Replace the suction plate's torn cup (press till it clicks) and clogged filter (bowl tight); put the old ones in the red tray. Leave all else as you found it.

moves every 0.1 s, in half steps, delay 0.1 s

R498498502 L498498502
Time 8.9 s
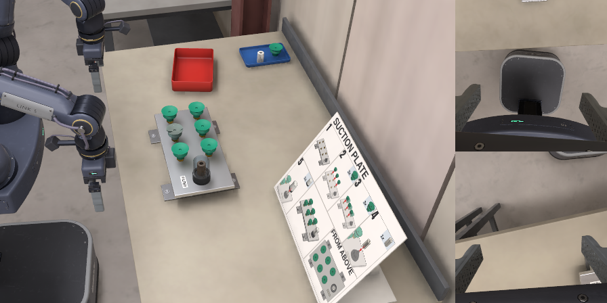C544 R429759482500600500489500599110e355672487 L413750581500600500511500401110e353671627

B503503495
L498500500 B511510484
B518516476
B517515477
B509508488
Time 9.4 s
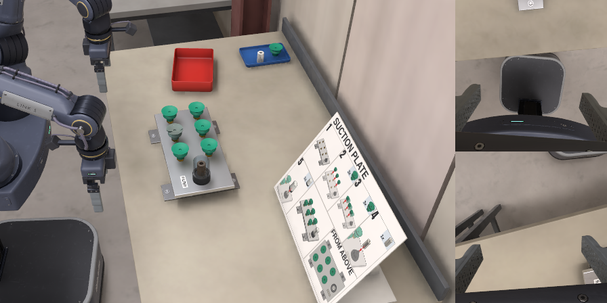C544 R430759483500600500495500600110e357672491 L420751582500600500505500400110e363671631

B502502496
hold
B501501498
L502500504 B503502497
B504503496
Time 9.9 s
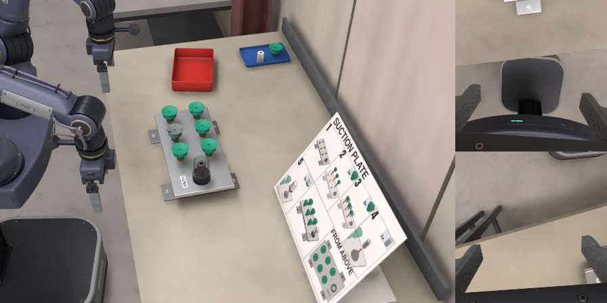C544 R429759482500600500496500600110e357672492 L421750581500600500504500400110e364671631

B504503495
R496498500 B504504494
B504504493
B505505492
B506505492
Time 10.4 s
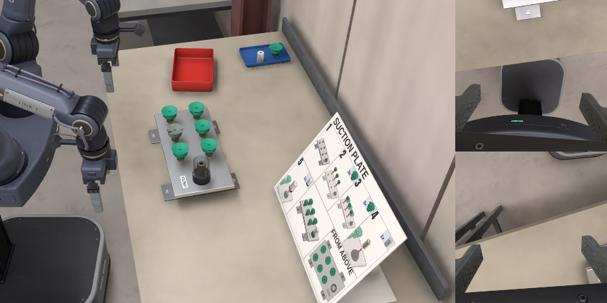C544 R429759482500600500499500600110e357672494 L423750581500600500501500400110e368671633

B506506491
B507506490
B507506490
B507506490
B507507490
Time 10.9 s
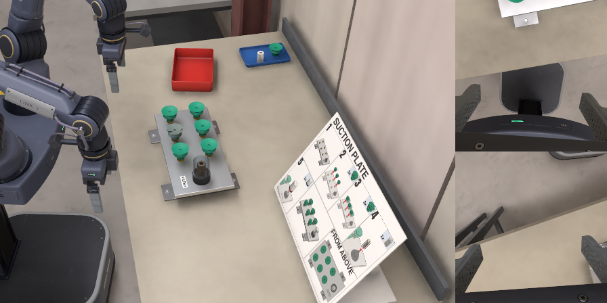C544 R430759481500600500502500600110e358672496 L428750581500600500498500400110e374671635

B508507489
B508507489
B508507489
B508507489
B508507489
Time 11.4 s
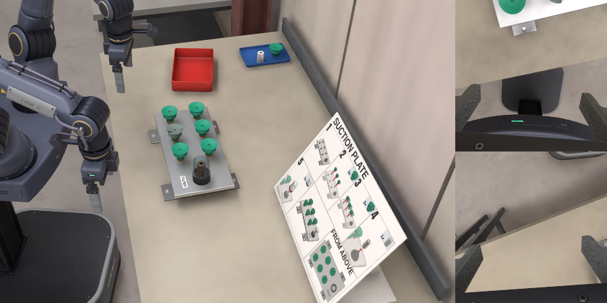C544 R430759481500600500507500600110e359672499 L432750581500600500493500400110e381671637

B507507489
B507507489
B507507490
B507506490
B507506490
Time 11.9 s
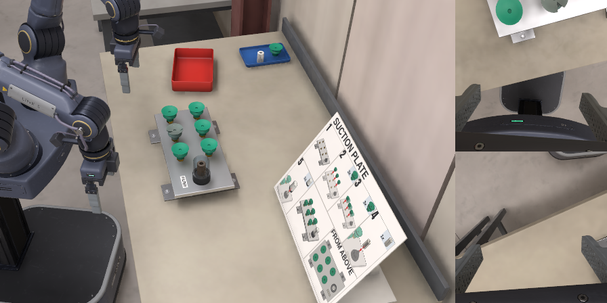C544 R430759481500600500511500599110e360672501 L437750581500600500489500401110e388671638

B506506491
B506505492
B505504493
B504504493
B504504494
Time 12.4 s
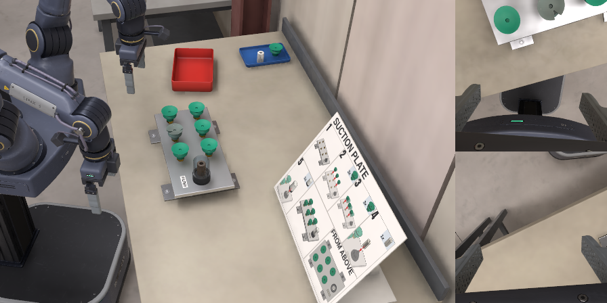C544 R431759481500600500514500599110e361672503 L440750580500600500486500401110e393671639

B504504495
B503503496
B502502497
hold
B501500499
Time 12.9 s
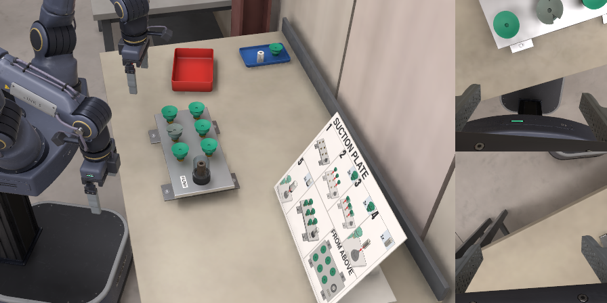C544 R431759481500600500515500599110e361672504 L441750580500600500485500401110e395671640

hold
hold
hold
hold
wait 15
L510514497500502494460
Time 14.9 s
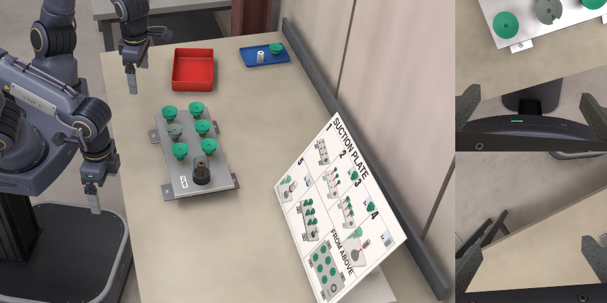C544 R431759480500600500515500599110e362672504 L442750580500600500485500401110e395671640

L525530490497504490460
L539546484495504484460
L551556481495506478500
L555562479495508476470
L557564477495508476500
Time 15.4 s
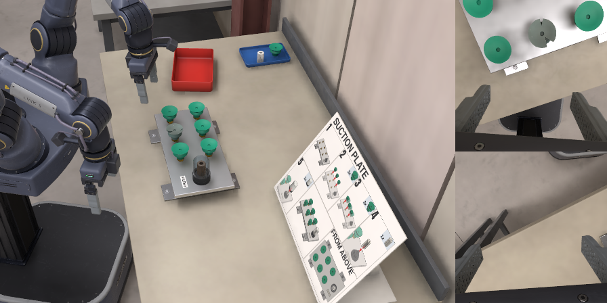C544 R431759480500600500515500599110e362672504 L452762575513599497480500402074e401673634

L553564479495506478500
L543562481495506480500
L527552488497504486500
L510536497
L502520502
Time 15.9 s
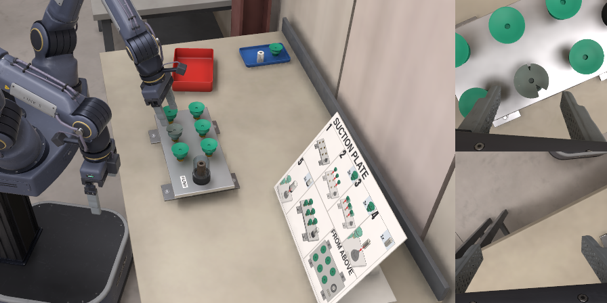C544 R431759480500600500515500599110e362672504 L463778570528596493475500403066e408676625

hold
hold
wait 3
L496498502
hold
L498498502
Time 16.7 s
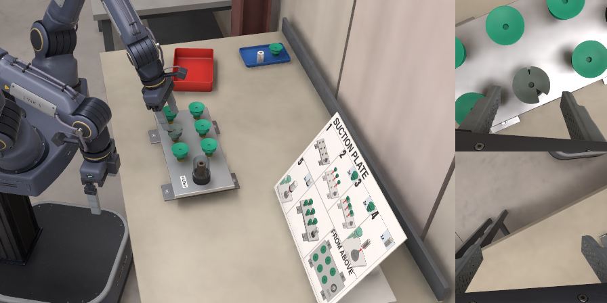C544 R431759480500600500515500599110e362672504 L463780571529596493475500403066e408676624

hold
hold
L502512502
L506526500
L508534500
L510534499
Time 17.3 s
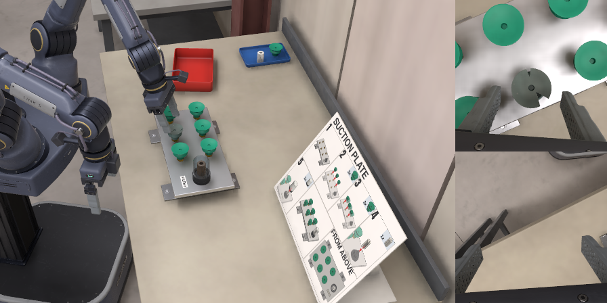C544 R431759480500600500515500599110e362672504 L465785570529596493475500403066e411678622

L508530500
L508526500
L504514500
hold
L498498502
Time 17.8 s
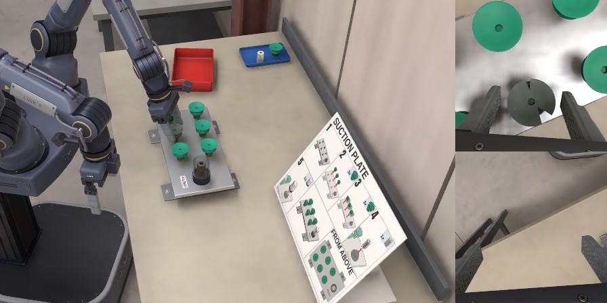C544 R431759480500600500515500599110e361672504 L466790570529596493475500403066e414681619

L498500502500500498460
L498500502500500498460
L498498502500500500460
L498498502
hold
L498498502500500500460
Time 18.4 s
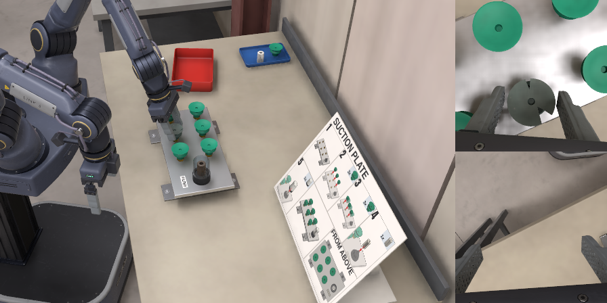C544 R431759480500600500515500599110e362672504 L466790570529595493475500403049e414680618

L498498502498500500490
L498498502498500500490
L498498502500500500490
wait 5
L498472502
L498446508500498500500
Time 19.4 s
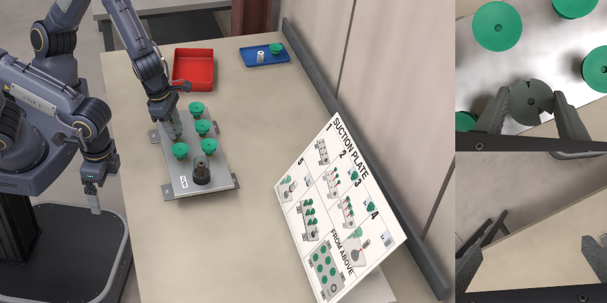C544 R431759480500600500515500599110e361672504 L466790570529595493475500403047e413680619

L500428528500496500500
L503436552500492500500
L507460580500488500500
L508486602500484500500
L508498610500482500500
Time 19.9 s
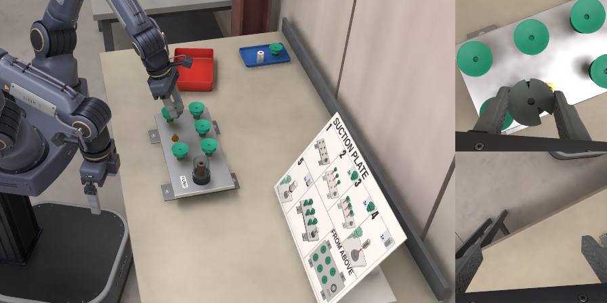C544 R431759480500600500515500599110e362672504 L468776583530595495483500402047e405674634

L509498614500482500500
L510502610500484500500
L510506610500482500500
L508508610500482500500
L508510610500484500500
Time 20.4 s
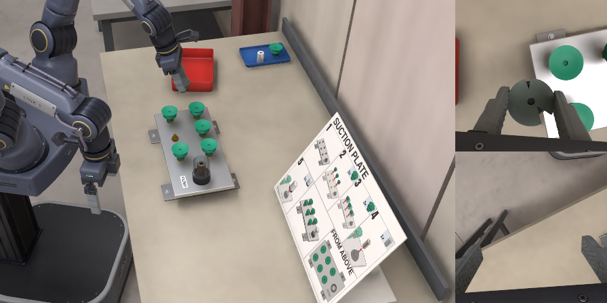C544 R431759481500600500515500599110e362672504 L471777614530595499500499400047e399673647

L509512612500482500500
L509514612500482500500
L508514610502482500500
L510514610502482500500
L508514610500482500500
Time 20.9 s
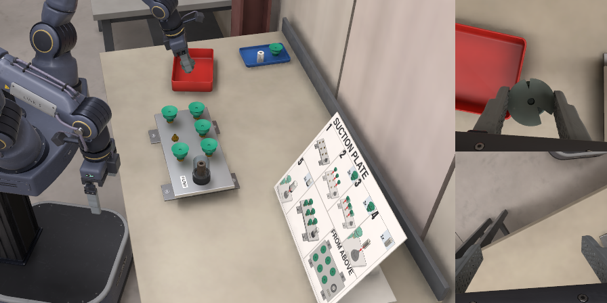C544 R431759481500600500515500599110e362672504 L474781645529595504516500401047e398675654

L508514608500484500500
L508514610502484500500
L508518602502484500500
L504528570500488500500
L502536538
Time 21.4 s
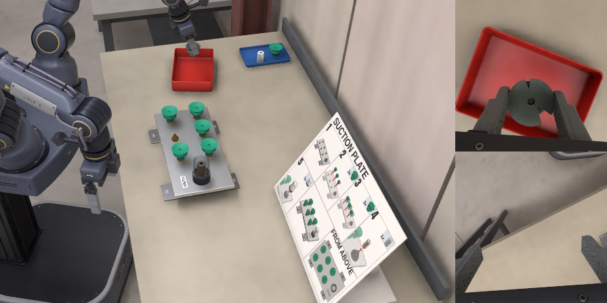C544 R431759481500600500515500599110e362672504 L476786673528596509531500405047e403678660

L501524512
hold
hold
hold
hold
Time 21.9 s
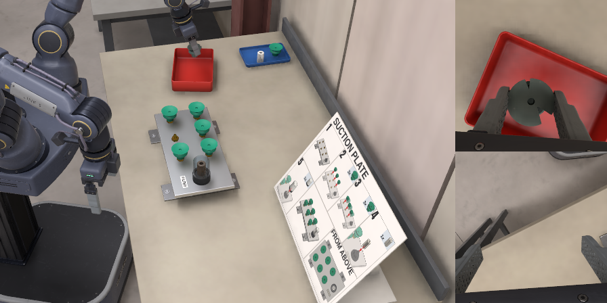C544 R431759481500600500515500599110e362672504 L477790676528596509532500405047e405680661

L498498500
hold
L498498498
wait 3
L498520502
L496544502
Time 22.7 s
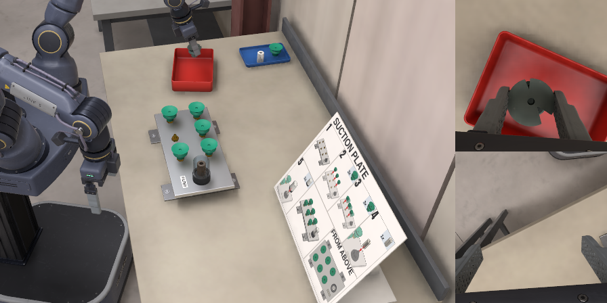C544 R431759481500600500515500599110e362672504 L477792676528596509532500405047e406680661

L496554504
L498552504
L498540502
L498522500500498498519
L498510500
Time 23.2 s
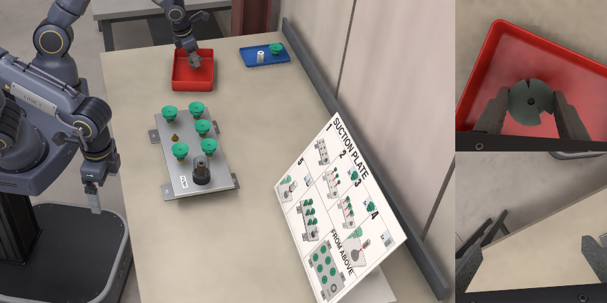C544 R431759481500600500515500599110e362672504 L477804677528596509533499406047e414685662

L498502500500500500500
L498498500
hold
hold
L498474500
L504450502
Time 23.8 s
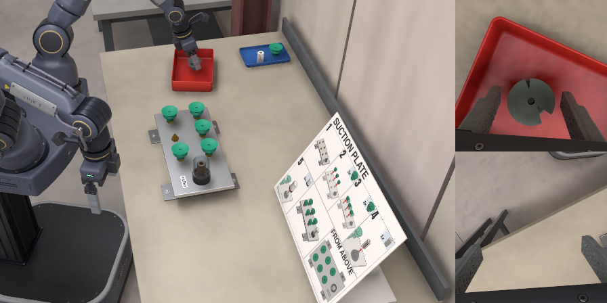C544 R431759481500600500515500599110e362672504 L477804677528596509533500406066e413684662

L529444508502500496500
L557452517504500492500
L582470523505500488500
L596488528505500486500
L604496532505500486500
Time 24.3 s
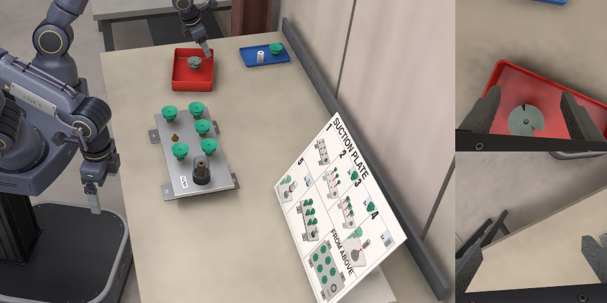C544 R431759481500600500515500599110e362672504 L491792681534593512533500406066e415686661

L602494532505498486500
L602494530505498484500
L604494530507500484500
L602494530507500484500
L604494530505500484500
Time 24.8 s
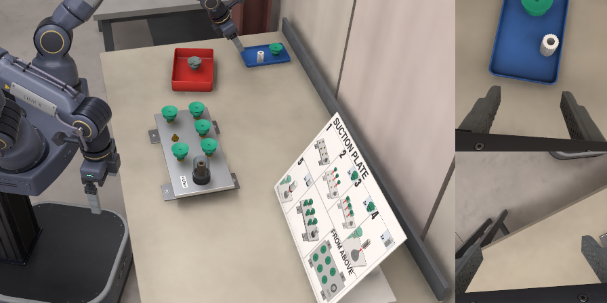C544 R431759481500600500515500599110e361672504 L520791689546587517534500406066e430700663

L602496530505500484500
L594500529507498484500
L563514518
L533528510502500494500
L510520503
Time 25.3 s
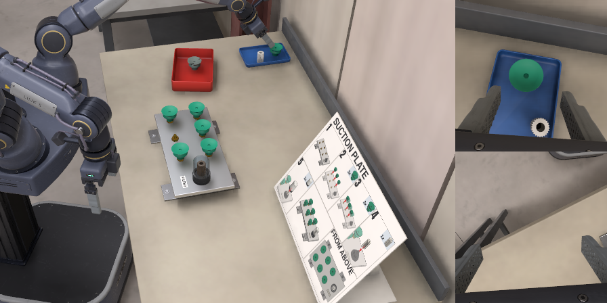C544 R431759481500600500515500599110e361672504 L543793696555581521534500406066e441718664

hold
L498498500
hold
L500500502
L507508512502498498500
L515518519502498496500
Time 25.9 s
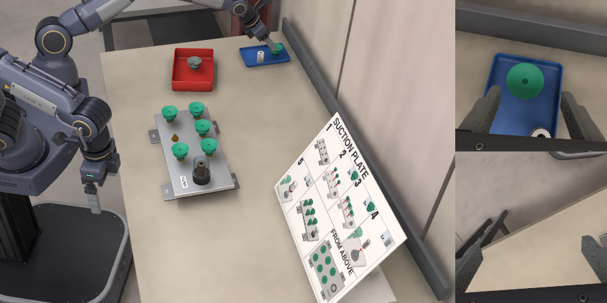C544 R431759481500600500515500599110e361672504 L545795697556580521534500406066e442720664

L519526519
L521528513
L521528509
L516524507
L508512504
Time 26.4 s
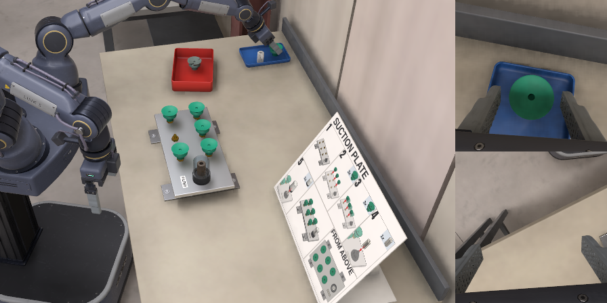C544 R431759481500600500515500599110e361672504 L551803701557579522535500406066e446734665

hold
hold
L498496498500500500460
L498498498500500500460
L498498500500500500460
hold
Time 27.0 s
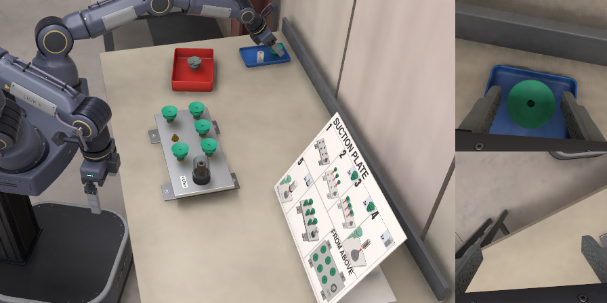C544 R431759481500600500515500599110e361672504 L551804701557579521535500406064e446735665

L496498500500500500460
L496498498500500500490
L496498498500500500490
L498498498500500500490
hold
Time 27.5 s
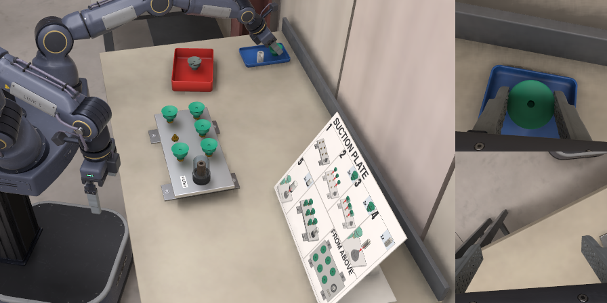C544 R431759481500600500515500599110e361672504 L551804701557579522535500406048e446735665

hold
L498498500
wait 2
L498474500
L496448496
L487430485
L478428469500502500500
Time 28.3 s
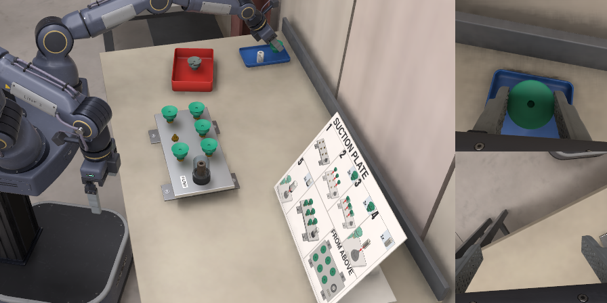C544 R431759481500600500515500599110e361672504 L551797700557579522535500406047e444727664

L465438446500506500500
L451456423500512500500
L443470413500514500500
L443482411498512500500
L443486411500512502500
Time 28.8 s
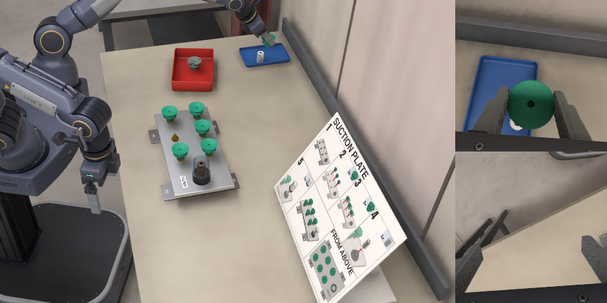C544 R431759481500600500515500599110e361672504 L539784682560579517527500404047e434702657

L441486411500512502500
L441486409500512500500
L441488409500512500500
L443488409500512502500
L441486409498512502500
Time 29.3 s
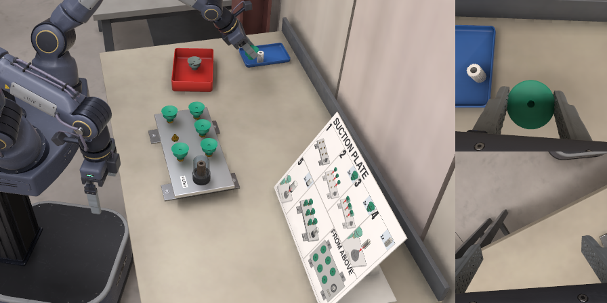C544 R431759481500600500515500599110e361672504 L524781657561579510516500401047e423687646

L441486411500512500500
L443486413500512500500
L443486409500512500500
L441486409500512500500
L441486409500512500500
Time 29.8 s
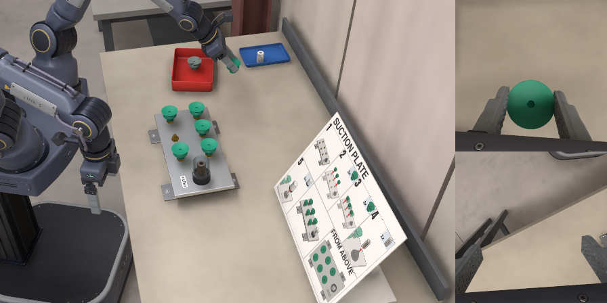C544 R431759481500600500515500599110e361672504 L508777632562579503504500400047e412678633

L441488411500512502500
L443490413500512502500
L441490411500512500500
L441494411498512500500
L441496409498512500500
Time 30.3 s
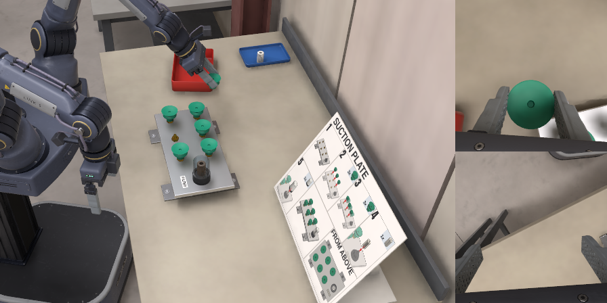C544 R431759481500600500515500599110e362672504 L492774607561579496493500400047e400673620

L441498409500512500500
L441500409500512500500e457498454
L439500409500512500500e459500458
L441502413500512500500
L445518419500512500500
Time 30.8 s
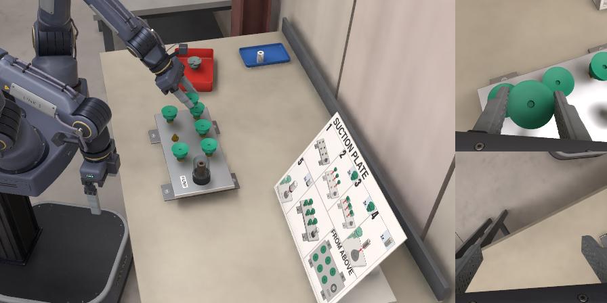C544 R431759480500600500515500599110e362672504 L476774582560579489482500402047e387673607

L452534429500510500500
L469542458500506500500
L487542485
L496526498
L498508502
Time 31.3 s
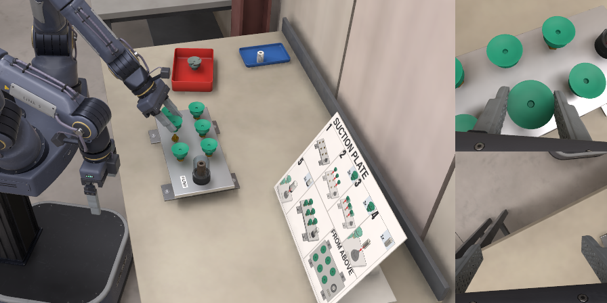C544 R431759480500600500515500599110e362672504 L467784569560579485476500403047e384678593

hold
hold
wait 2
L498500504
hold
hold
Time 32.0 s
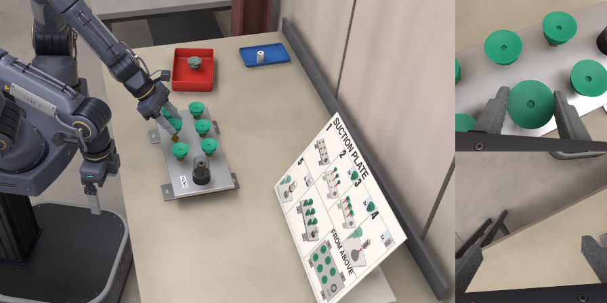C544 R431759480500600500515500599110e362672504 L467785569560579485476500403047e385678593

L500498502
hold
hold
L500508502
L500516502
L500518502
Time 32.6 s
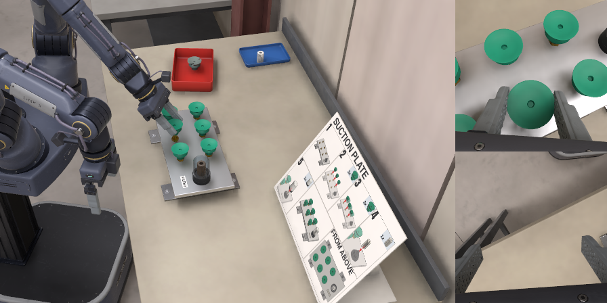C544 R431759480500600500515500599110e362672504 L468786569560579485476500403047e385679591

L498518504
L498518502
L500518502
hold
hold
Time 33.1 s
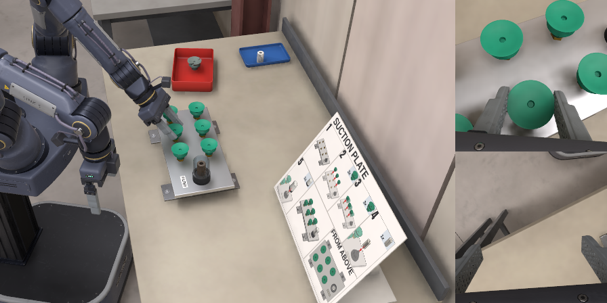C544 R431759480500600500515500599110e362672504 L468790569560579485476500403047e386682588

hold
L500500502
L500496502
L500494502
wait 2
L498498502
hold
L498498502500500500500
hold
L498498502500500500519
hold
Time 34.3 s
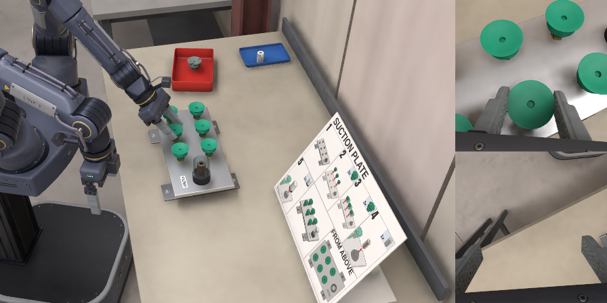C544 R431759480500600500515500599110e362672504 L468790569560579486476501403047e386681588

hold
hold
hold
hold
R498498502500516500460 L498490502
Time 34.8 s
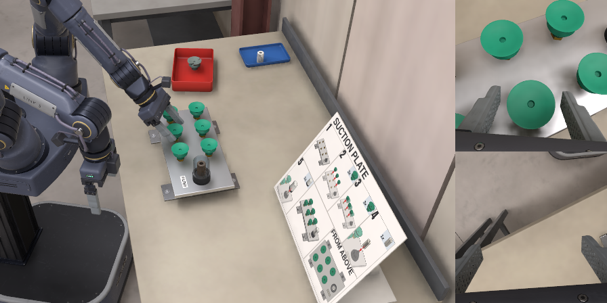C544 R431759480500600500515500599110e362672504 L468790569560579486476501403066e386681588

R498498502500558500460 L498468502498500500500
R498498504500592500460 L502448506498502502476
R498498504500602500500 L505442520500502508500
R498498502500604500470 L512444535503500516500
R500498502500602500500 L519454551507500524500
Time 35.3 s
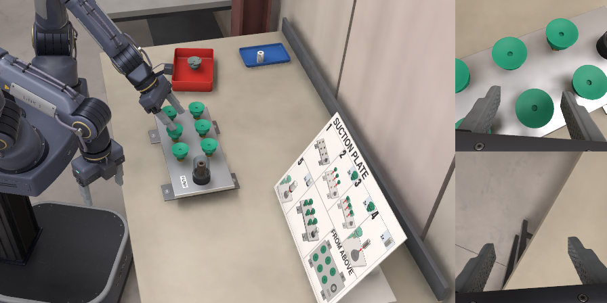C544 R431759480500600501581500559070e362672505 L469778573554583485475499403055e389673607

R500498502500604500500 L524460565508500530500
R498498502500606500500 L524464571508500532500
R504498508498592500500 L520466563506500530500
R519502523498556500500 L511474545503500522500
R540506540500532498500 L508484530503500514500
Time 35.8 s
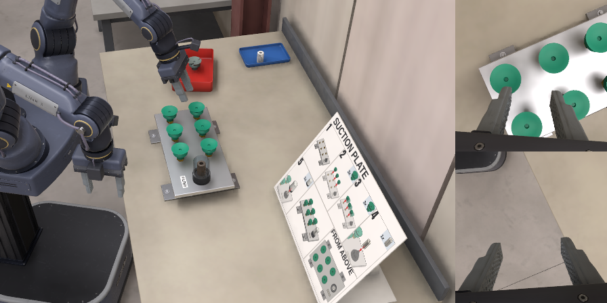C544 R433759483499600500598500479065e364672506 L475768589531595491475499403042e400672630

R559508555500530498500 L503494514
R570510564500532500500
R572510568500534500500 L498500502
R572512570500534500500
R570512570500534498500
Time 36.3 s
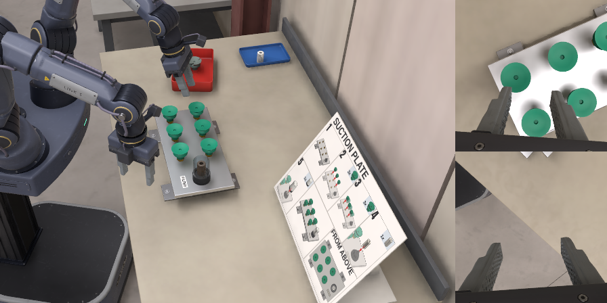C544 R452762499499600500586500450065e381674512 L476768591529595492475499403042e400672630

R574510570500534498500
R574510568500534500500
R574512570500536500500
R574512570500536498500
R570512566500534498500
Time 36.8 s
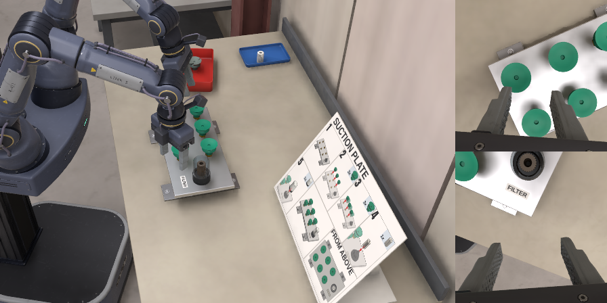C544 R473766519499600500564500424065e400680524 L476768591529595492475499403042e400672630

R568514564500534498500
R559518557502530498500
R536528534502516498500
R513530511500504500500
R502516504
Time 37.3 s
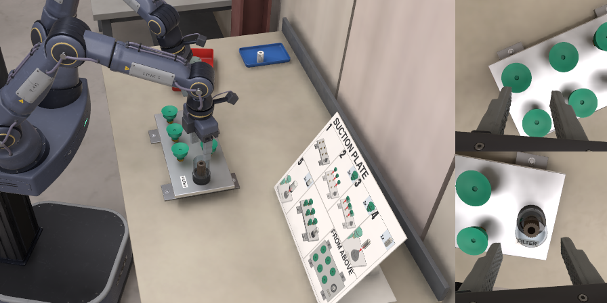C544 R486772530499600500547500412065e412689533 L476768591529595492475499403042e400672630

R498502500500500498500
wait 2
R498498500
hold
R496498500 L498498498
R496496500 L498500498
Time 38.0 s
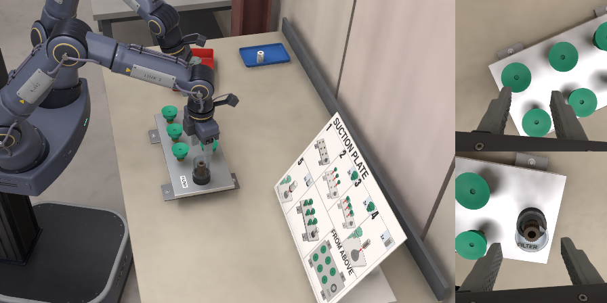C544 R486773530500600500547500412065e412689533 L476768591529595492475499403042e400672630

hold
R498498500
hold
R498500500 L498498500
R498514500
R500532500
R500544500
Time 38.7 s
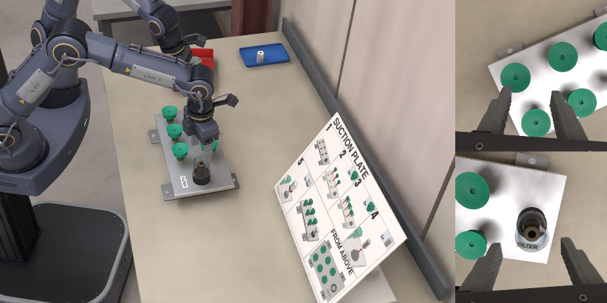C544 R486775530500600500547500412065e413690533 L476768591529595492475499403042e400672630

R498550500
R498544500
R498540500
R498524500
hold
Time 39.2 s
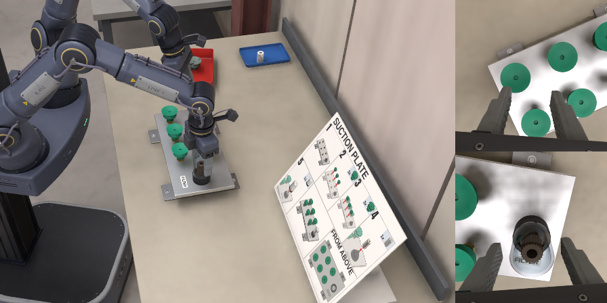C544 R486787530500600500547500412065e416693533 L476768591529595492475499403042e400672630

hold
R498498500500500500460
R498498500500500500460
R498498500500500500460
R498498500500500500460
R498498500500500500460
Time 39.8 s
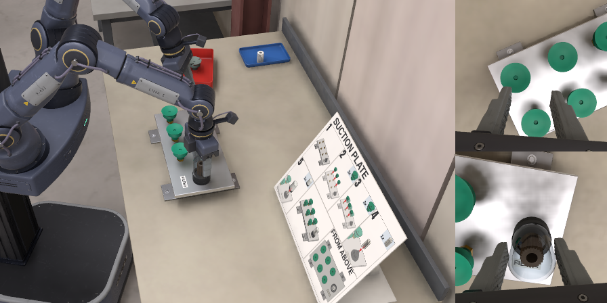C544 R486787530500600500547500412044e416693533 L476768591529595492475499403042e400672630

R498498500500500500490
R498498500500500500490
R498498500500500500490
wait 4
R498498502500454500500
R498498502500408500500
R498498500500390500500
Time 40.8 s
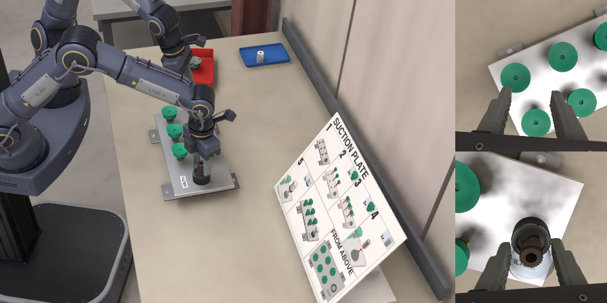C544 R486787530500600500573500432044e416693531 L476768591529595492475499403042e400672630

R498498500500388500500
R498498500500392500500
R498498500500392500500
R500498500500392500500
R500498500500392500500
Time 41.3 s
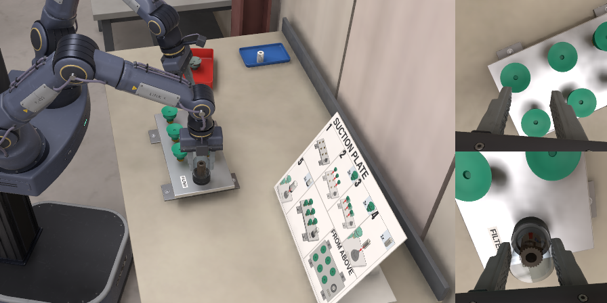C544 R486787530500600500596500529044e416694522 L476768591529595492475499403042e400672630

R500498500500390500500
R500498500500390500500
R500498500500390500500
R500498500500392500500
R500498502500390500500
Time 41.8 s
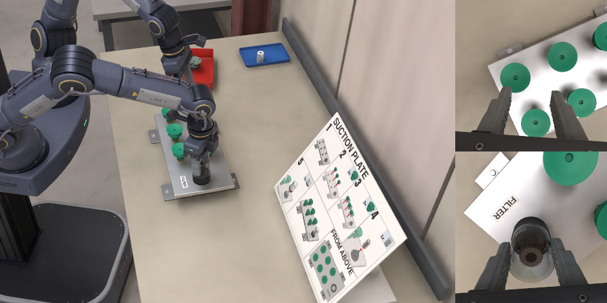C544 R486787530500600500522500598044e416696515 L476768591529595492475499403042e400672630

R500498502500392500500
R500498502500392500500
R500498502500390500500e506520474
R500498502498392500500
R500498502500394500500
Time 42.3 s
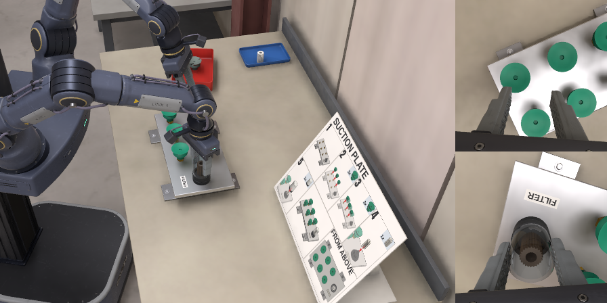C544 R486787530500600500426500568044e416700508 L476768591529595492475499403042e400673630

R500498504500392500500
R500498504498390500500
R500498504500394500500
R500498504500392500500
R500498504500388498500
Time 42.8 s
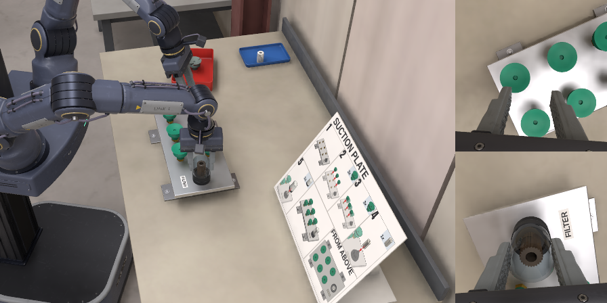C544 R486787530500600500404500471044e417704502 L476768591529595492475499403042e400673630

R498498504500392498500
R498498504500392500500e505522478
R498500504500398500514
R498500504500438498511
hold
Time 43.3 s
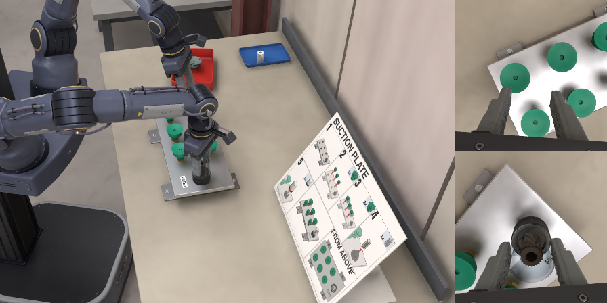C544 R486787530500600500462500407044e418708498 L476768591529595492475499403042e400672630

hold
R498500502500500500500
R498498500500500500500
R498498500500508500500
R498498500500546500500
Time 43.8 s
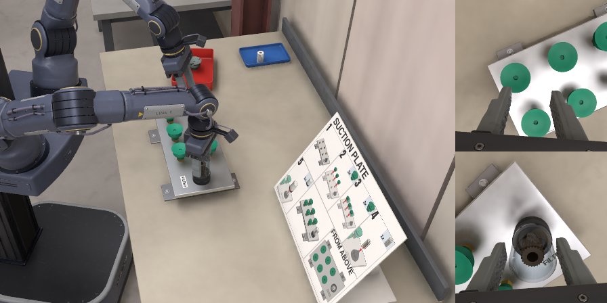C544 R487787530500600500462500408055e418708498 L476768591529595492475499403042e400672630

R498498500500588500500
R498498500500604498500
R498498500500608498500
R498498502500608500500
R498498502500610500500
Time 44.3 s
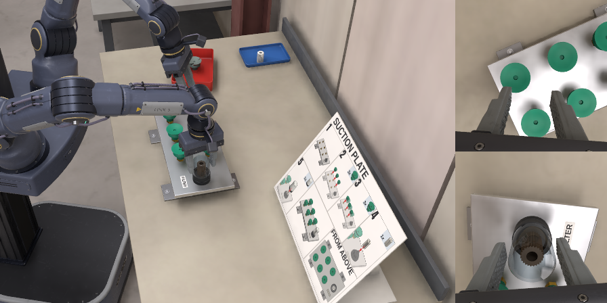C544 R487787530500600500403500476055e417704503 L476768591529595492475499403042e400672630

R498498500500610500500
R498498500500608500500e501492516
R498498500500608500500
R498498500500608500500
R498498502500608500500
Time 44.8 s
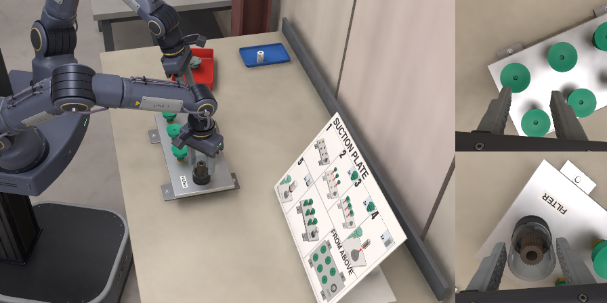C544 R487787530500600500431500572055e417700508 L476768591529595492475499403042e400672630

R498498500500606500500
R498498500500608500500
R498498500500608500500
R498498500500608500500
R498498500500606500500
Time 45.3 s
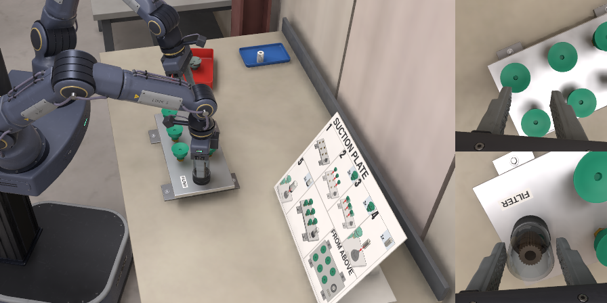C544 R487787530500600500528500596055e416697515 L476768591529595492475499403042e400672630

R498498502500606500500
R496498502500606498500
R498498500500608498500
R498498500500608500500e501498522
R498500500500610500500
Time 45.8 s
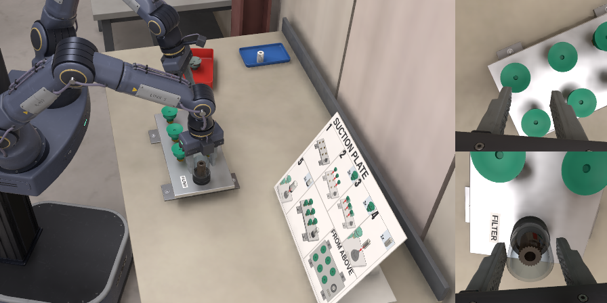C544 R486787530500600500596500527055e416694522 L476768591529595492475499403042e400672630

R498498500500610500500
R498498500500608500500
R498498500500608500500
R498500500500606500500
R498498500500602500460
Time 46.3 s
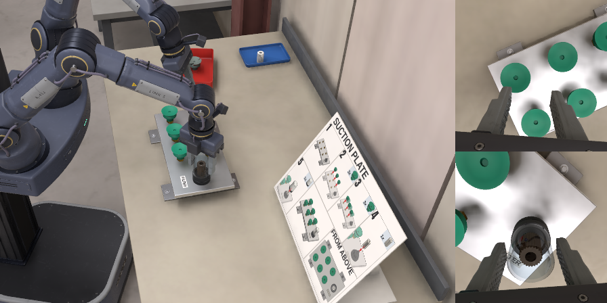C544 R486787530500600500572501431055e416693531 L476768591529595492475499403042e400672630

R498498500500566498460
R498498500500526498460
R498498500500508500500
hold
R498500500500500500490
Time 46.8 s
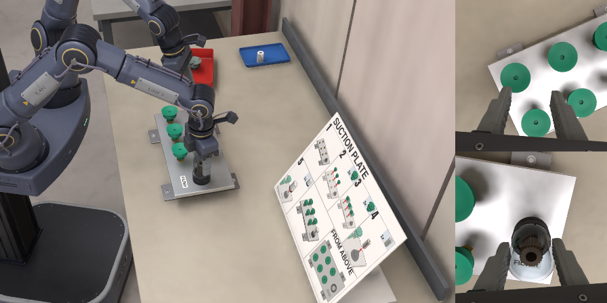C544 R487787530500600500547500412045e416693534 L476768591529595492475499403042e400672630

R498500500500498500490
R498500500500498500490
hold
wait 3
R498500500500454500500
R498500500500408500500
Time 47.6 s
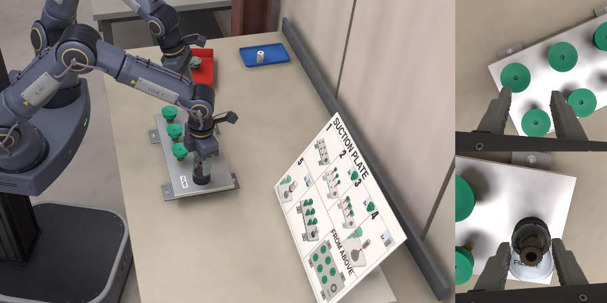C544 R487787530500600500552500414045e416693532 L476768591529595492475499403042e400672630

R498500500500394500500
R498500500498388500500
R498500500498388500500
R498500500500390500500e504508464
R500500500500390500500
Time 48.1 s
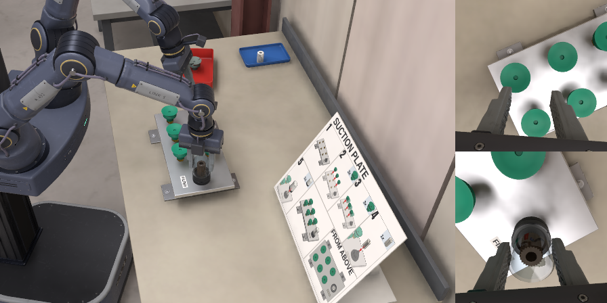C544 R486787530500600500600500499045e416694524 L476768591529595492475499403042e400672630

R500500500500390500500
R500500500500388500500
R500500500500388500500
R500500500500390500500
R502500500500390500500
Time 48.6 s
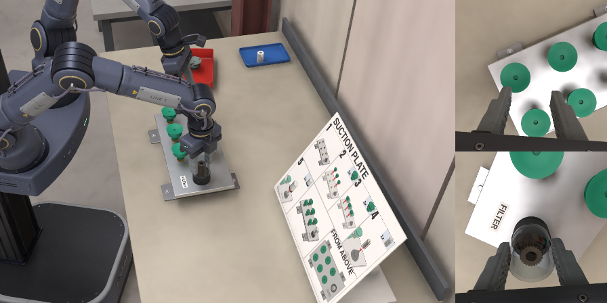C544 R486787530500600500551500586045e416696516 L476768591529595492475499403042e400672630

R502500500500388500500
R502500502500388500500
R502500502500390500500
R502500502500388498500
R502500502500390498500e504518472
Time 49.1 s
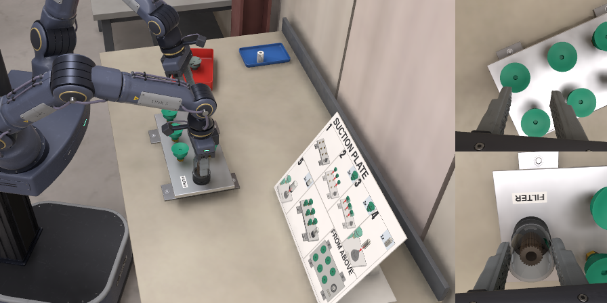C544 R486787530499600500452500588045e416699509 L476768591529595492475499403042e400672630

R500500504500390500500
R500500504500390500500
R500500504500388500500
R500500504500388500500
R500500504502390500500
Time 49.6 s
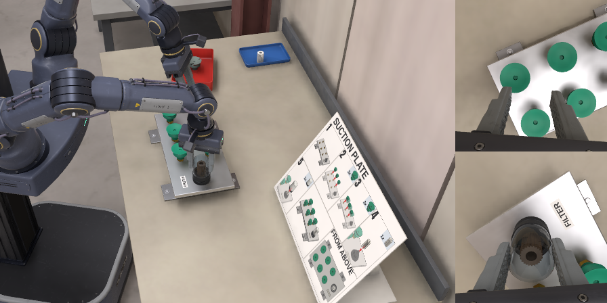C544 R486786530500600499400500502045e417703503 L476768591529595492475499403042e400672630

R498500504500390500500
R498500504500390500500
R498500504500390500500
R498500504500396500514e507526480
R498500504500436500510
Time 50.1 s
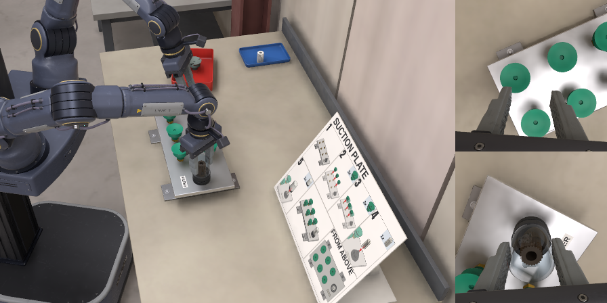C544 R487786530500600500447500415045e418708498 L476768591529595492475499403042e400672630

hold
hold
R498498500500508500500
R498498500500546500500
R498498500500586500500
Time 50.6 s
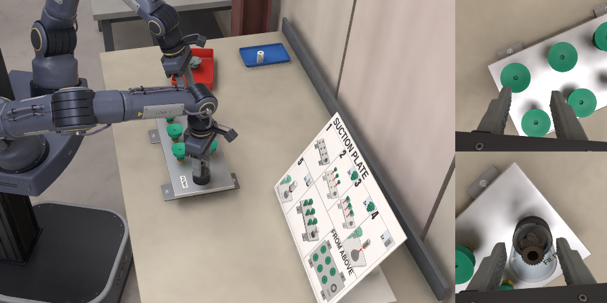C544 R487787530500600500457500410055e418708498 L476768591529595492475499403042e400672630

R498498500500606500500
R498498500500610500500
R498498502500610500500
R498498500500606500500
R498498500500610500500
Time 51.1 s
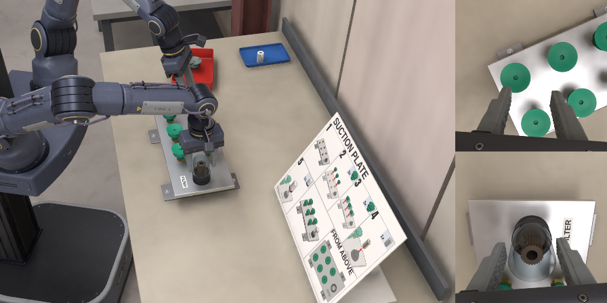C544 R487787530500600500401500487055e417703504 L476768591529595492475499403042e400672630

R498498500500610500500
R498498500500608498500
R498498502500606500500
R498498502500606500500e501494518
R498498500500606500500
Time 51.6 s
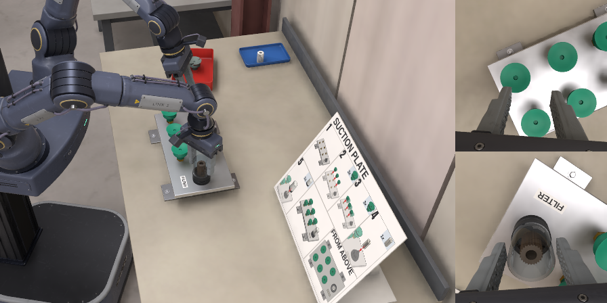C544 R487787530500600500439500579055e417699509 L476768591529595492475499403042e400673630

R496498498500608500500
R498498500500610500500
R498498502500610500500
R498498502500608500500
R498498500500608500500
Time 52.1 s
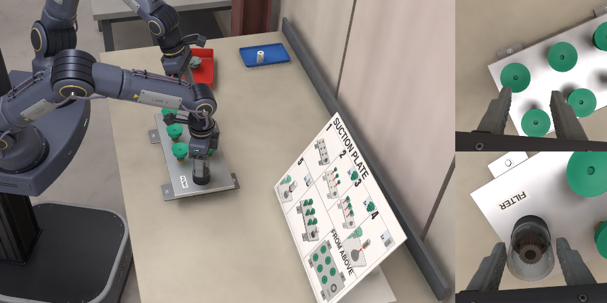C544 R486787530500600500537500593055e416696516 L476768591529595492475499403042e400673630

R498498500500608500500
R498500500500608500500
R498500500500606500500
R498498500500606500500
R498498502500606498500
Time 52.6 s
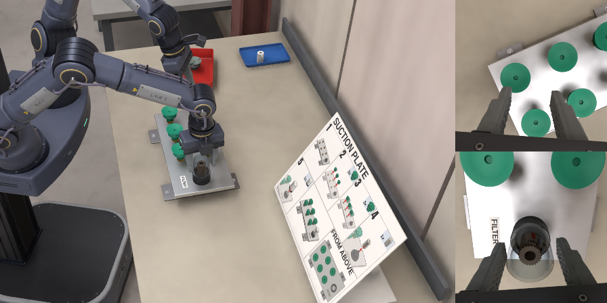C544 R486787530499600500599501515055e416694524 L476768591529595492475499403042e400673630

R498498500500606498500e501496524
R498498500500608500500
R498498500500610500500
R498498500500602500460
R498498500500564500460
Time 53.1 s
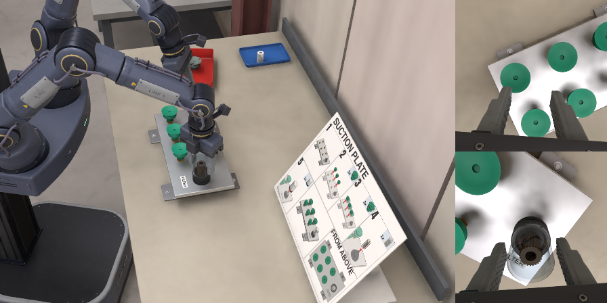C544 R486787530500600500564500423055e416693532 L476768591529595492475499403042e400672630

R498498500500526500460
R498500500500508500460
R498500500500500500490
R498500500500498500490
R498500500500500500490
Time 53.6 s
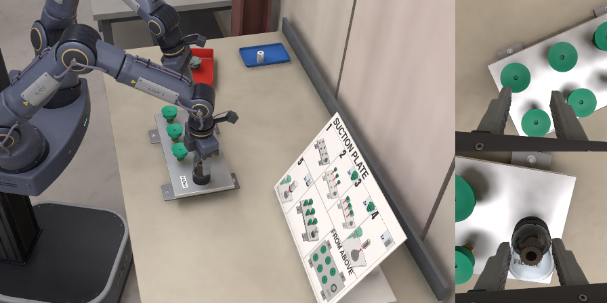C544 R487787530500600500547500412045e416693533 L476768591529595492475499403042e400672630

hold
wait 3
R498498500500454500500
R498498500500406500500
R498498500500392500500
R498498500500394500500
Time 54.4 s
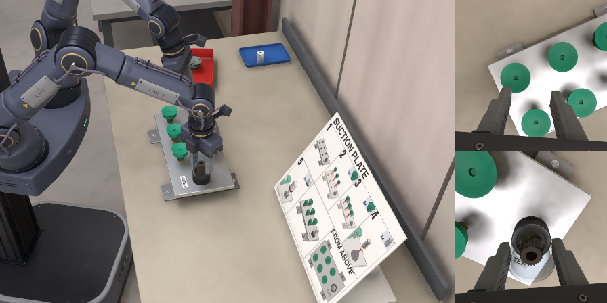C544 R486786530500600500586500449045e416693529 L476768591529595492475499403042e400672630

R498496500500390500500
R498496500500390500500
R500496500500390500500e502508464
R500496500500392500500
R500496500500390500500
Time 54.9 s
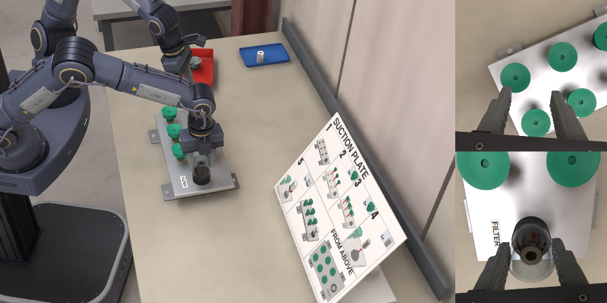C544 R486786530499600500587500549045e416695520 L476768591529595492475499403042e400672630

R500496500500390500500
R502496500500392500500
R502496500500392500500
R502496500500390500500
R502496502500392498500
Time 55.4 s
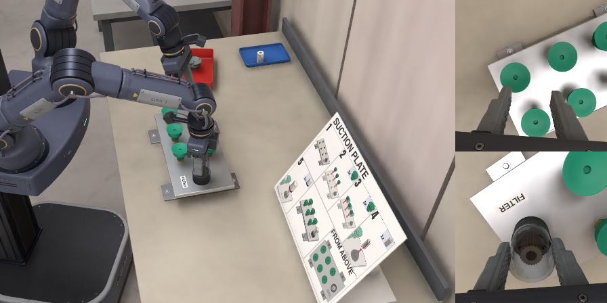C544 R486786530499600500501500600045e416697513 L476768591529595492475499403042e400672630

R502496502500390498500
R502496502500390500500
R502496504500392500500
R502494504500390500500
R500494504502392500500e502520474
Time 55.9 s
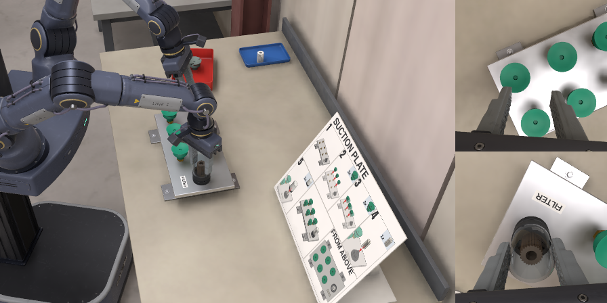C544 R486786530500600499414500551045e417700507 L476768591529595492475499403042e400672630

R500494504502392500500
R500494504500390500500
R500494504500390500500
R498494504500390500500
R498494504500392500500
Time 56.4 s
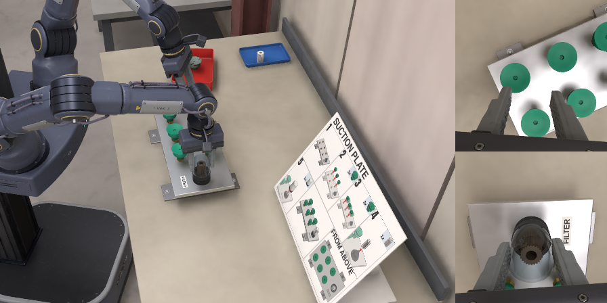C544 R486786530500600500413500451045e417704501 L476768591529595492475499403042e400673630

R498494504500392500500
R498494504500398500500
R498498502500438502500
R498500500500480502500
hold
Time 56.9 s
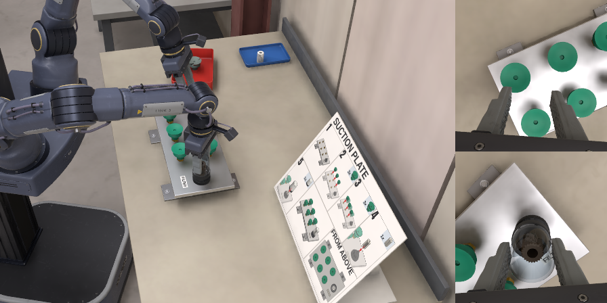C544 R487785530500600500464500407045e418707498 L476768591529595492475499403042e400673630

hold
R496474500
R496446500e490488499
R496430500
R496426494500502500500 L498498498
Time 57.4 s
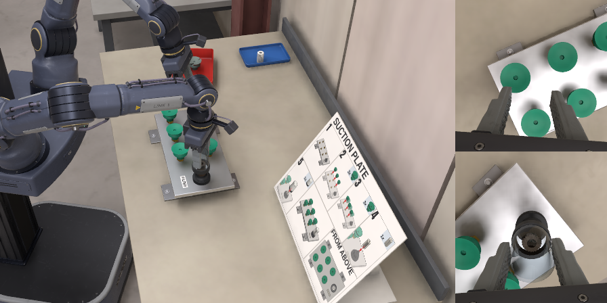C544 R486776530500600500464500407045e416705498 L476768591529595492475499403042e400673630

R487436475500508500500 L501500480
R475450449500516500500 L503502456500502500500
R463474424500524500500 L508502429
R457490408500530500500 L511502413502504500500
R454498401500532500500 L510504405
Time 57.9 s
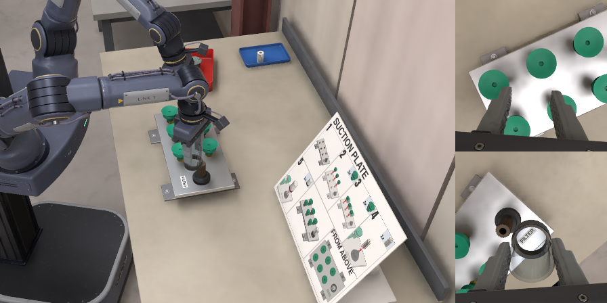C544 R479765514500600500448500415045e404697492 L478768576528596492473500404042e404675621

R452498401500534500500 L510504403500504500500
R452498403500534500500 L510504405500504500500
R454498407500532500500 L511504407500504500500
R454498405500530500500 L512504405498504500500
R459498410500528500500 L513504409498504498500
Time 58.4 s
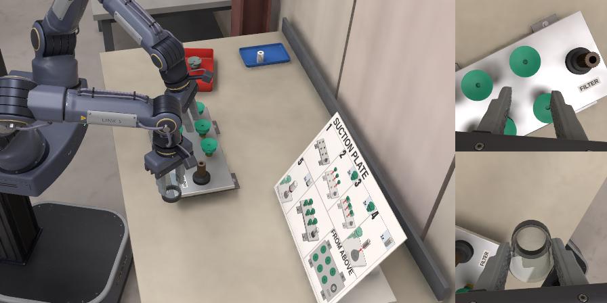C544 R467765487501600500424501435045e389692484 L481770549527596491470500405042e411684603

R466498428500524500500 L511506411500504498500
R475498451498518500500 L509510417500504500500
R487498475498510500500 L507522444
L503530478
R498496504 L500518496
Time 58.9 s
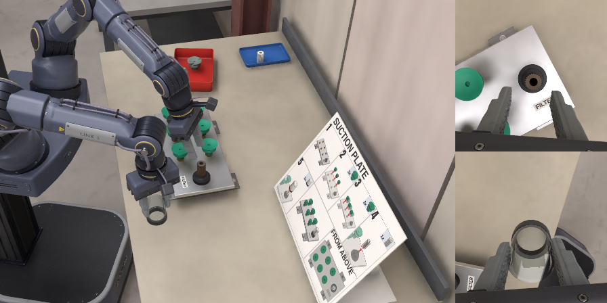C544 R462766474501600500416500446045e384691482 L484775531527596491468500405042e415694590

hold
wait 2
R498498502
hold
L498498504
R498498504 L498498506
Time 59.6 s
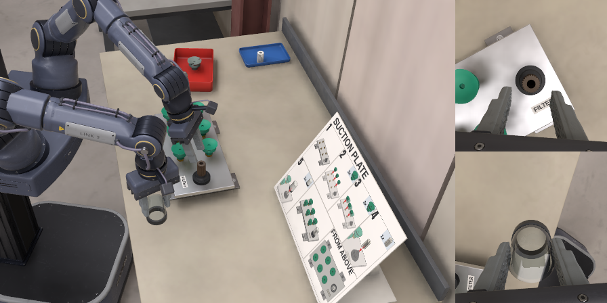C544 R461766475501600500416500446045e384691482 L484776531527596491468500405042e415695590

hold
hold
hold
L502512500
L506526498500502498500
L508534498
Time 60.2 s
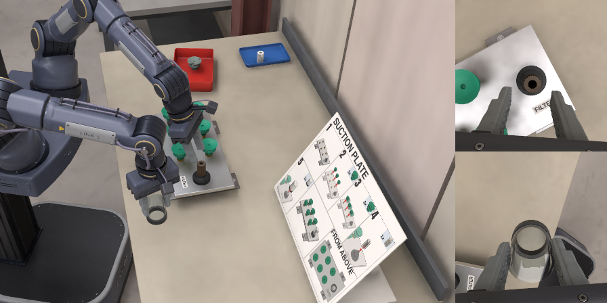C544 R461766475501600500416500446045e384691482 L484778531527596491467500405042e416696589

L508534500
L508532500
L506526498
L502514500
hold
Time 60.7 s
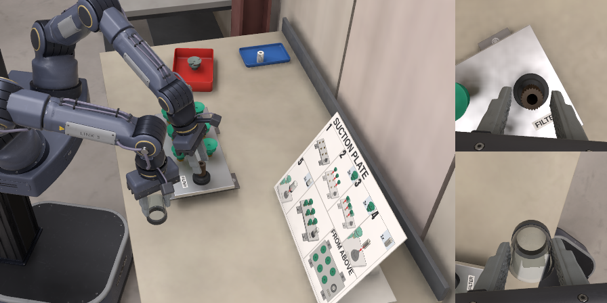C544 R461766475501600500416500446045e384691482 L487787530528596491467500406042e419700587

hold
L498498502500500500460
L498498502500500500460
L498498502498500500460
L498498502498500500463
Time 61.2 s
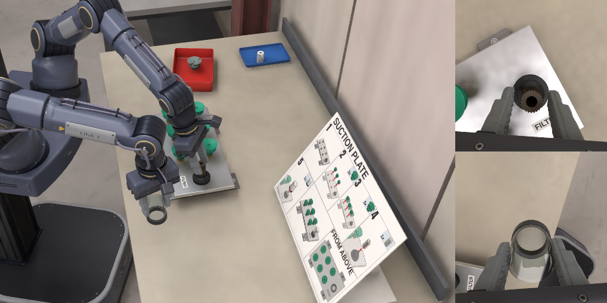C544 R461766475501600500416500446045e384691482 L487787530528596490467500406023e419700587

hold
hold
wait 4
L498472502
L496448506
L496438526500496498500
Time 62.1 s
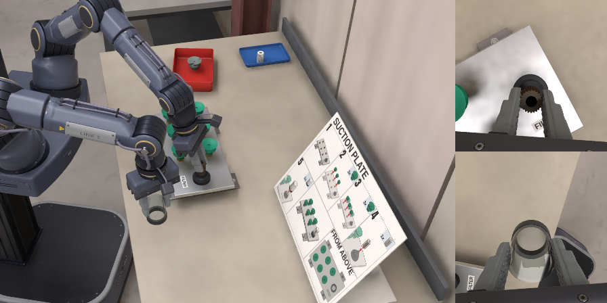C544 R462766475501600500416500446045e384691482 L487783530528595490467500406022e418698588

L493444552502494500500
L491466581500490500500
L490490603500486500500
L490500611500486500500
L490502609502486500500
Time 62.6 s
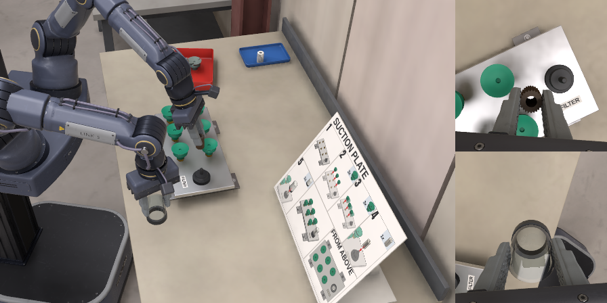C544 R461766475501600500416500446045e384691482 L485774549529595492475500403022e412685602

L488502611502486500500
L489500613500486500500
L490500611500486502500
L488502609500486502500
L488502611502486500500
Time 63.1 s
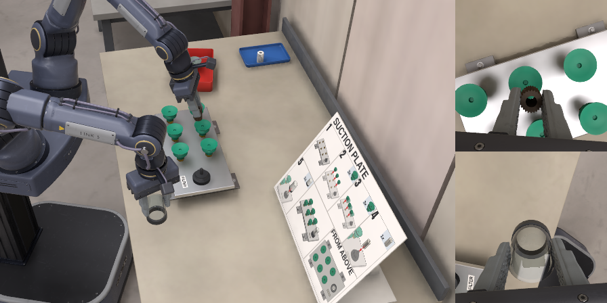C544 R461766475501600500416500446045e384691482 L483775579530595496488500401022e407677618

L488502611502486500500
L488502609500486500500e482486543
L489504613500484500500
L488506611500484500500
L490510607500486500500
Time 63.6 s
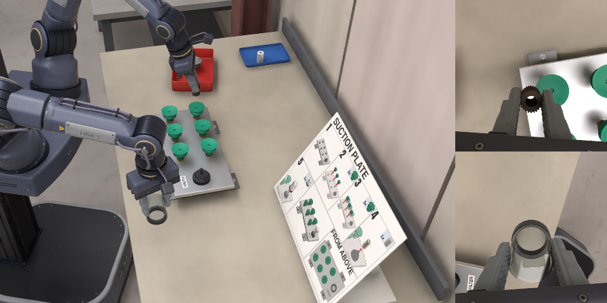C544 R461765475501600500416500446045e384691482 L480776610530595501502500400022e402673632

L490514609502486500500
L488518609502486500500
L488520607500486500500
L488522609500486500500
L490520607500486500500
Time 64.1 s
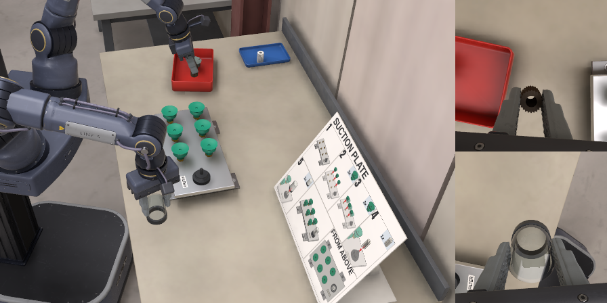C544 R461766475501600500416500446045e384691482 L477781639529595505516500401022e401673643

L490524599500488500500
L492532567500492500500
L494538534502494500500
L497524512
hold
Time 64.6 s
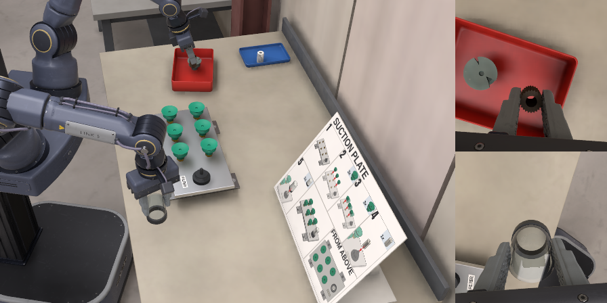C544 R461765475501600500416500446045e384691482 L476789657529596508524501403022e406676647

L498498500
hold
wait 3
L500500498
hold
hold
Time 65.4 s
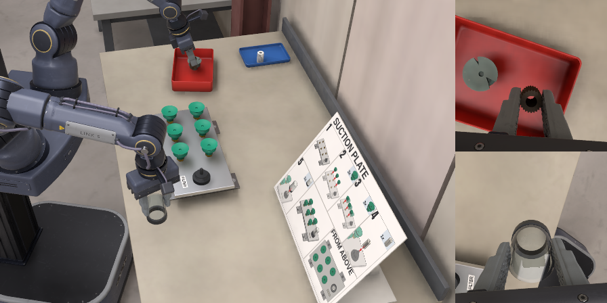C544 R461765475501600500416500446045e384691482 L476790657529595508524501403022e406676647

hold
L496520502
L496544502
L498556502
L500554502
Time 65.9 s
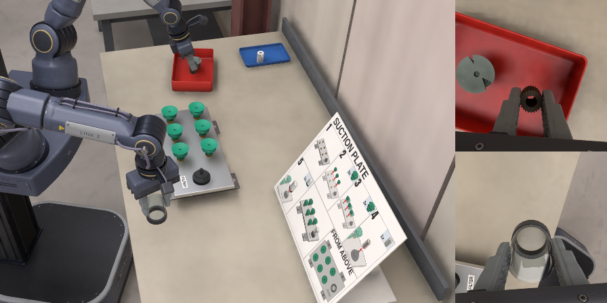C544 R461766475501600500416500446045e384691482 L476798657529596508524501403022e412679646

L498538502
L498524500500500498520
L498510500
hold
hold
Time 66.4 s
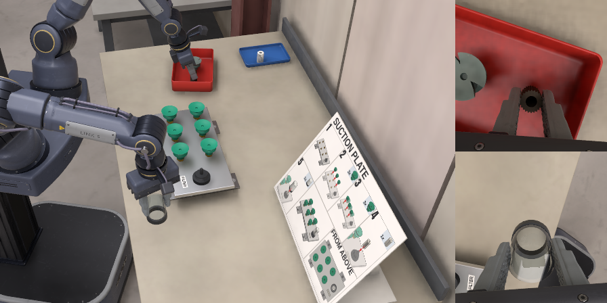C544 R461765475501600500416500446045e384691482 L476804657529595508524501403023e417682646

hold
hold
hold
hold
L498476500
L502454502
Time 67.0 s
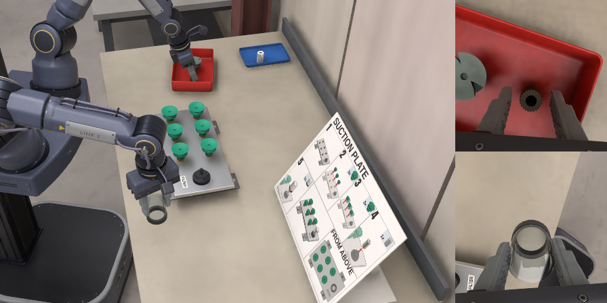C544 R462766475501600500416500446045e384691482 L476802657529595508524501403042e415681646

L519446513
L542450526
L564466536500498498500
L579484543500498496500
L585494547500498496500
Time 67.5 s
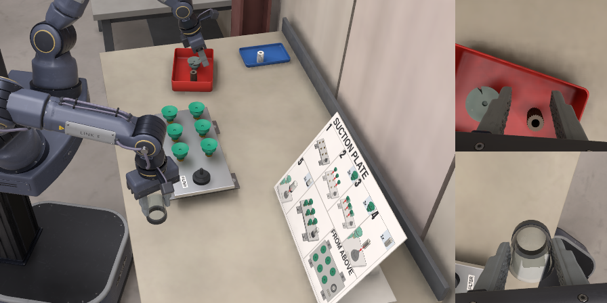C544 R461766475501600500416500446045e384691482 L490792665530595508525500403042e416682650

L585494547502498494500
L583492547502498494500
L585492547502498494500
L585492547502498494500
L587492547
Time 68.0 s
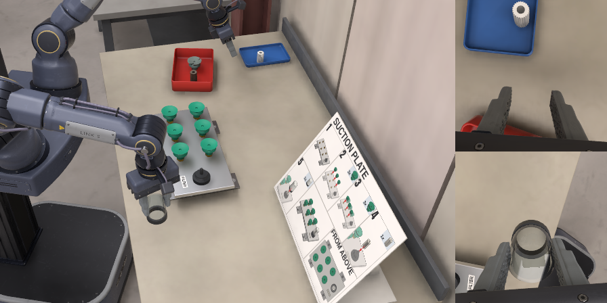C544 R461765475501600500416500446045e384691482 L514790678534593510527500404042e429695654

L583496545500498496500
L577500544500496494500
L552514531
L523526513502500496500
L506518506
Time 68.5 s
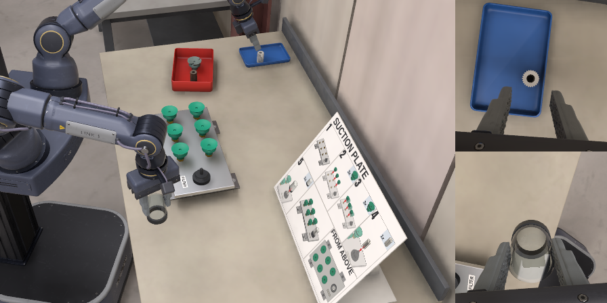C544 R462765475501600500416500446045e384691482 L531793687536593511529500404042e439711658

hold
L498498500
L500498500500500500500
hold
hold
hold
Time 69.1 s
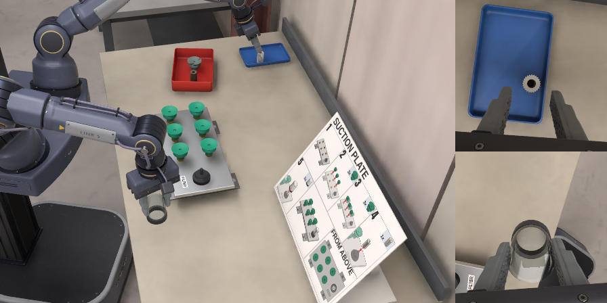C544 R461765475501600500416500446045e384691482 L531794688537592511529500404042e440712658

hold
L496496500
hold
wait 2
L502512500
L508526502
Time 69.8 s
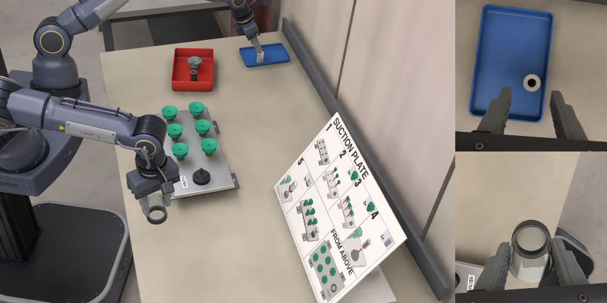C544 R461765475501600500416500446045e384691482 L531795687537592511528500404042e440712658

L512534503
L512534505
L510530503500498498500
L508524502
L504514502
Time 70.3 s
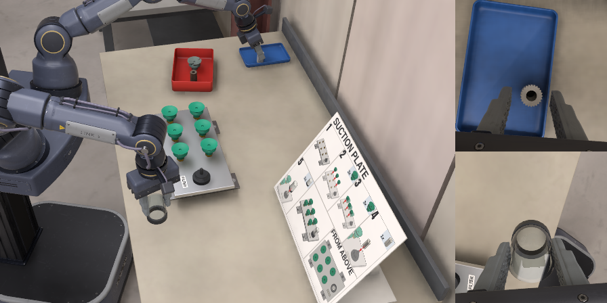C544 R461765475501600500416500446045e384691482 L535804688537592511529500404042e444720659

L500502502
hold
L498498500502500500460
L498498500502500500460
L498498498500500500460
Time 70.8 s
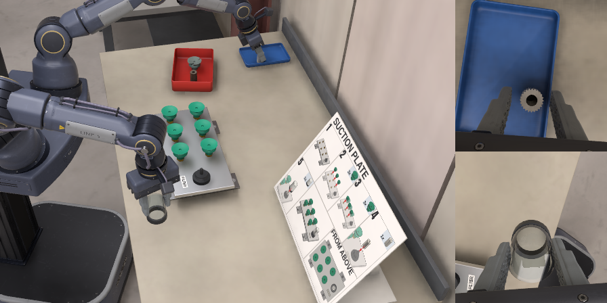C544 R461765475501600500416500446045e384691482 L535804689537592512529500404042e444721659

hold
L498498500500500500470
hold
hold
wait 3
L496472498
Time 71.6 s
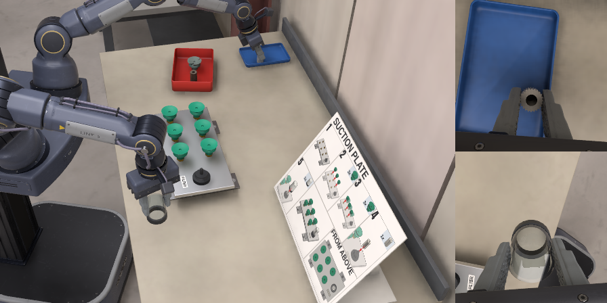C544 R461765475501600500416500446045e384691482 L535804689537592512529500404022e444721659

L495448490
L486446461500504500500
L476456429500510500500
L471464410500512500500
L468474402500512500500
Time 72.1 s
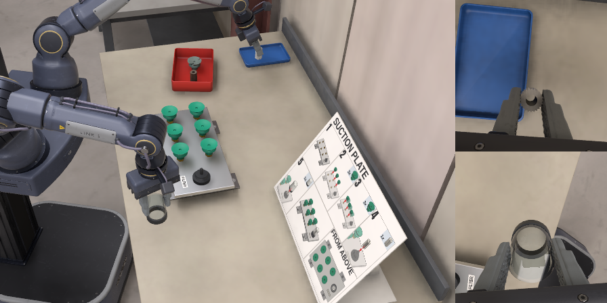C544 R461765475500600500416500446045e384691482 L531792675538592509524500403022e439707652

L468480400500512500500
L468480400498510500500
L466478400498510502500
L466478398500512502500
L468480400500512500500
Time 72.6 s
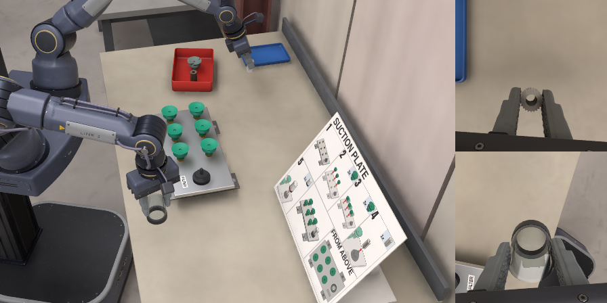C544 R461765475501600500416500446045e384691482 L523787647539592505513500401022e431694641

L468480402500512500500
L468480402500512500500
L468480398500512500500
L468480398500512500500
L466480402500512500500
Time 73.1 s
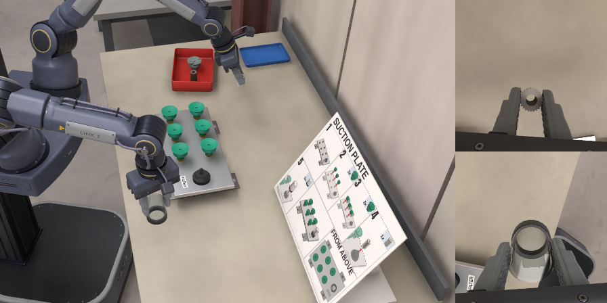C544 R461766475501600500416500446045e384691482 L514782618539592501502500400022e425687629

L466480404498512500500
L466480400498512502500
L468480400500510500500
L468482398500512500500e481496447
Re502506494 L468484398500512500500
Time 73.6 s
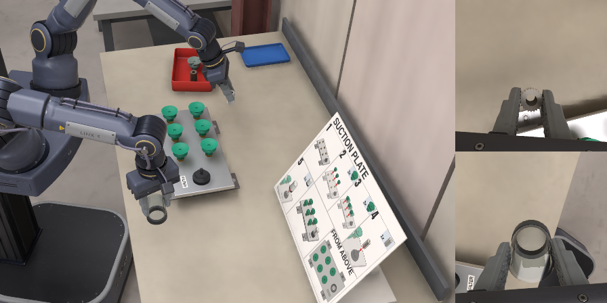C544 R461766475501600500416500446045e384691482 L505777590539592496490500400022e418684617

L468488402498512500500
L466492400498512500500
L466496402500512500500
L468496400500512500500
L468496400500512500500
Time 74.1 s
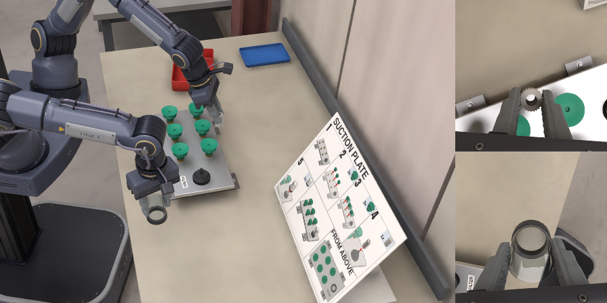C544 R461766475501600500416500446045e384691481 L497775562538592492479500402022e414686604

L466496400498512500500
L466496402498512500500
L468498404500512498500
L469502408500512498500
L478516437
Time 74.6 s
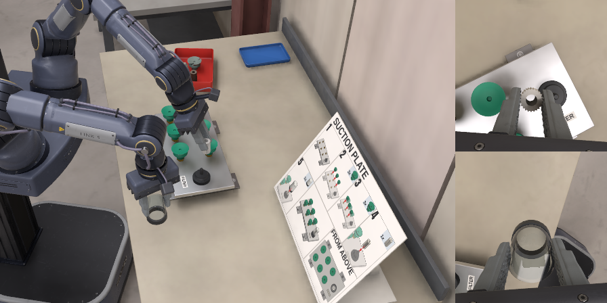C544 R461766475501600500416500446045e384691481 L488775534537592488468500405022e412691590

L488528467498504500500
L495522490
hold
hold
hold
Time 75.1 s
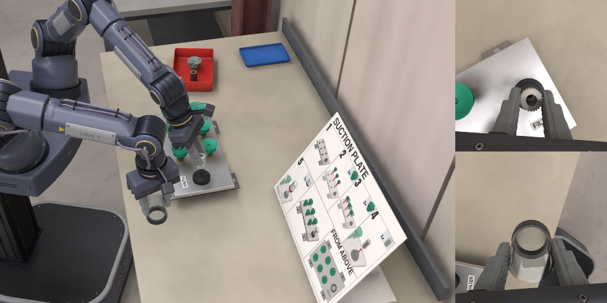C544 R461766475501600500416500446045e384691481 L487779530537592486467499406022e412694587

hold
hold
hold
L500498504
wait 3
L498506502
L498512502
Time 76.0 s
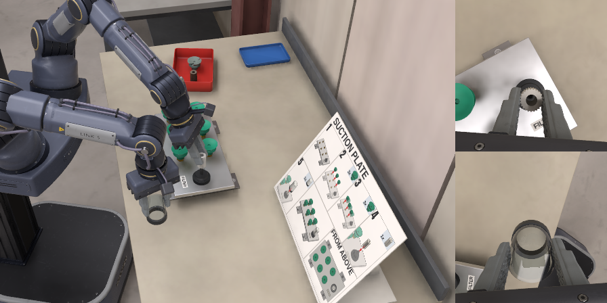C544 R461766475501600500416500446045e384691481 L487780530537592486467499406022e413694587

L498516502
L498516502
L498516502
L498518502
L498518502
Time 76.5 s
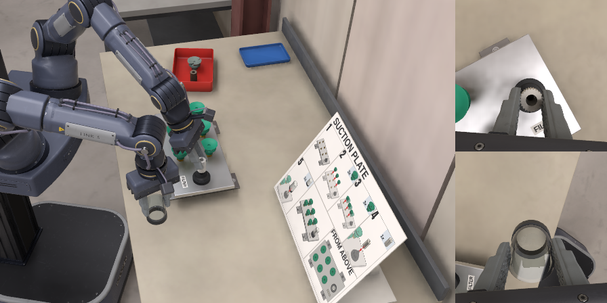C544 R461766475501600500416500446045e384691481 L487785530537592486467500406022e414696586

L498514504
hold
L498502502
hold
hold
L498500502500500500520
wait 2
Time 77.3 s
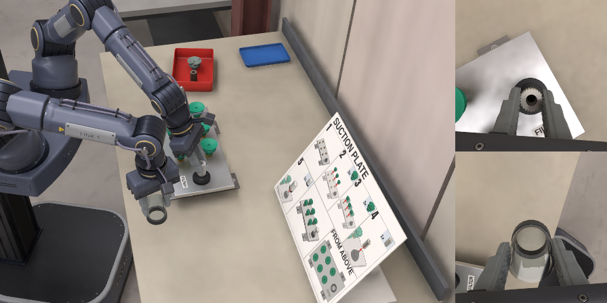C544 R461766475501600500416500446045e384691481 L487787530537592487467500406022e414697585

hold
hold
hold
L498484502
L498464502
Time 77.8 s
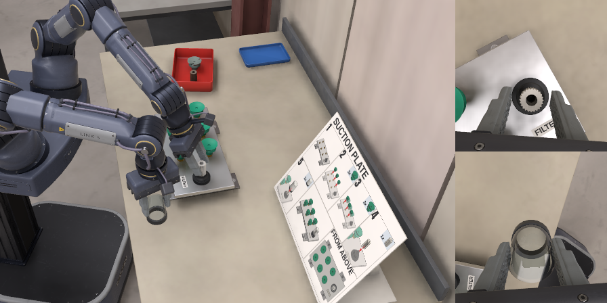C544 R461766475501600500416500446045e384691481 L487787530537592487467500406042e414696586

R503498514500496500500 L501446512500500500540
R512498533500490500500 L504438532500498502540
R523498559500482500500 L507442558500496504540
R533496580500476500500 L511458580502496504540
R537496592500472500500 L513466593502496504540
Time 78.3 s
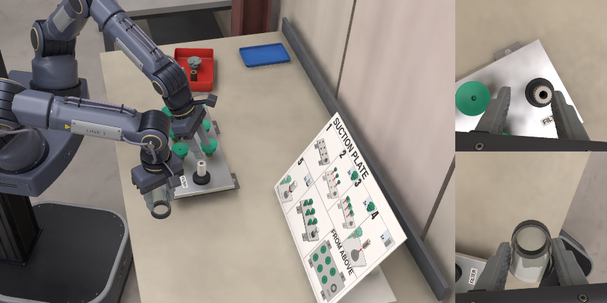C544 R465766484500600500422500438045e389692484 L488773539536593488468499405059e412688596

R540498594500470500500 L512468595502494504540
R539498592500470500500 L511468593502494504529
R539498592500470498500 L511468593502494504500
R539498592500470498500 L511470593500494506500
R538498594500470500500 L512468595500496506500
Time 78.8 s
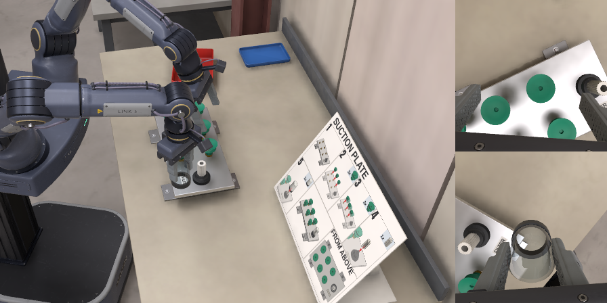C544 R477765509500600500443500418045e403696491 L492764564533594491473500404110e412681612

R537502592500470500500 L514468595502496504500
R535510586500472500500 L511470591502494504500
R528522564500478500500 L509474578502494504500
R514534533 L506480560
R503530512e514520497 L504486538502498502500
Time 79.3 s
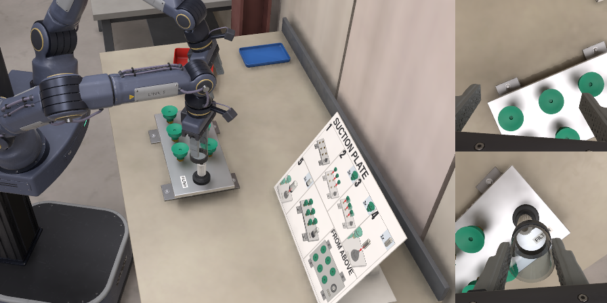C544 R486769530500600500464500407045e415702500 L496757588529595493477500403110e410678624

R498514502
L498498502500500500500
hold
hold
hold
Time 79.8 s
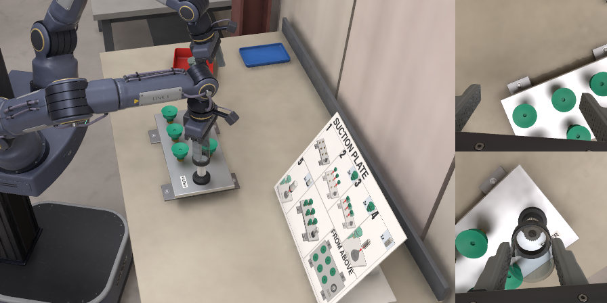C544 R487772531500600500464500407045e415704499 L496756591529596494478500402110e410677625

hold
R498498498 L498500498
hold
hold
hold
R498518500
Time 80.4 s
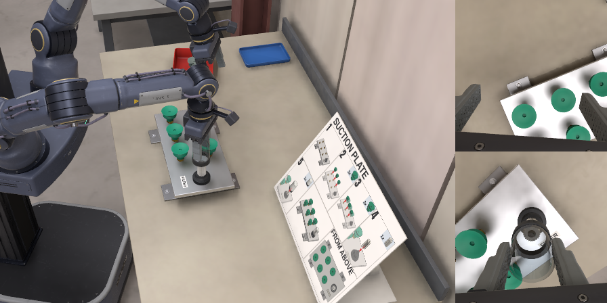C544 R487772530500600500464500407045e415704499 L496756591529596494478500402110e410678625

R498538500
R498546500
R498546500
R498534500
R498522500
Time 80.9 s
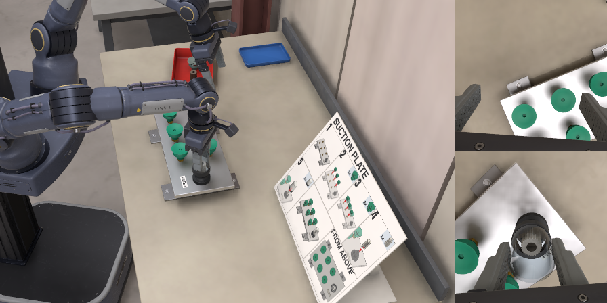C544 R487784530500600500464500407045e417707498 L496756591529596494478500402110e410678625

R498516500
R498512502
R498506502
hold
L498500500
hold
R498504502500508500500
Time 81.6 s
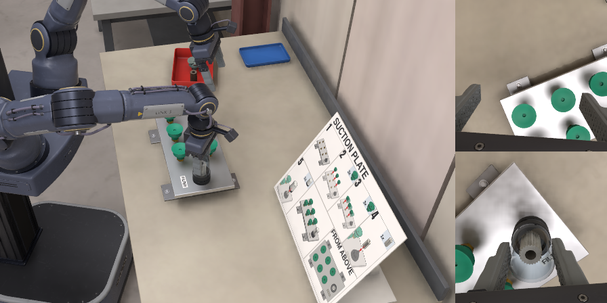C544 R487786530500600500464500407045e418708497 L496756591529596494478500402110e410678625

R498504502500546500500
R498504502500586500500
R498504502500604500500
R498504504500610500500
R498504504500610498500
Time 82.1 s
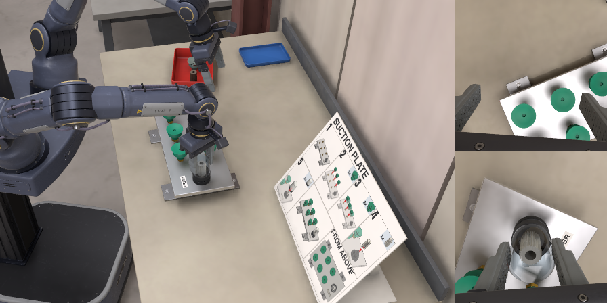C544 R486786530500600500415500447045e417705501 L496756591529596494478500402110e410678625

R500504504500612498500e501490516
R500504504500610500500
R500504504500608500500
R500504504500610498500
R502504504500612498500
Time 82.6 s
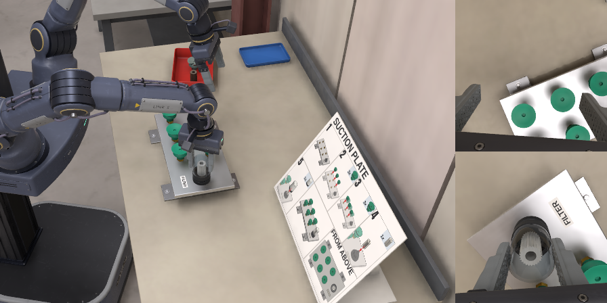C544 R486786530500600500412500547045e416701506 L496756590529596494478500402110e411678625

R502504504500612500500
R502504504500612500500
R502504502500610498500
R502504502500610500500
R502504502500610500500
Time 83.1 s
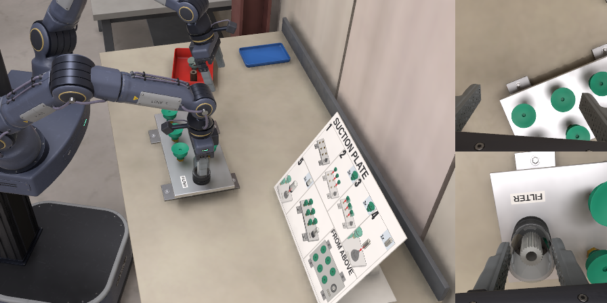C544 R486786530500600500497500600045e416697513 L496756591529596494478500402110e411678625

R502504502500608500500
R502504502500608500500
R502504500500610500500e503498524
R502504500500612500500
R502504500498610500500
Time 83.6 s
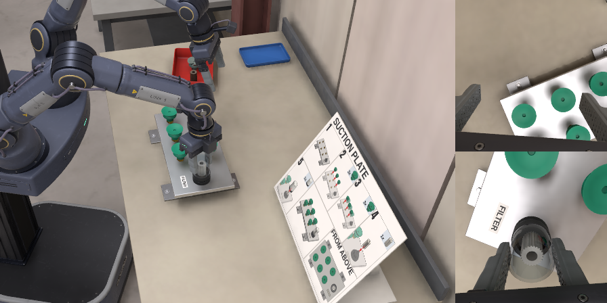C544 R486786530500600500584500554045e416695520 L496756591529596494478500402110e411678625

R502504500500612500500
R502504500500610500500
R500504500500608500500
R500504500500610500500
R500504500500610500500e506502526
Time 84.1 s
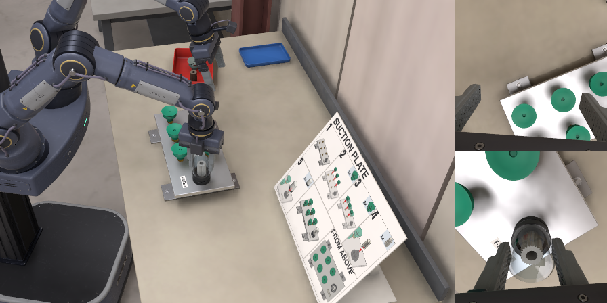C544 R486787530500600500589500454045e416693529 L496756591529596494478500402110e411678625

R500504500500602500514
R498504500500564500510
hold
hold
hold
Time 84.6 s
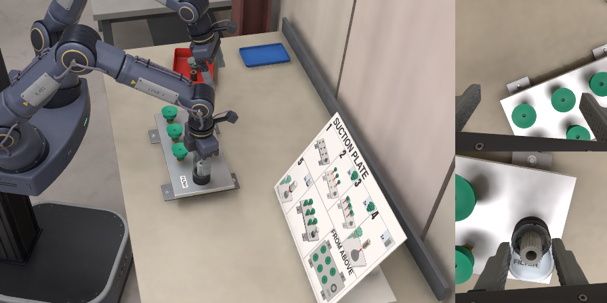C544 R486787530500600500548500412055e416693533 L496756591529596494478500402110e410677625

hold
R498496500500494500500
R498496500500454500500
R498498500500412500500
R498498500500394500500
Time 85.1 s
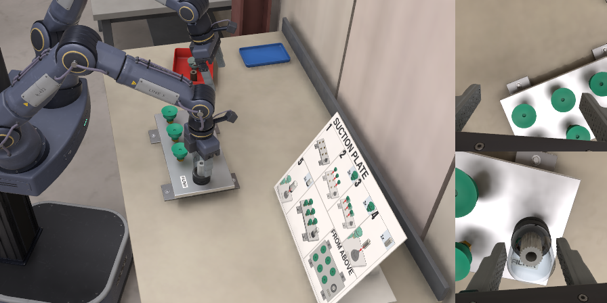C544 R486787530500600500568500426055e416693530 L496756591529596494478500402110e410677625

R500498500500394500500
R498498500500390500500
R498500500500392500500
R498500500500392500500
R498498500500392500500
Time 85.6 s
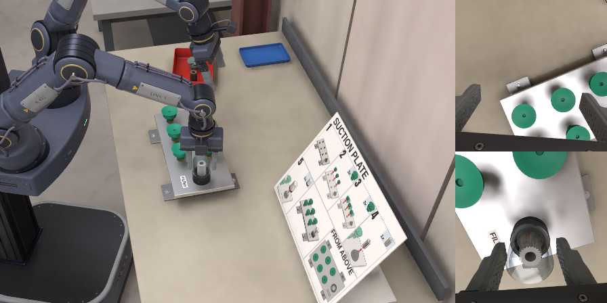C544 R487787530500600500598500520055e416695522 L496756591529596494478500402110e410677625

R496498500500392500500
R498498500500394500500
R498498500500394500500
R498498500500392500500e504516468
R498498500500394500500
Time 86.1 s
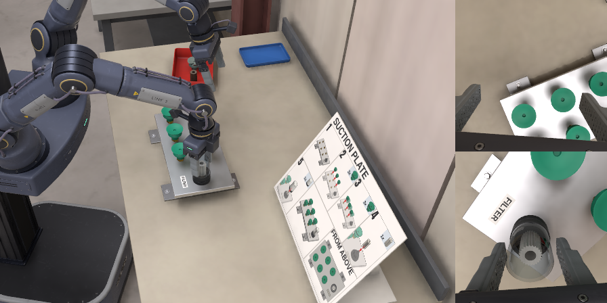C544 R487787530500600500533500595055e416697514 L496756591529596494478500402110e410677625

R498498500500392500500
R498498502500392500500
R498500500500392500500
R498498500500392500500
R498498500500394500500
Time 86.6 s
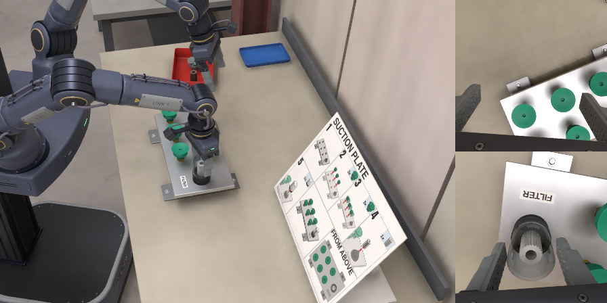C544 R487787530500600500435500576055e417700507 L496756591529596494478500402110e410678625

R498498500500392500500
R498500502500394500500
R498500502500392500500
R498498502500390498500
R498498500500390498500e505520476
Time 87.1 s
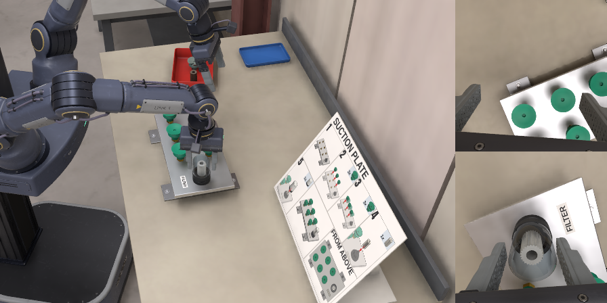C544 R487787530500600500401500483055e417704502 L496756591529596494478500402110e410678625

R496498500500394500500
R498498500500392500500
R498498500500400500460
R498498500500436500460
R498498502500472500460
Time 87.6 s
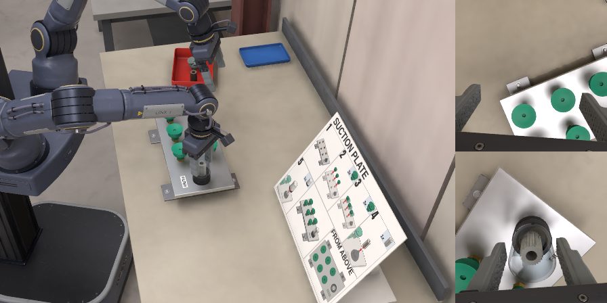C544 R487787530500600500458500409055e418708497 L496756591529596494478500402110e410677625

R498498502500492500500
hold
R498500502500500498460
R498500502500500498490
R498500502500500500490
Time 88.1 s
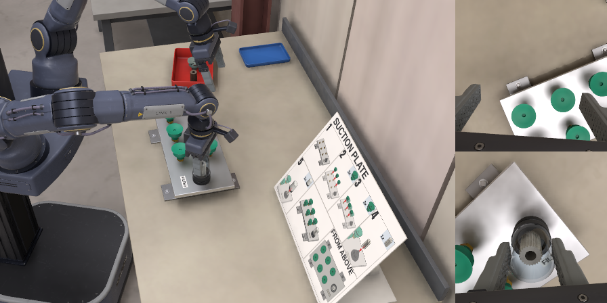C544 R487787530500600500464500407045e418708497 L496756591529596494478500402110e410677625

R498500502500500500490
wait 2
R498500502500546500504
R498500502500594500500
R498500502500610500500
R498500502500610500500e499490516
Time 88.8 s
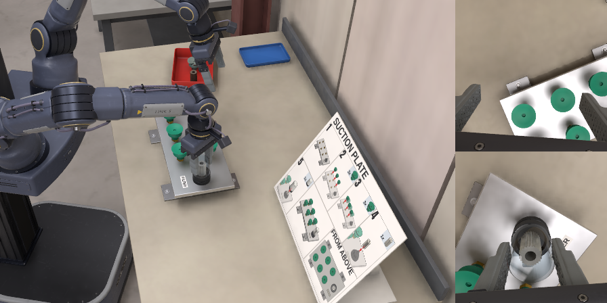C544 R486787530500600500421500439045e417705500 L496756591529596494478500402110e410677625

R500500502500610500500
R500500504500610500500
R500500504500610500500
R500500504500610500500
R500500504500608500500
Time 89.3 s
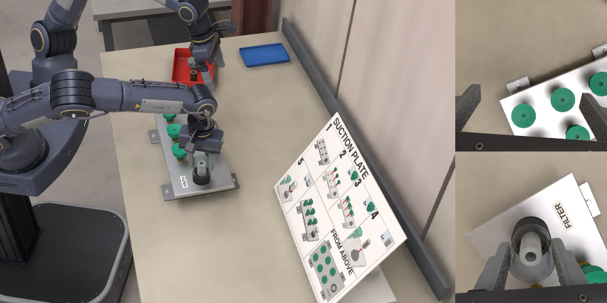C544 R486787530500600500408500538045e417701505 L496756590529596494478500402110e410678625

R500500504500608500500
R502500502500608500500e503492520
R502500502500612500500
R502500502500610500500
R502500502500608500500
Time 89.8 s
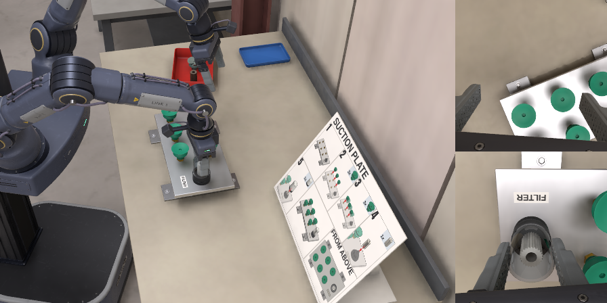C544 R486787530500600500487500599045e416698511 L496756591529596494478500402110e411677625

R502500502500610500500
R502500502500608500500
R502500500500610500500
R502500500500608500500
R502500500500610500500e503498524
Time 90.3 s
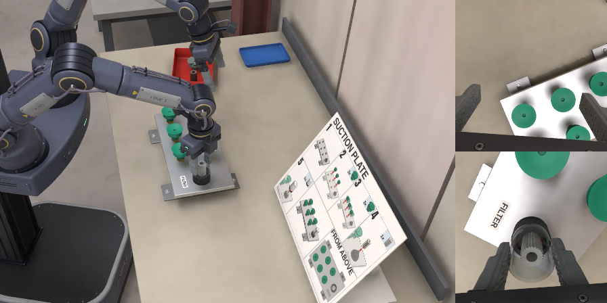C544 R486787530500600500578500562045e416695519 L496756591529596494478500402110e411677625

R502500500500610500500
R502500500500608500500
R500500500500610500500
R500500500500610500500
R500500500500608500500
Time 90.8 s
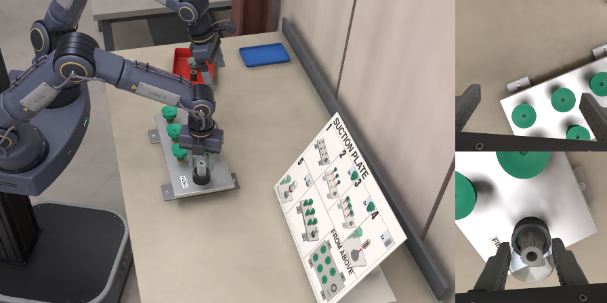C544 R486787530500600500593500463045e416693527 L496756591529596494478500402110e410677625

R500500500500610500500
R500498500500602500514
R500498500500562500510
hold
hold
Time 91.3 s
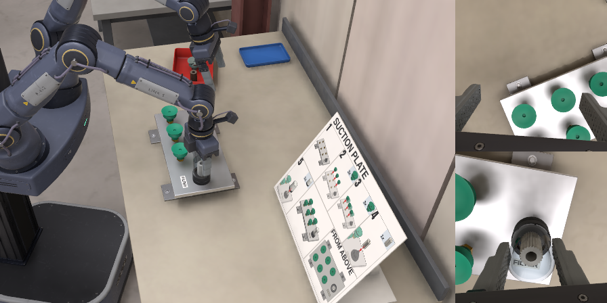C544 R487787530500600500547500412059e416693533 L496756591529596494478500402110e410677625

R496500500500492500500
R496500500500454500500
R498498500500412500500e502506468
R498498498500394500500
R498498498500392500500
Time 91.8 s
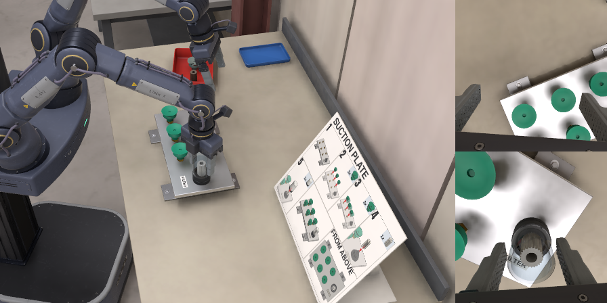C544 R487787530500600500586500449055e416694528 L496756591529596494478500402110e410678625

R498498500500390500500
R498498502500394500500
R498498500500392500500
R498498500500394500500
R498498500500392500500
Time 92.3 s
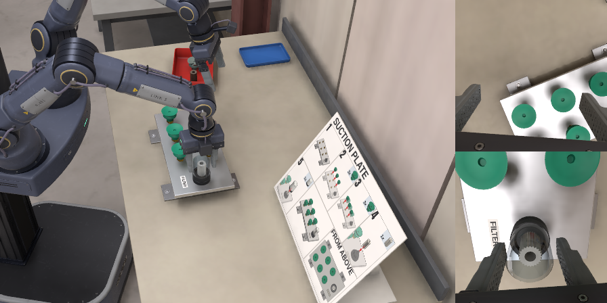C544 R487787530500600500587500549055e416695520 L496756591529596494478500402110e410678625

R498498500500392500500
R498500500500392500500
R498500500500392500500
R496500500500392500500e504514470
R496498500500390500500
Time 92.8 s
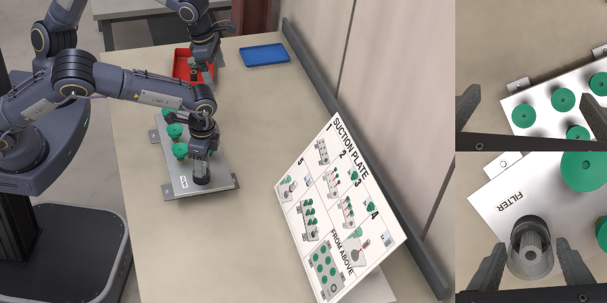C544 R487787530500600500502500600055e416698513 L496756591529596494478500402110e410678625

R498498500500392500500
R498498502500392500500
R498498502500394500500
R498500500500392500500
R500500500500392500500
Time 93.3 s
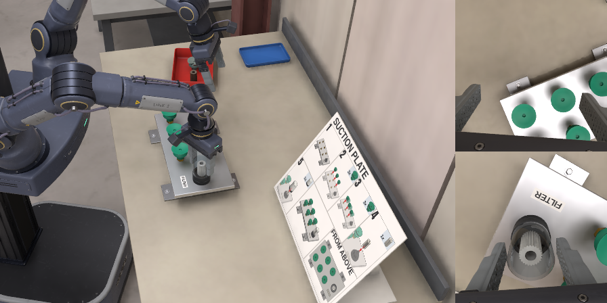C544 R487787530500600500415500553055e417701506 L496756591529596494478500402110e410677625

R498498500500392500500
R498498500500392498500
R498500502500390498500e505522476
R498500502500392500500
R498498500500392500500
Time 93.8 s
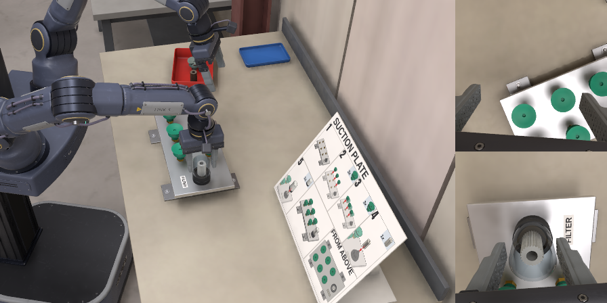C544 R487787530500600500412500453055e418706500 L496756591529596494478500402110e410678625

R498498500500394500500
R496498500500400500493
R498498500500434500500
R498500500500472500500
R498500502500492500500
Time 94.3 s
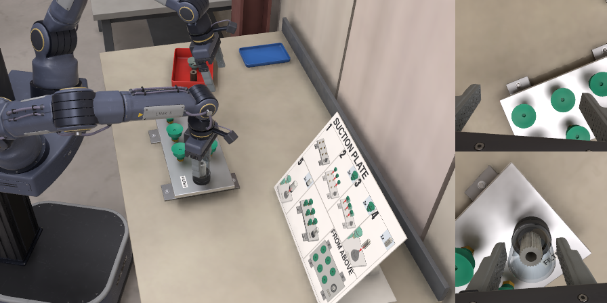C544 R487787530500600500463500407048e418709497 L496756591529596494478500402110e410678625

R498498502500498498493
hold
R498498502500500500493
hold
hold
R498498502500544500500
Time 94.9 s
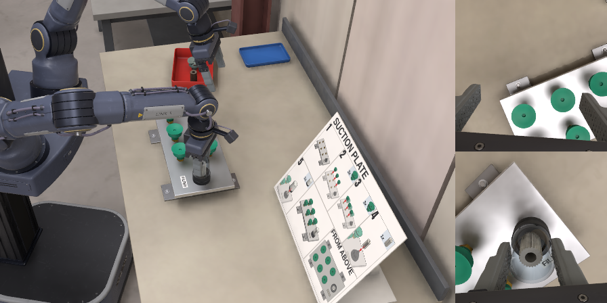C544 R487787530500600500464500407044e418709497 L496756591529596494478500402110e410678625

R498498502500588500500
R498498502500602500500
R498498502500604500500e501490514
R498498504500604500500
R500498504500604500500
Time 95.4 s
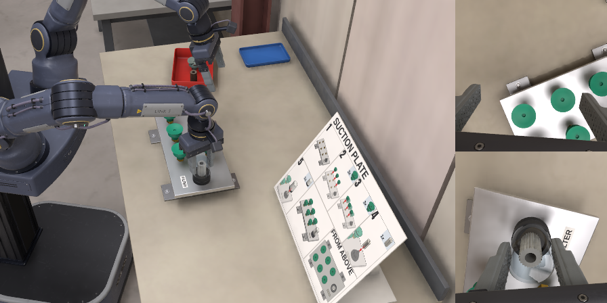C544 R486787530500600500407500463044e417705501 L496756590529596494478500402110e410677625

R500498504500602500500
R500498504500602500500
R500498504500602500500
R500498504500602500500
R502498504500602500500
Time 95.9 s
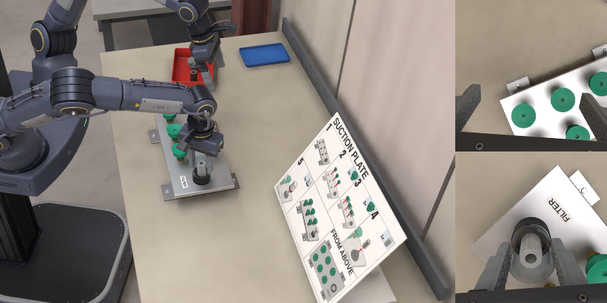C544 R486787530500600500418500557044e417700507 L496756590529596494478500402110e410678625

R502498504500604500500
R502498502500606500500e501494518
R502498502500604500500
R502498502500602500500
R502498502500606498500
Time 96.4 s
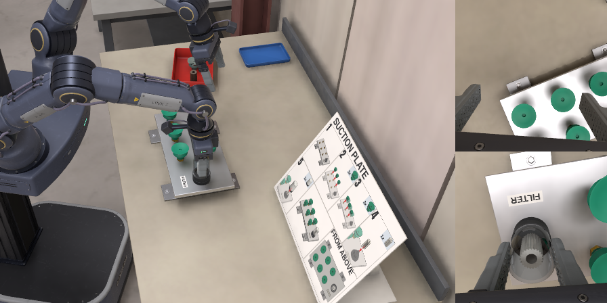C544 R486787530500600500502500600044e416697513 L496756591529596494478500402110e410678625

R502498502500604498500
R502498502500604500500
R502498500500602500500
R502498500500602498500
R502498500500604500500
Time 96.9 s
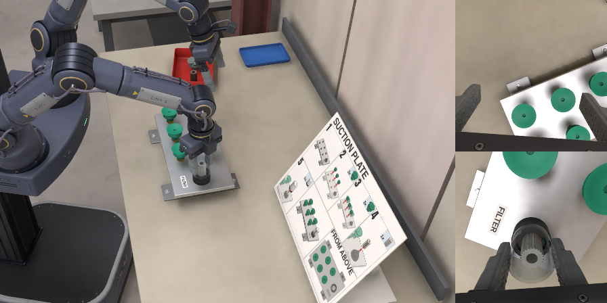C544 R486788530500600500585500553044e416695520 L496756591529596494478500402110e410678625

R502498500500602500500
R502498500498604500500
R500498500498600500500e503500522
R500498498498580500500
R500498498500562500500
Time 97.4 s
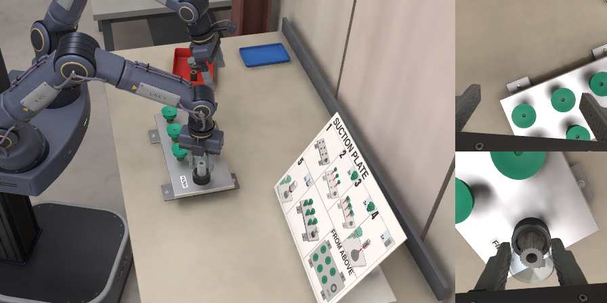C544 R486788530500600501593500462044e416694527 L496756591529596494478500402110e410677625

R500498500500544500500
R500498500498532500500
R500496498500520500504
R498496498500512500500
hold
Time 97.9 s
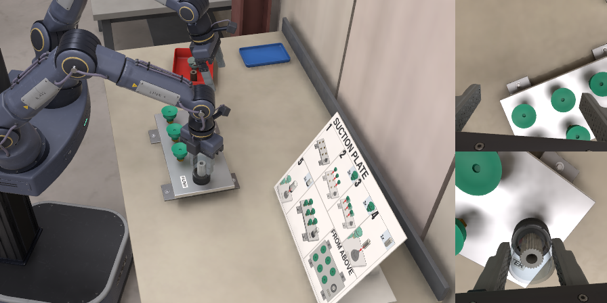C544 R487788530500600500579500439045e416694529 L496756591529596494478500402110e410677625

hold
hold
hold
R498496498500506500526
hold
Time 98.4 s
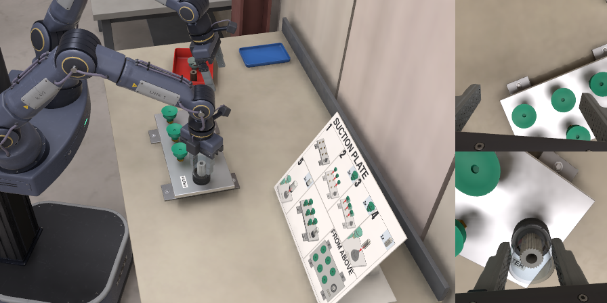C544 R487787530500600500578500437059e416693529 L496756591529596494478500402110e410677625

hold
R498500502
R498488502
R498464502
R498436498
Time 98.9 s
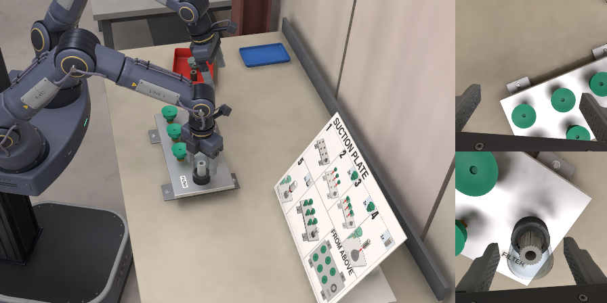C544 R487784530500600500577500436071e415692529 L496756591529596494478500402110e410677625

R498414492
R496412474500500500540
R495430446
R493452420
R493468406
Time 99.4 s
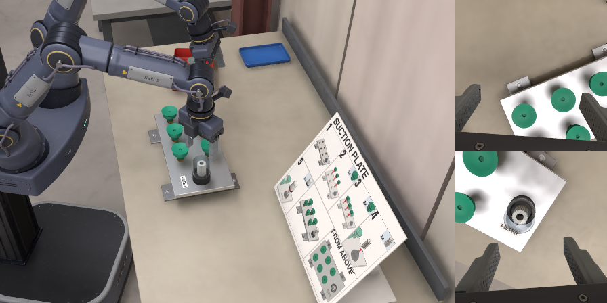C544 R486764519500600500577500436071e410688524 L496756591529596494478500402110e410677625

R495480414
R496488434
R496492462
R497494484
hold
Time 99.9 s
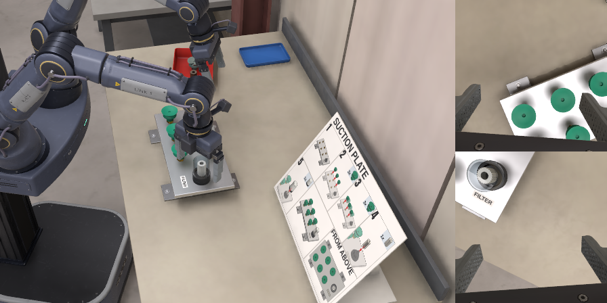C544 R485761504500600501577500436110e409689517 L496756591529596494478500402110e410677625

hold
hold
hold
hold
R498500502
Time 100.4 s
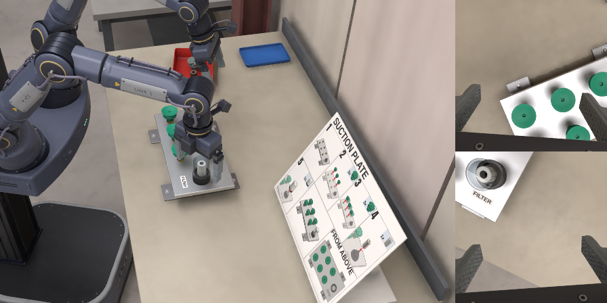C544 R485761504500600500577500436110e409689518 L496756591529596494478500402110e410677625

hold
hold
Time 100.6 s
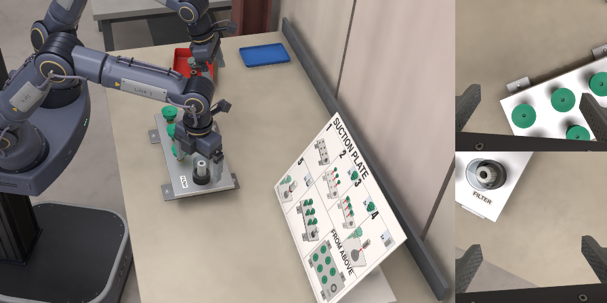C544 R486761504500600500577500436110e409689518 L496756591529596494478500402110e410677625

hold
hold
hold
hold
hold
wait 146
done
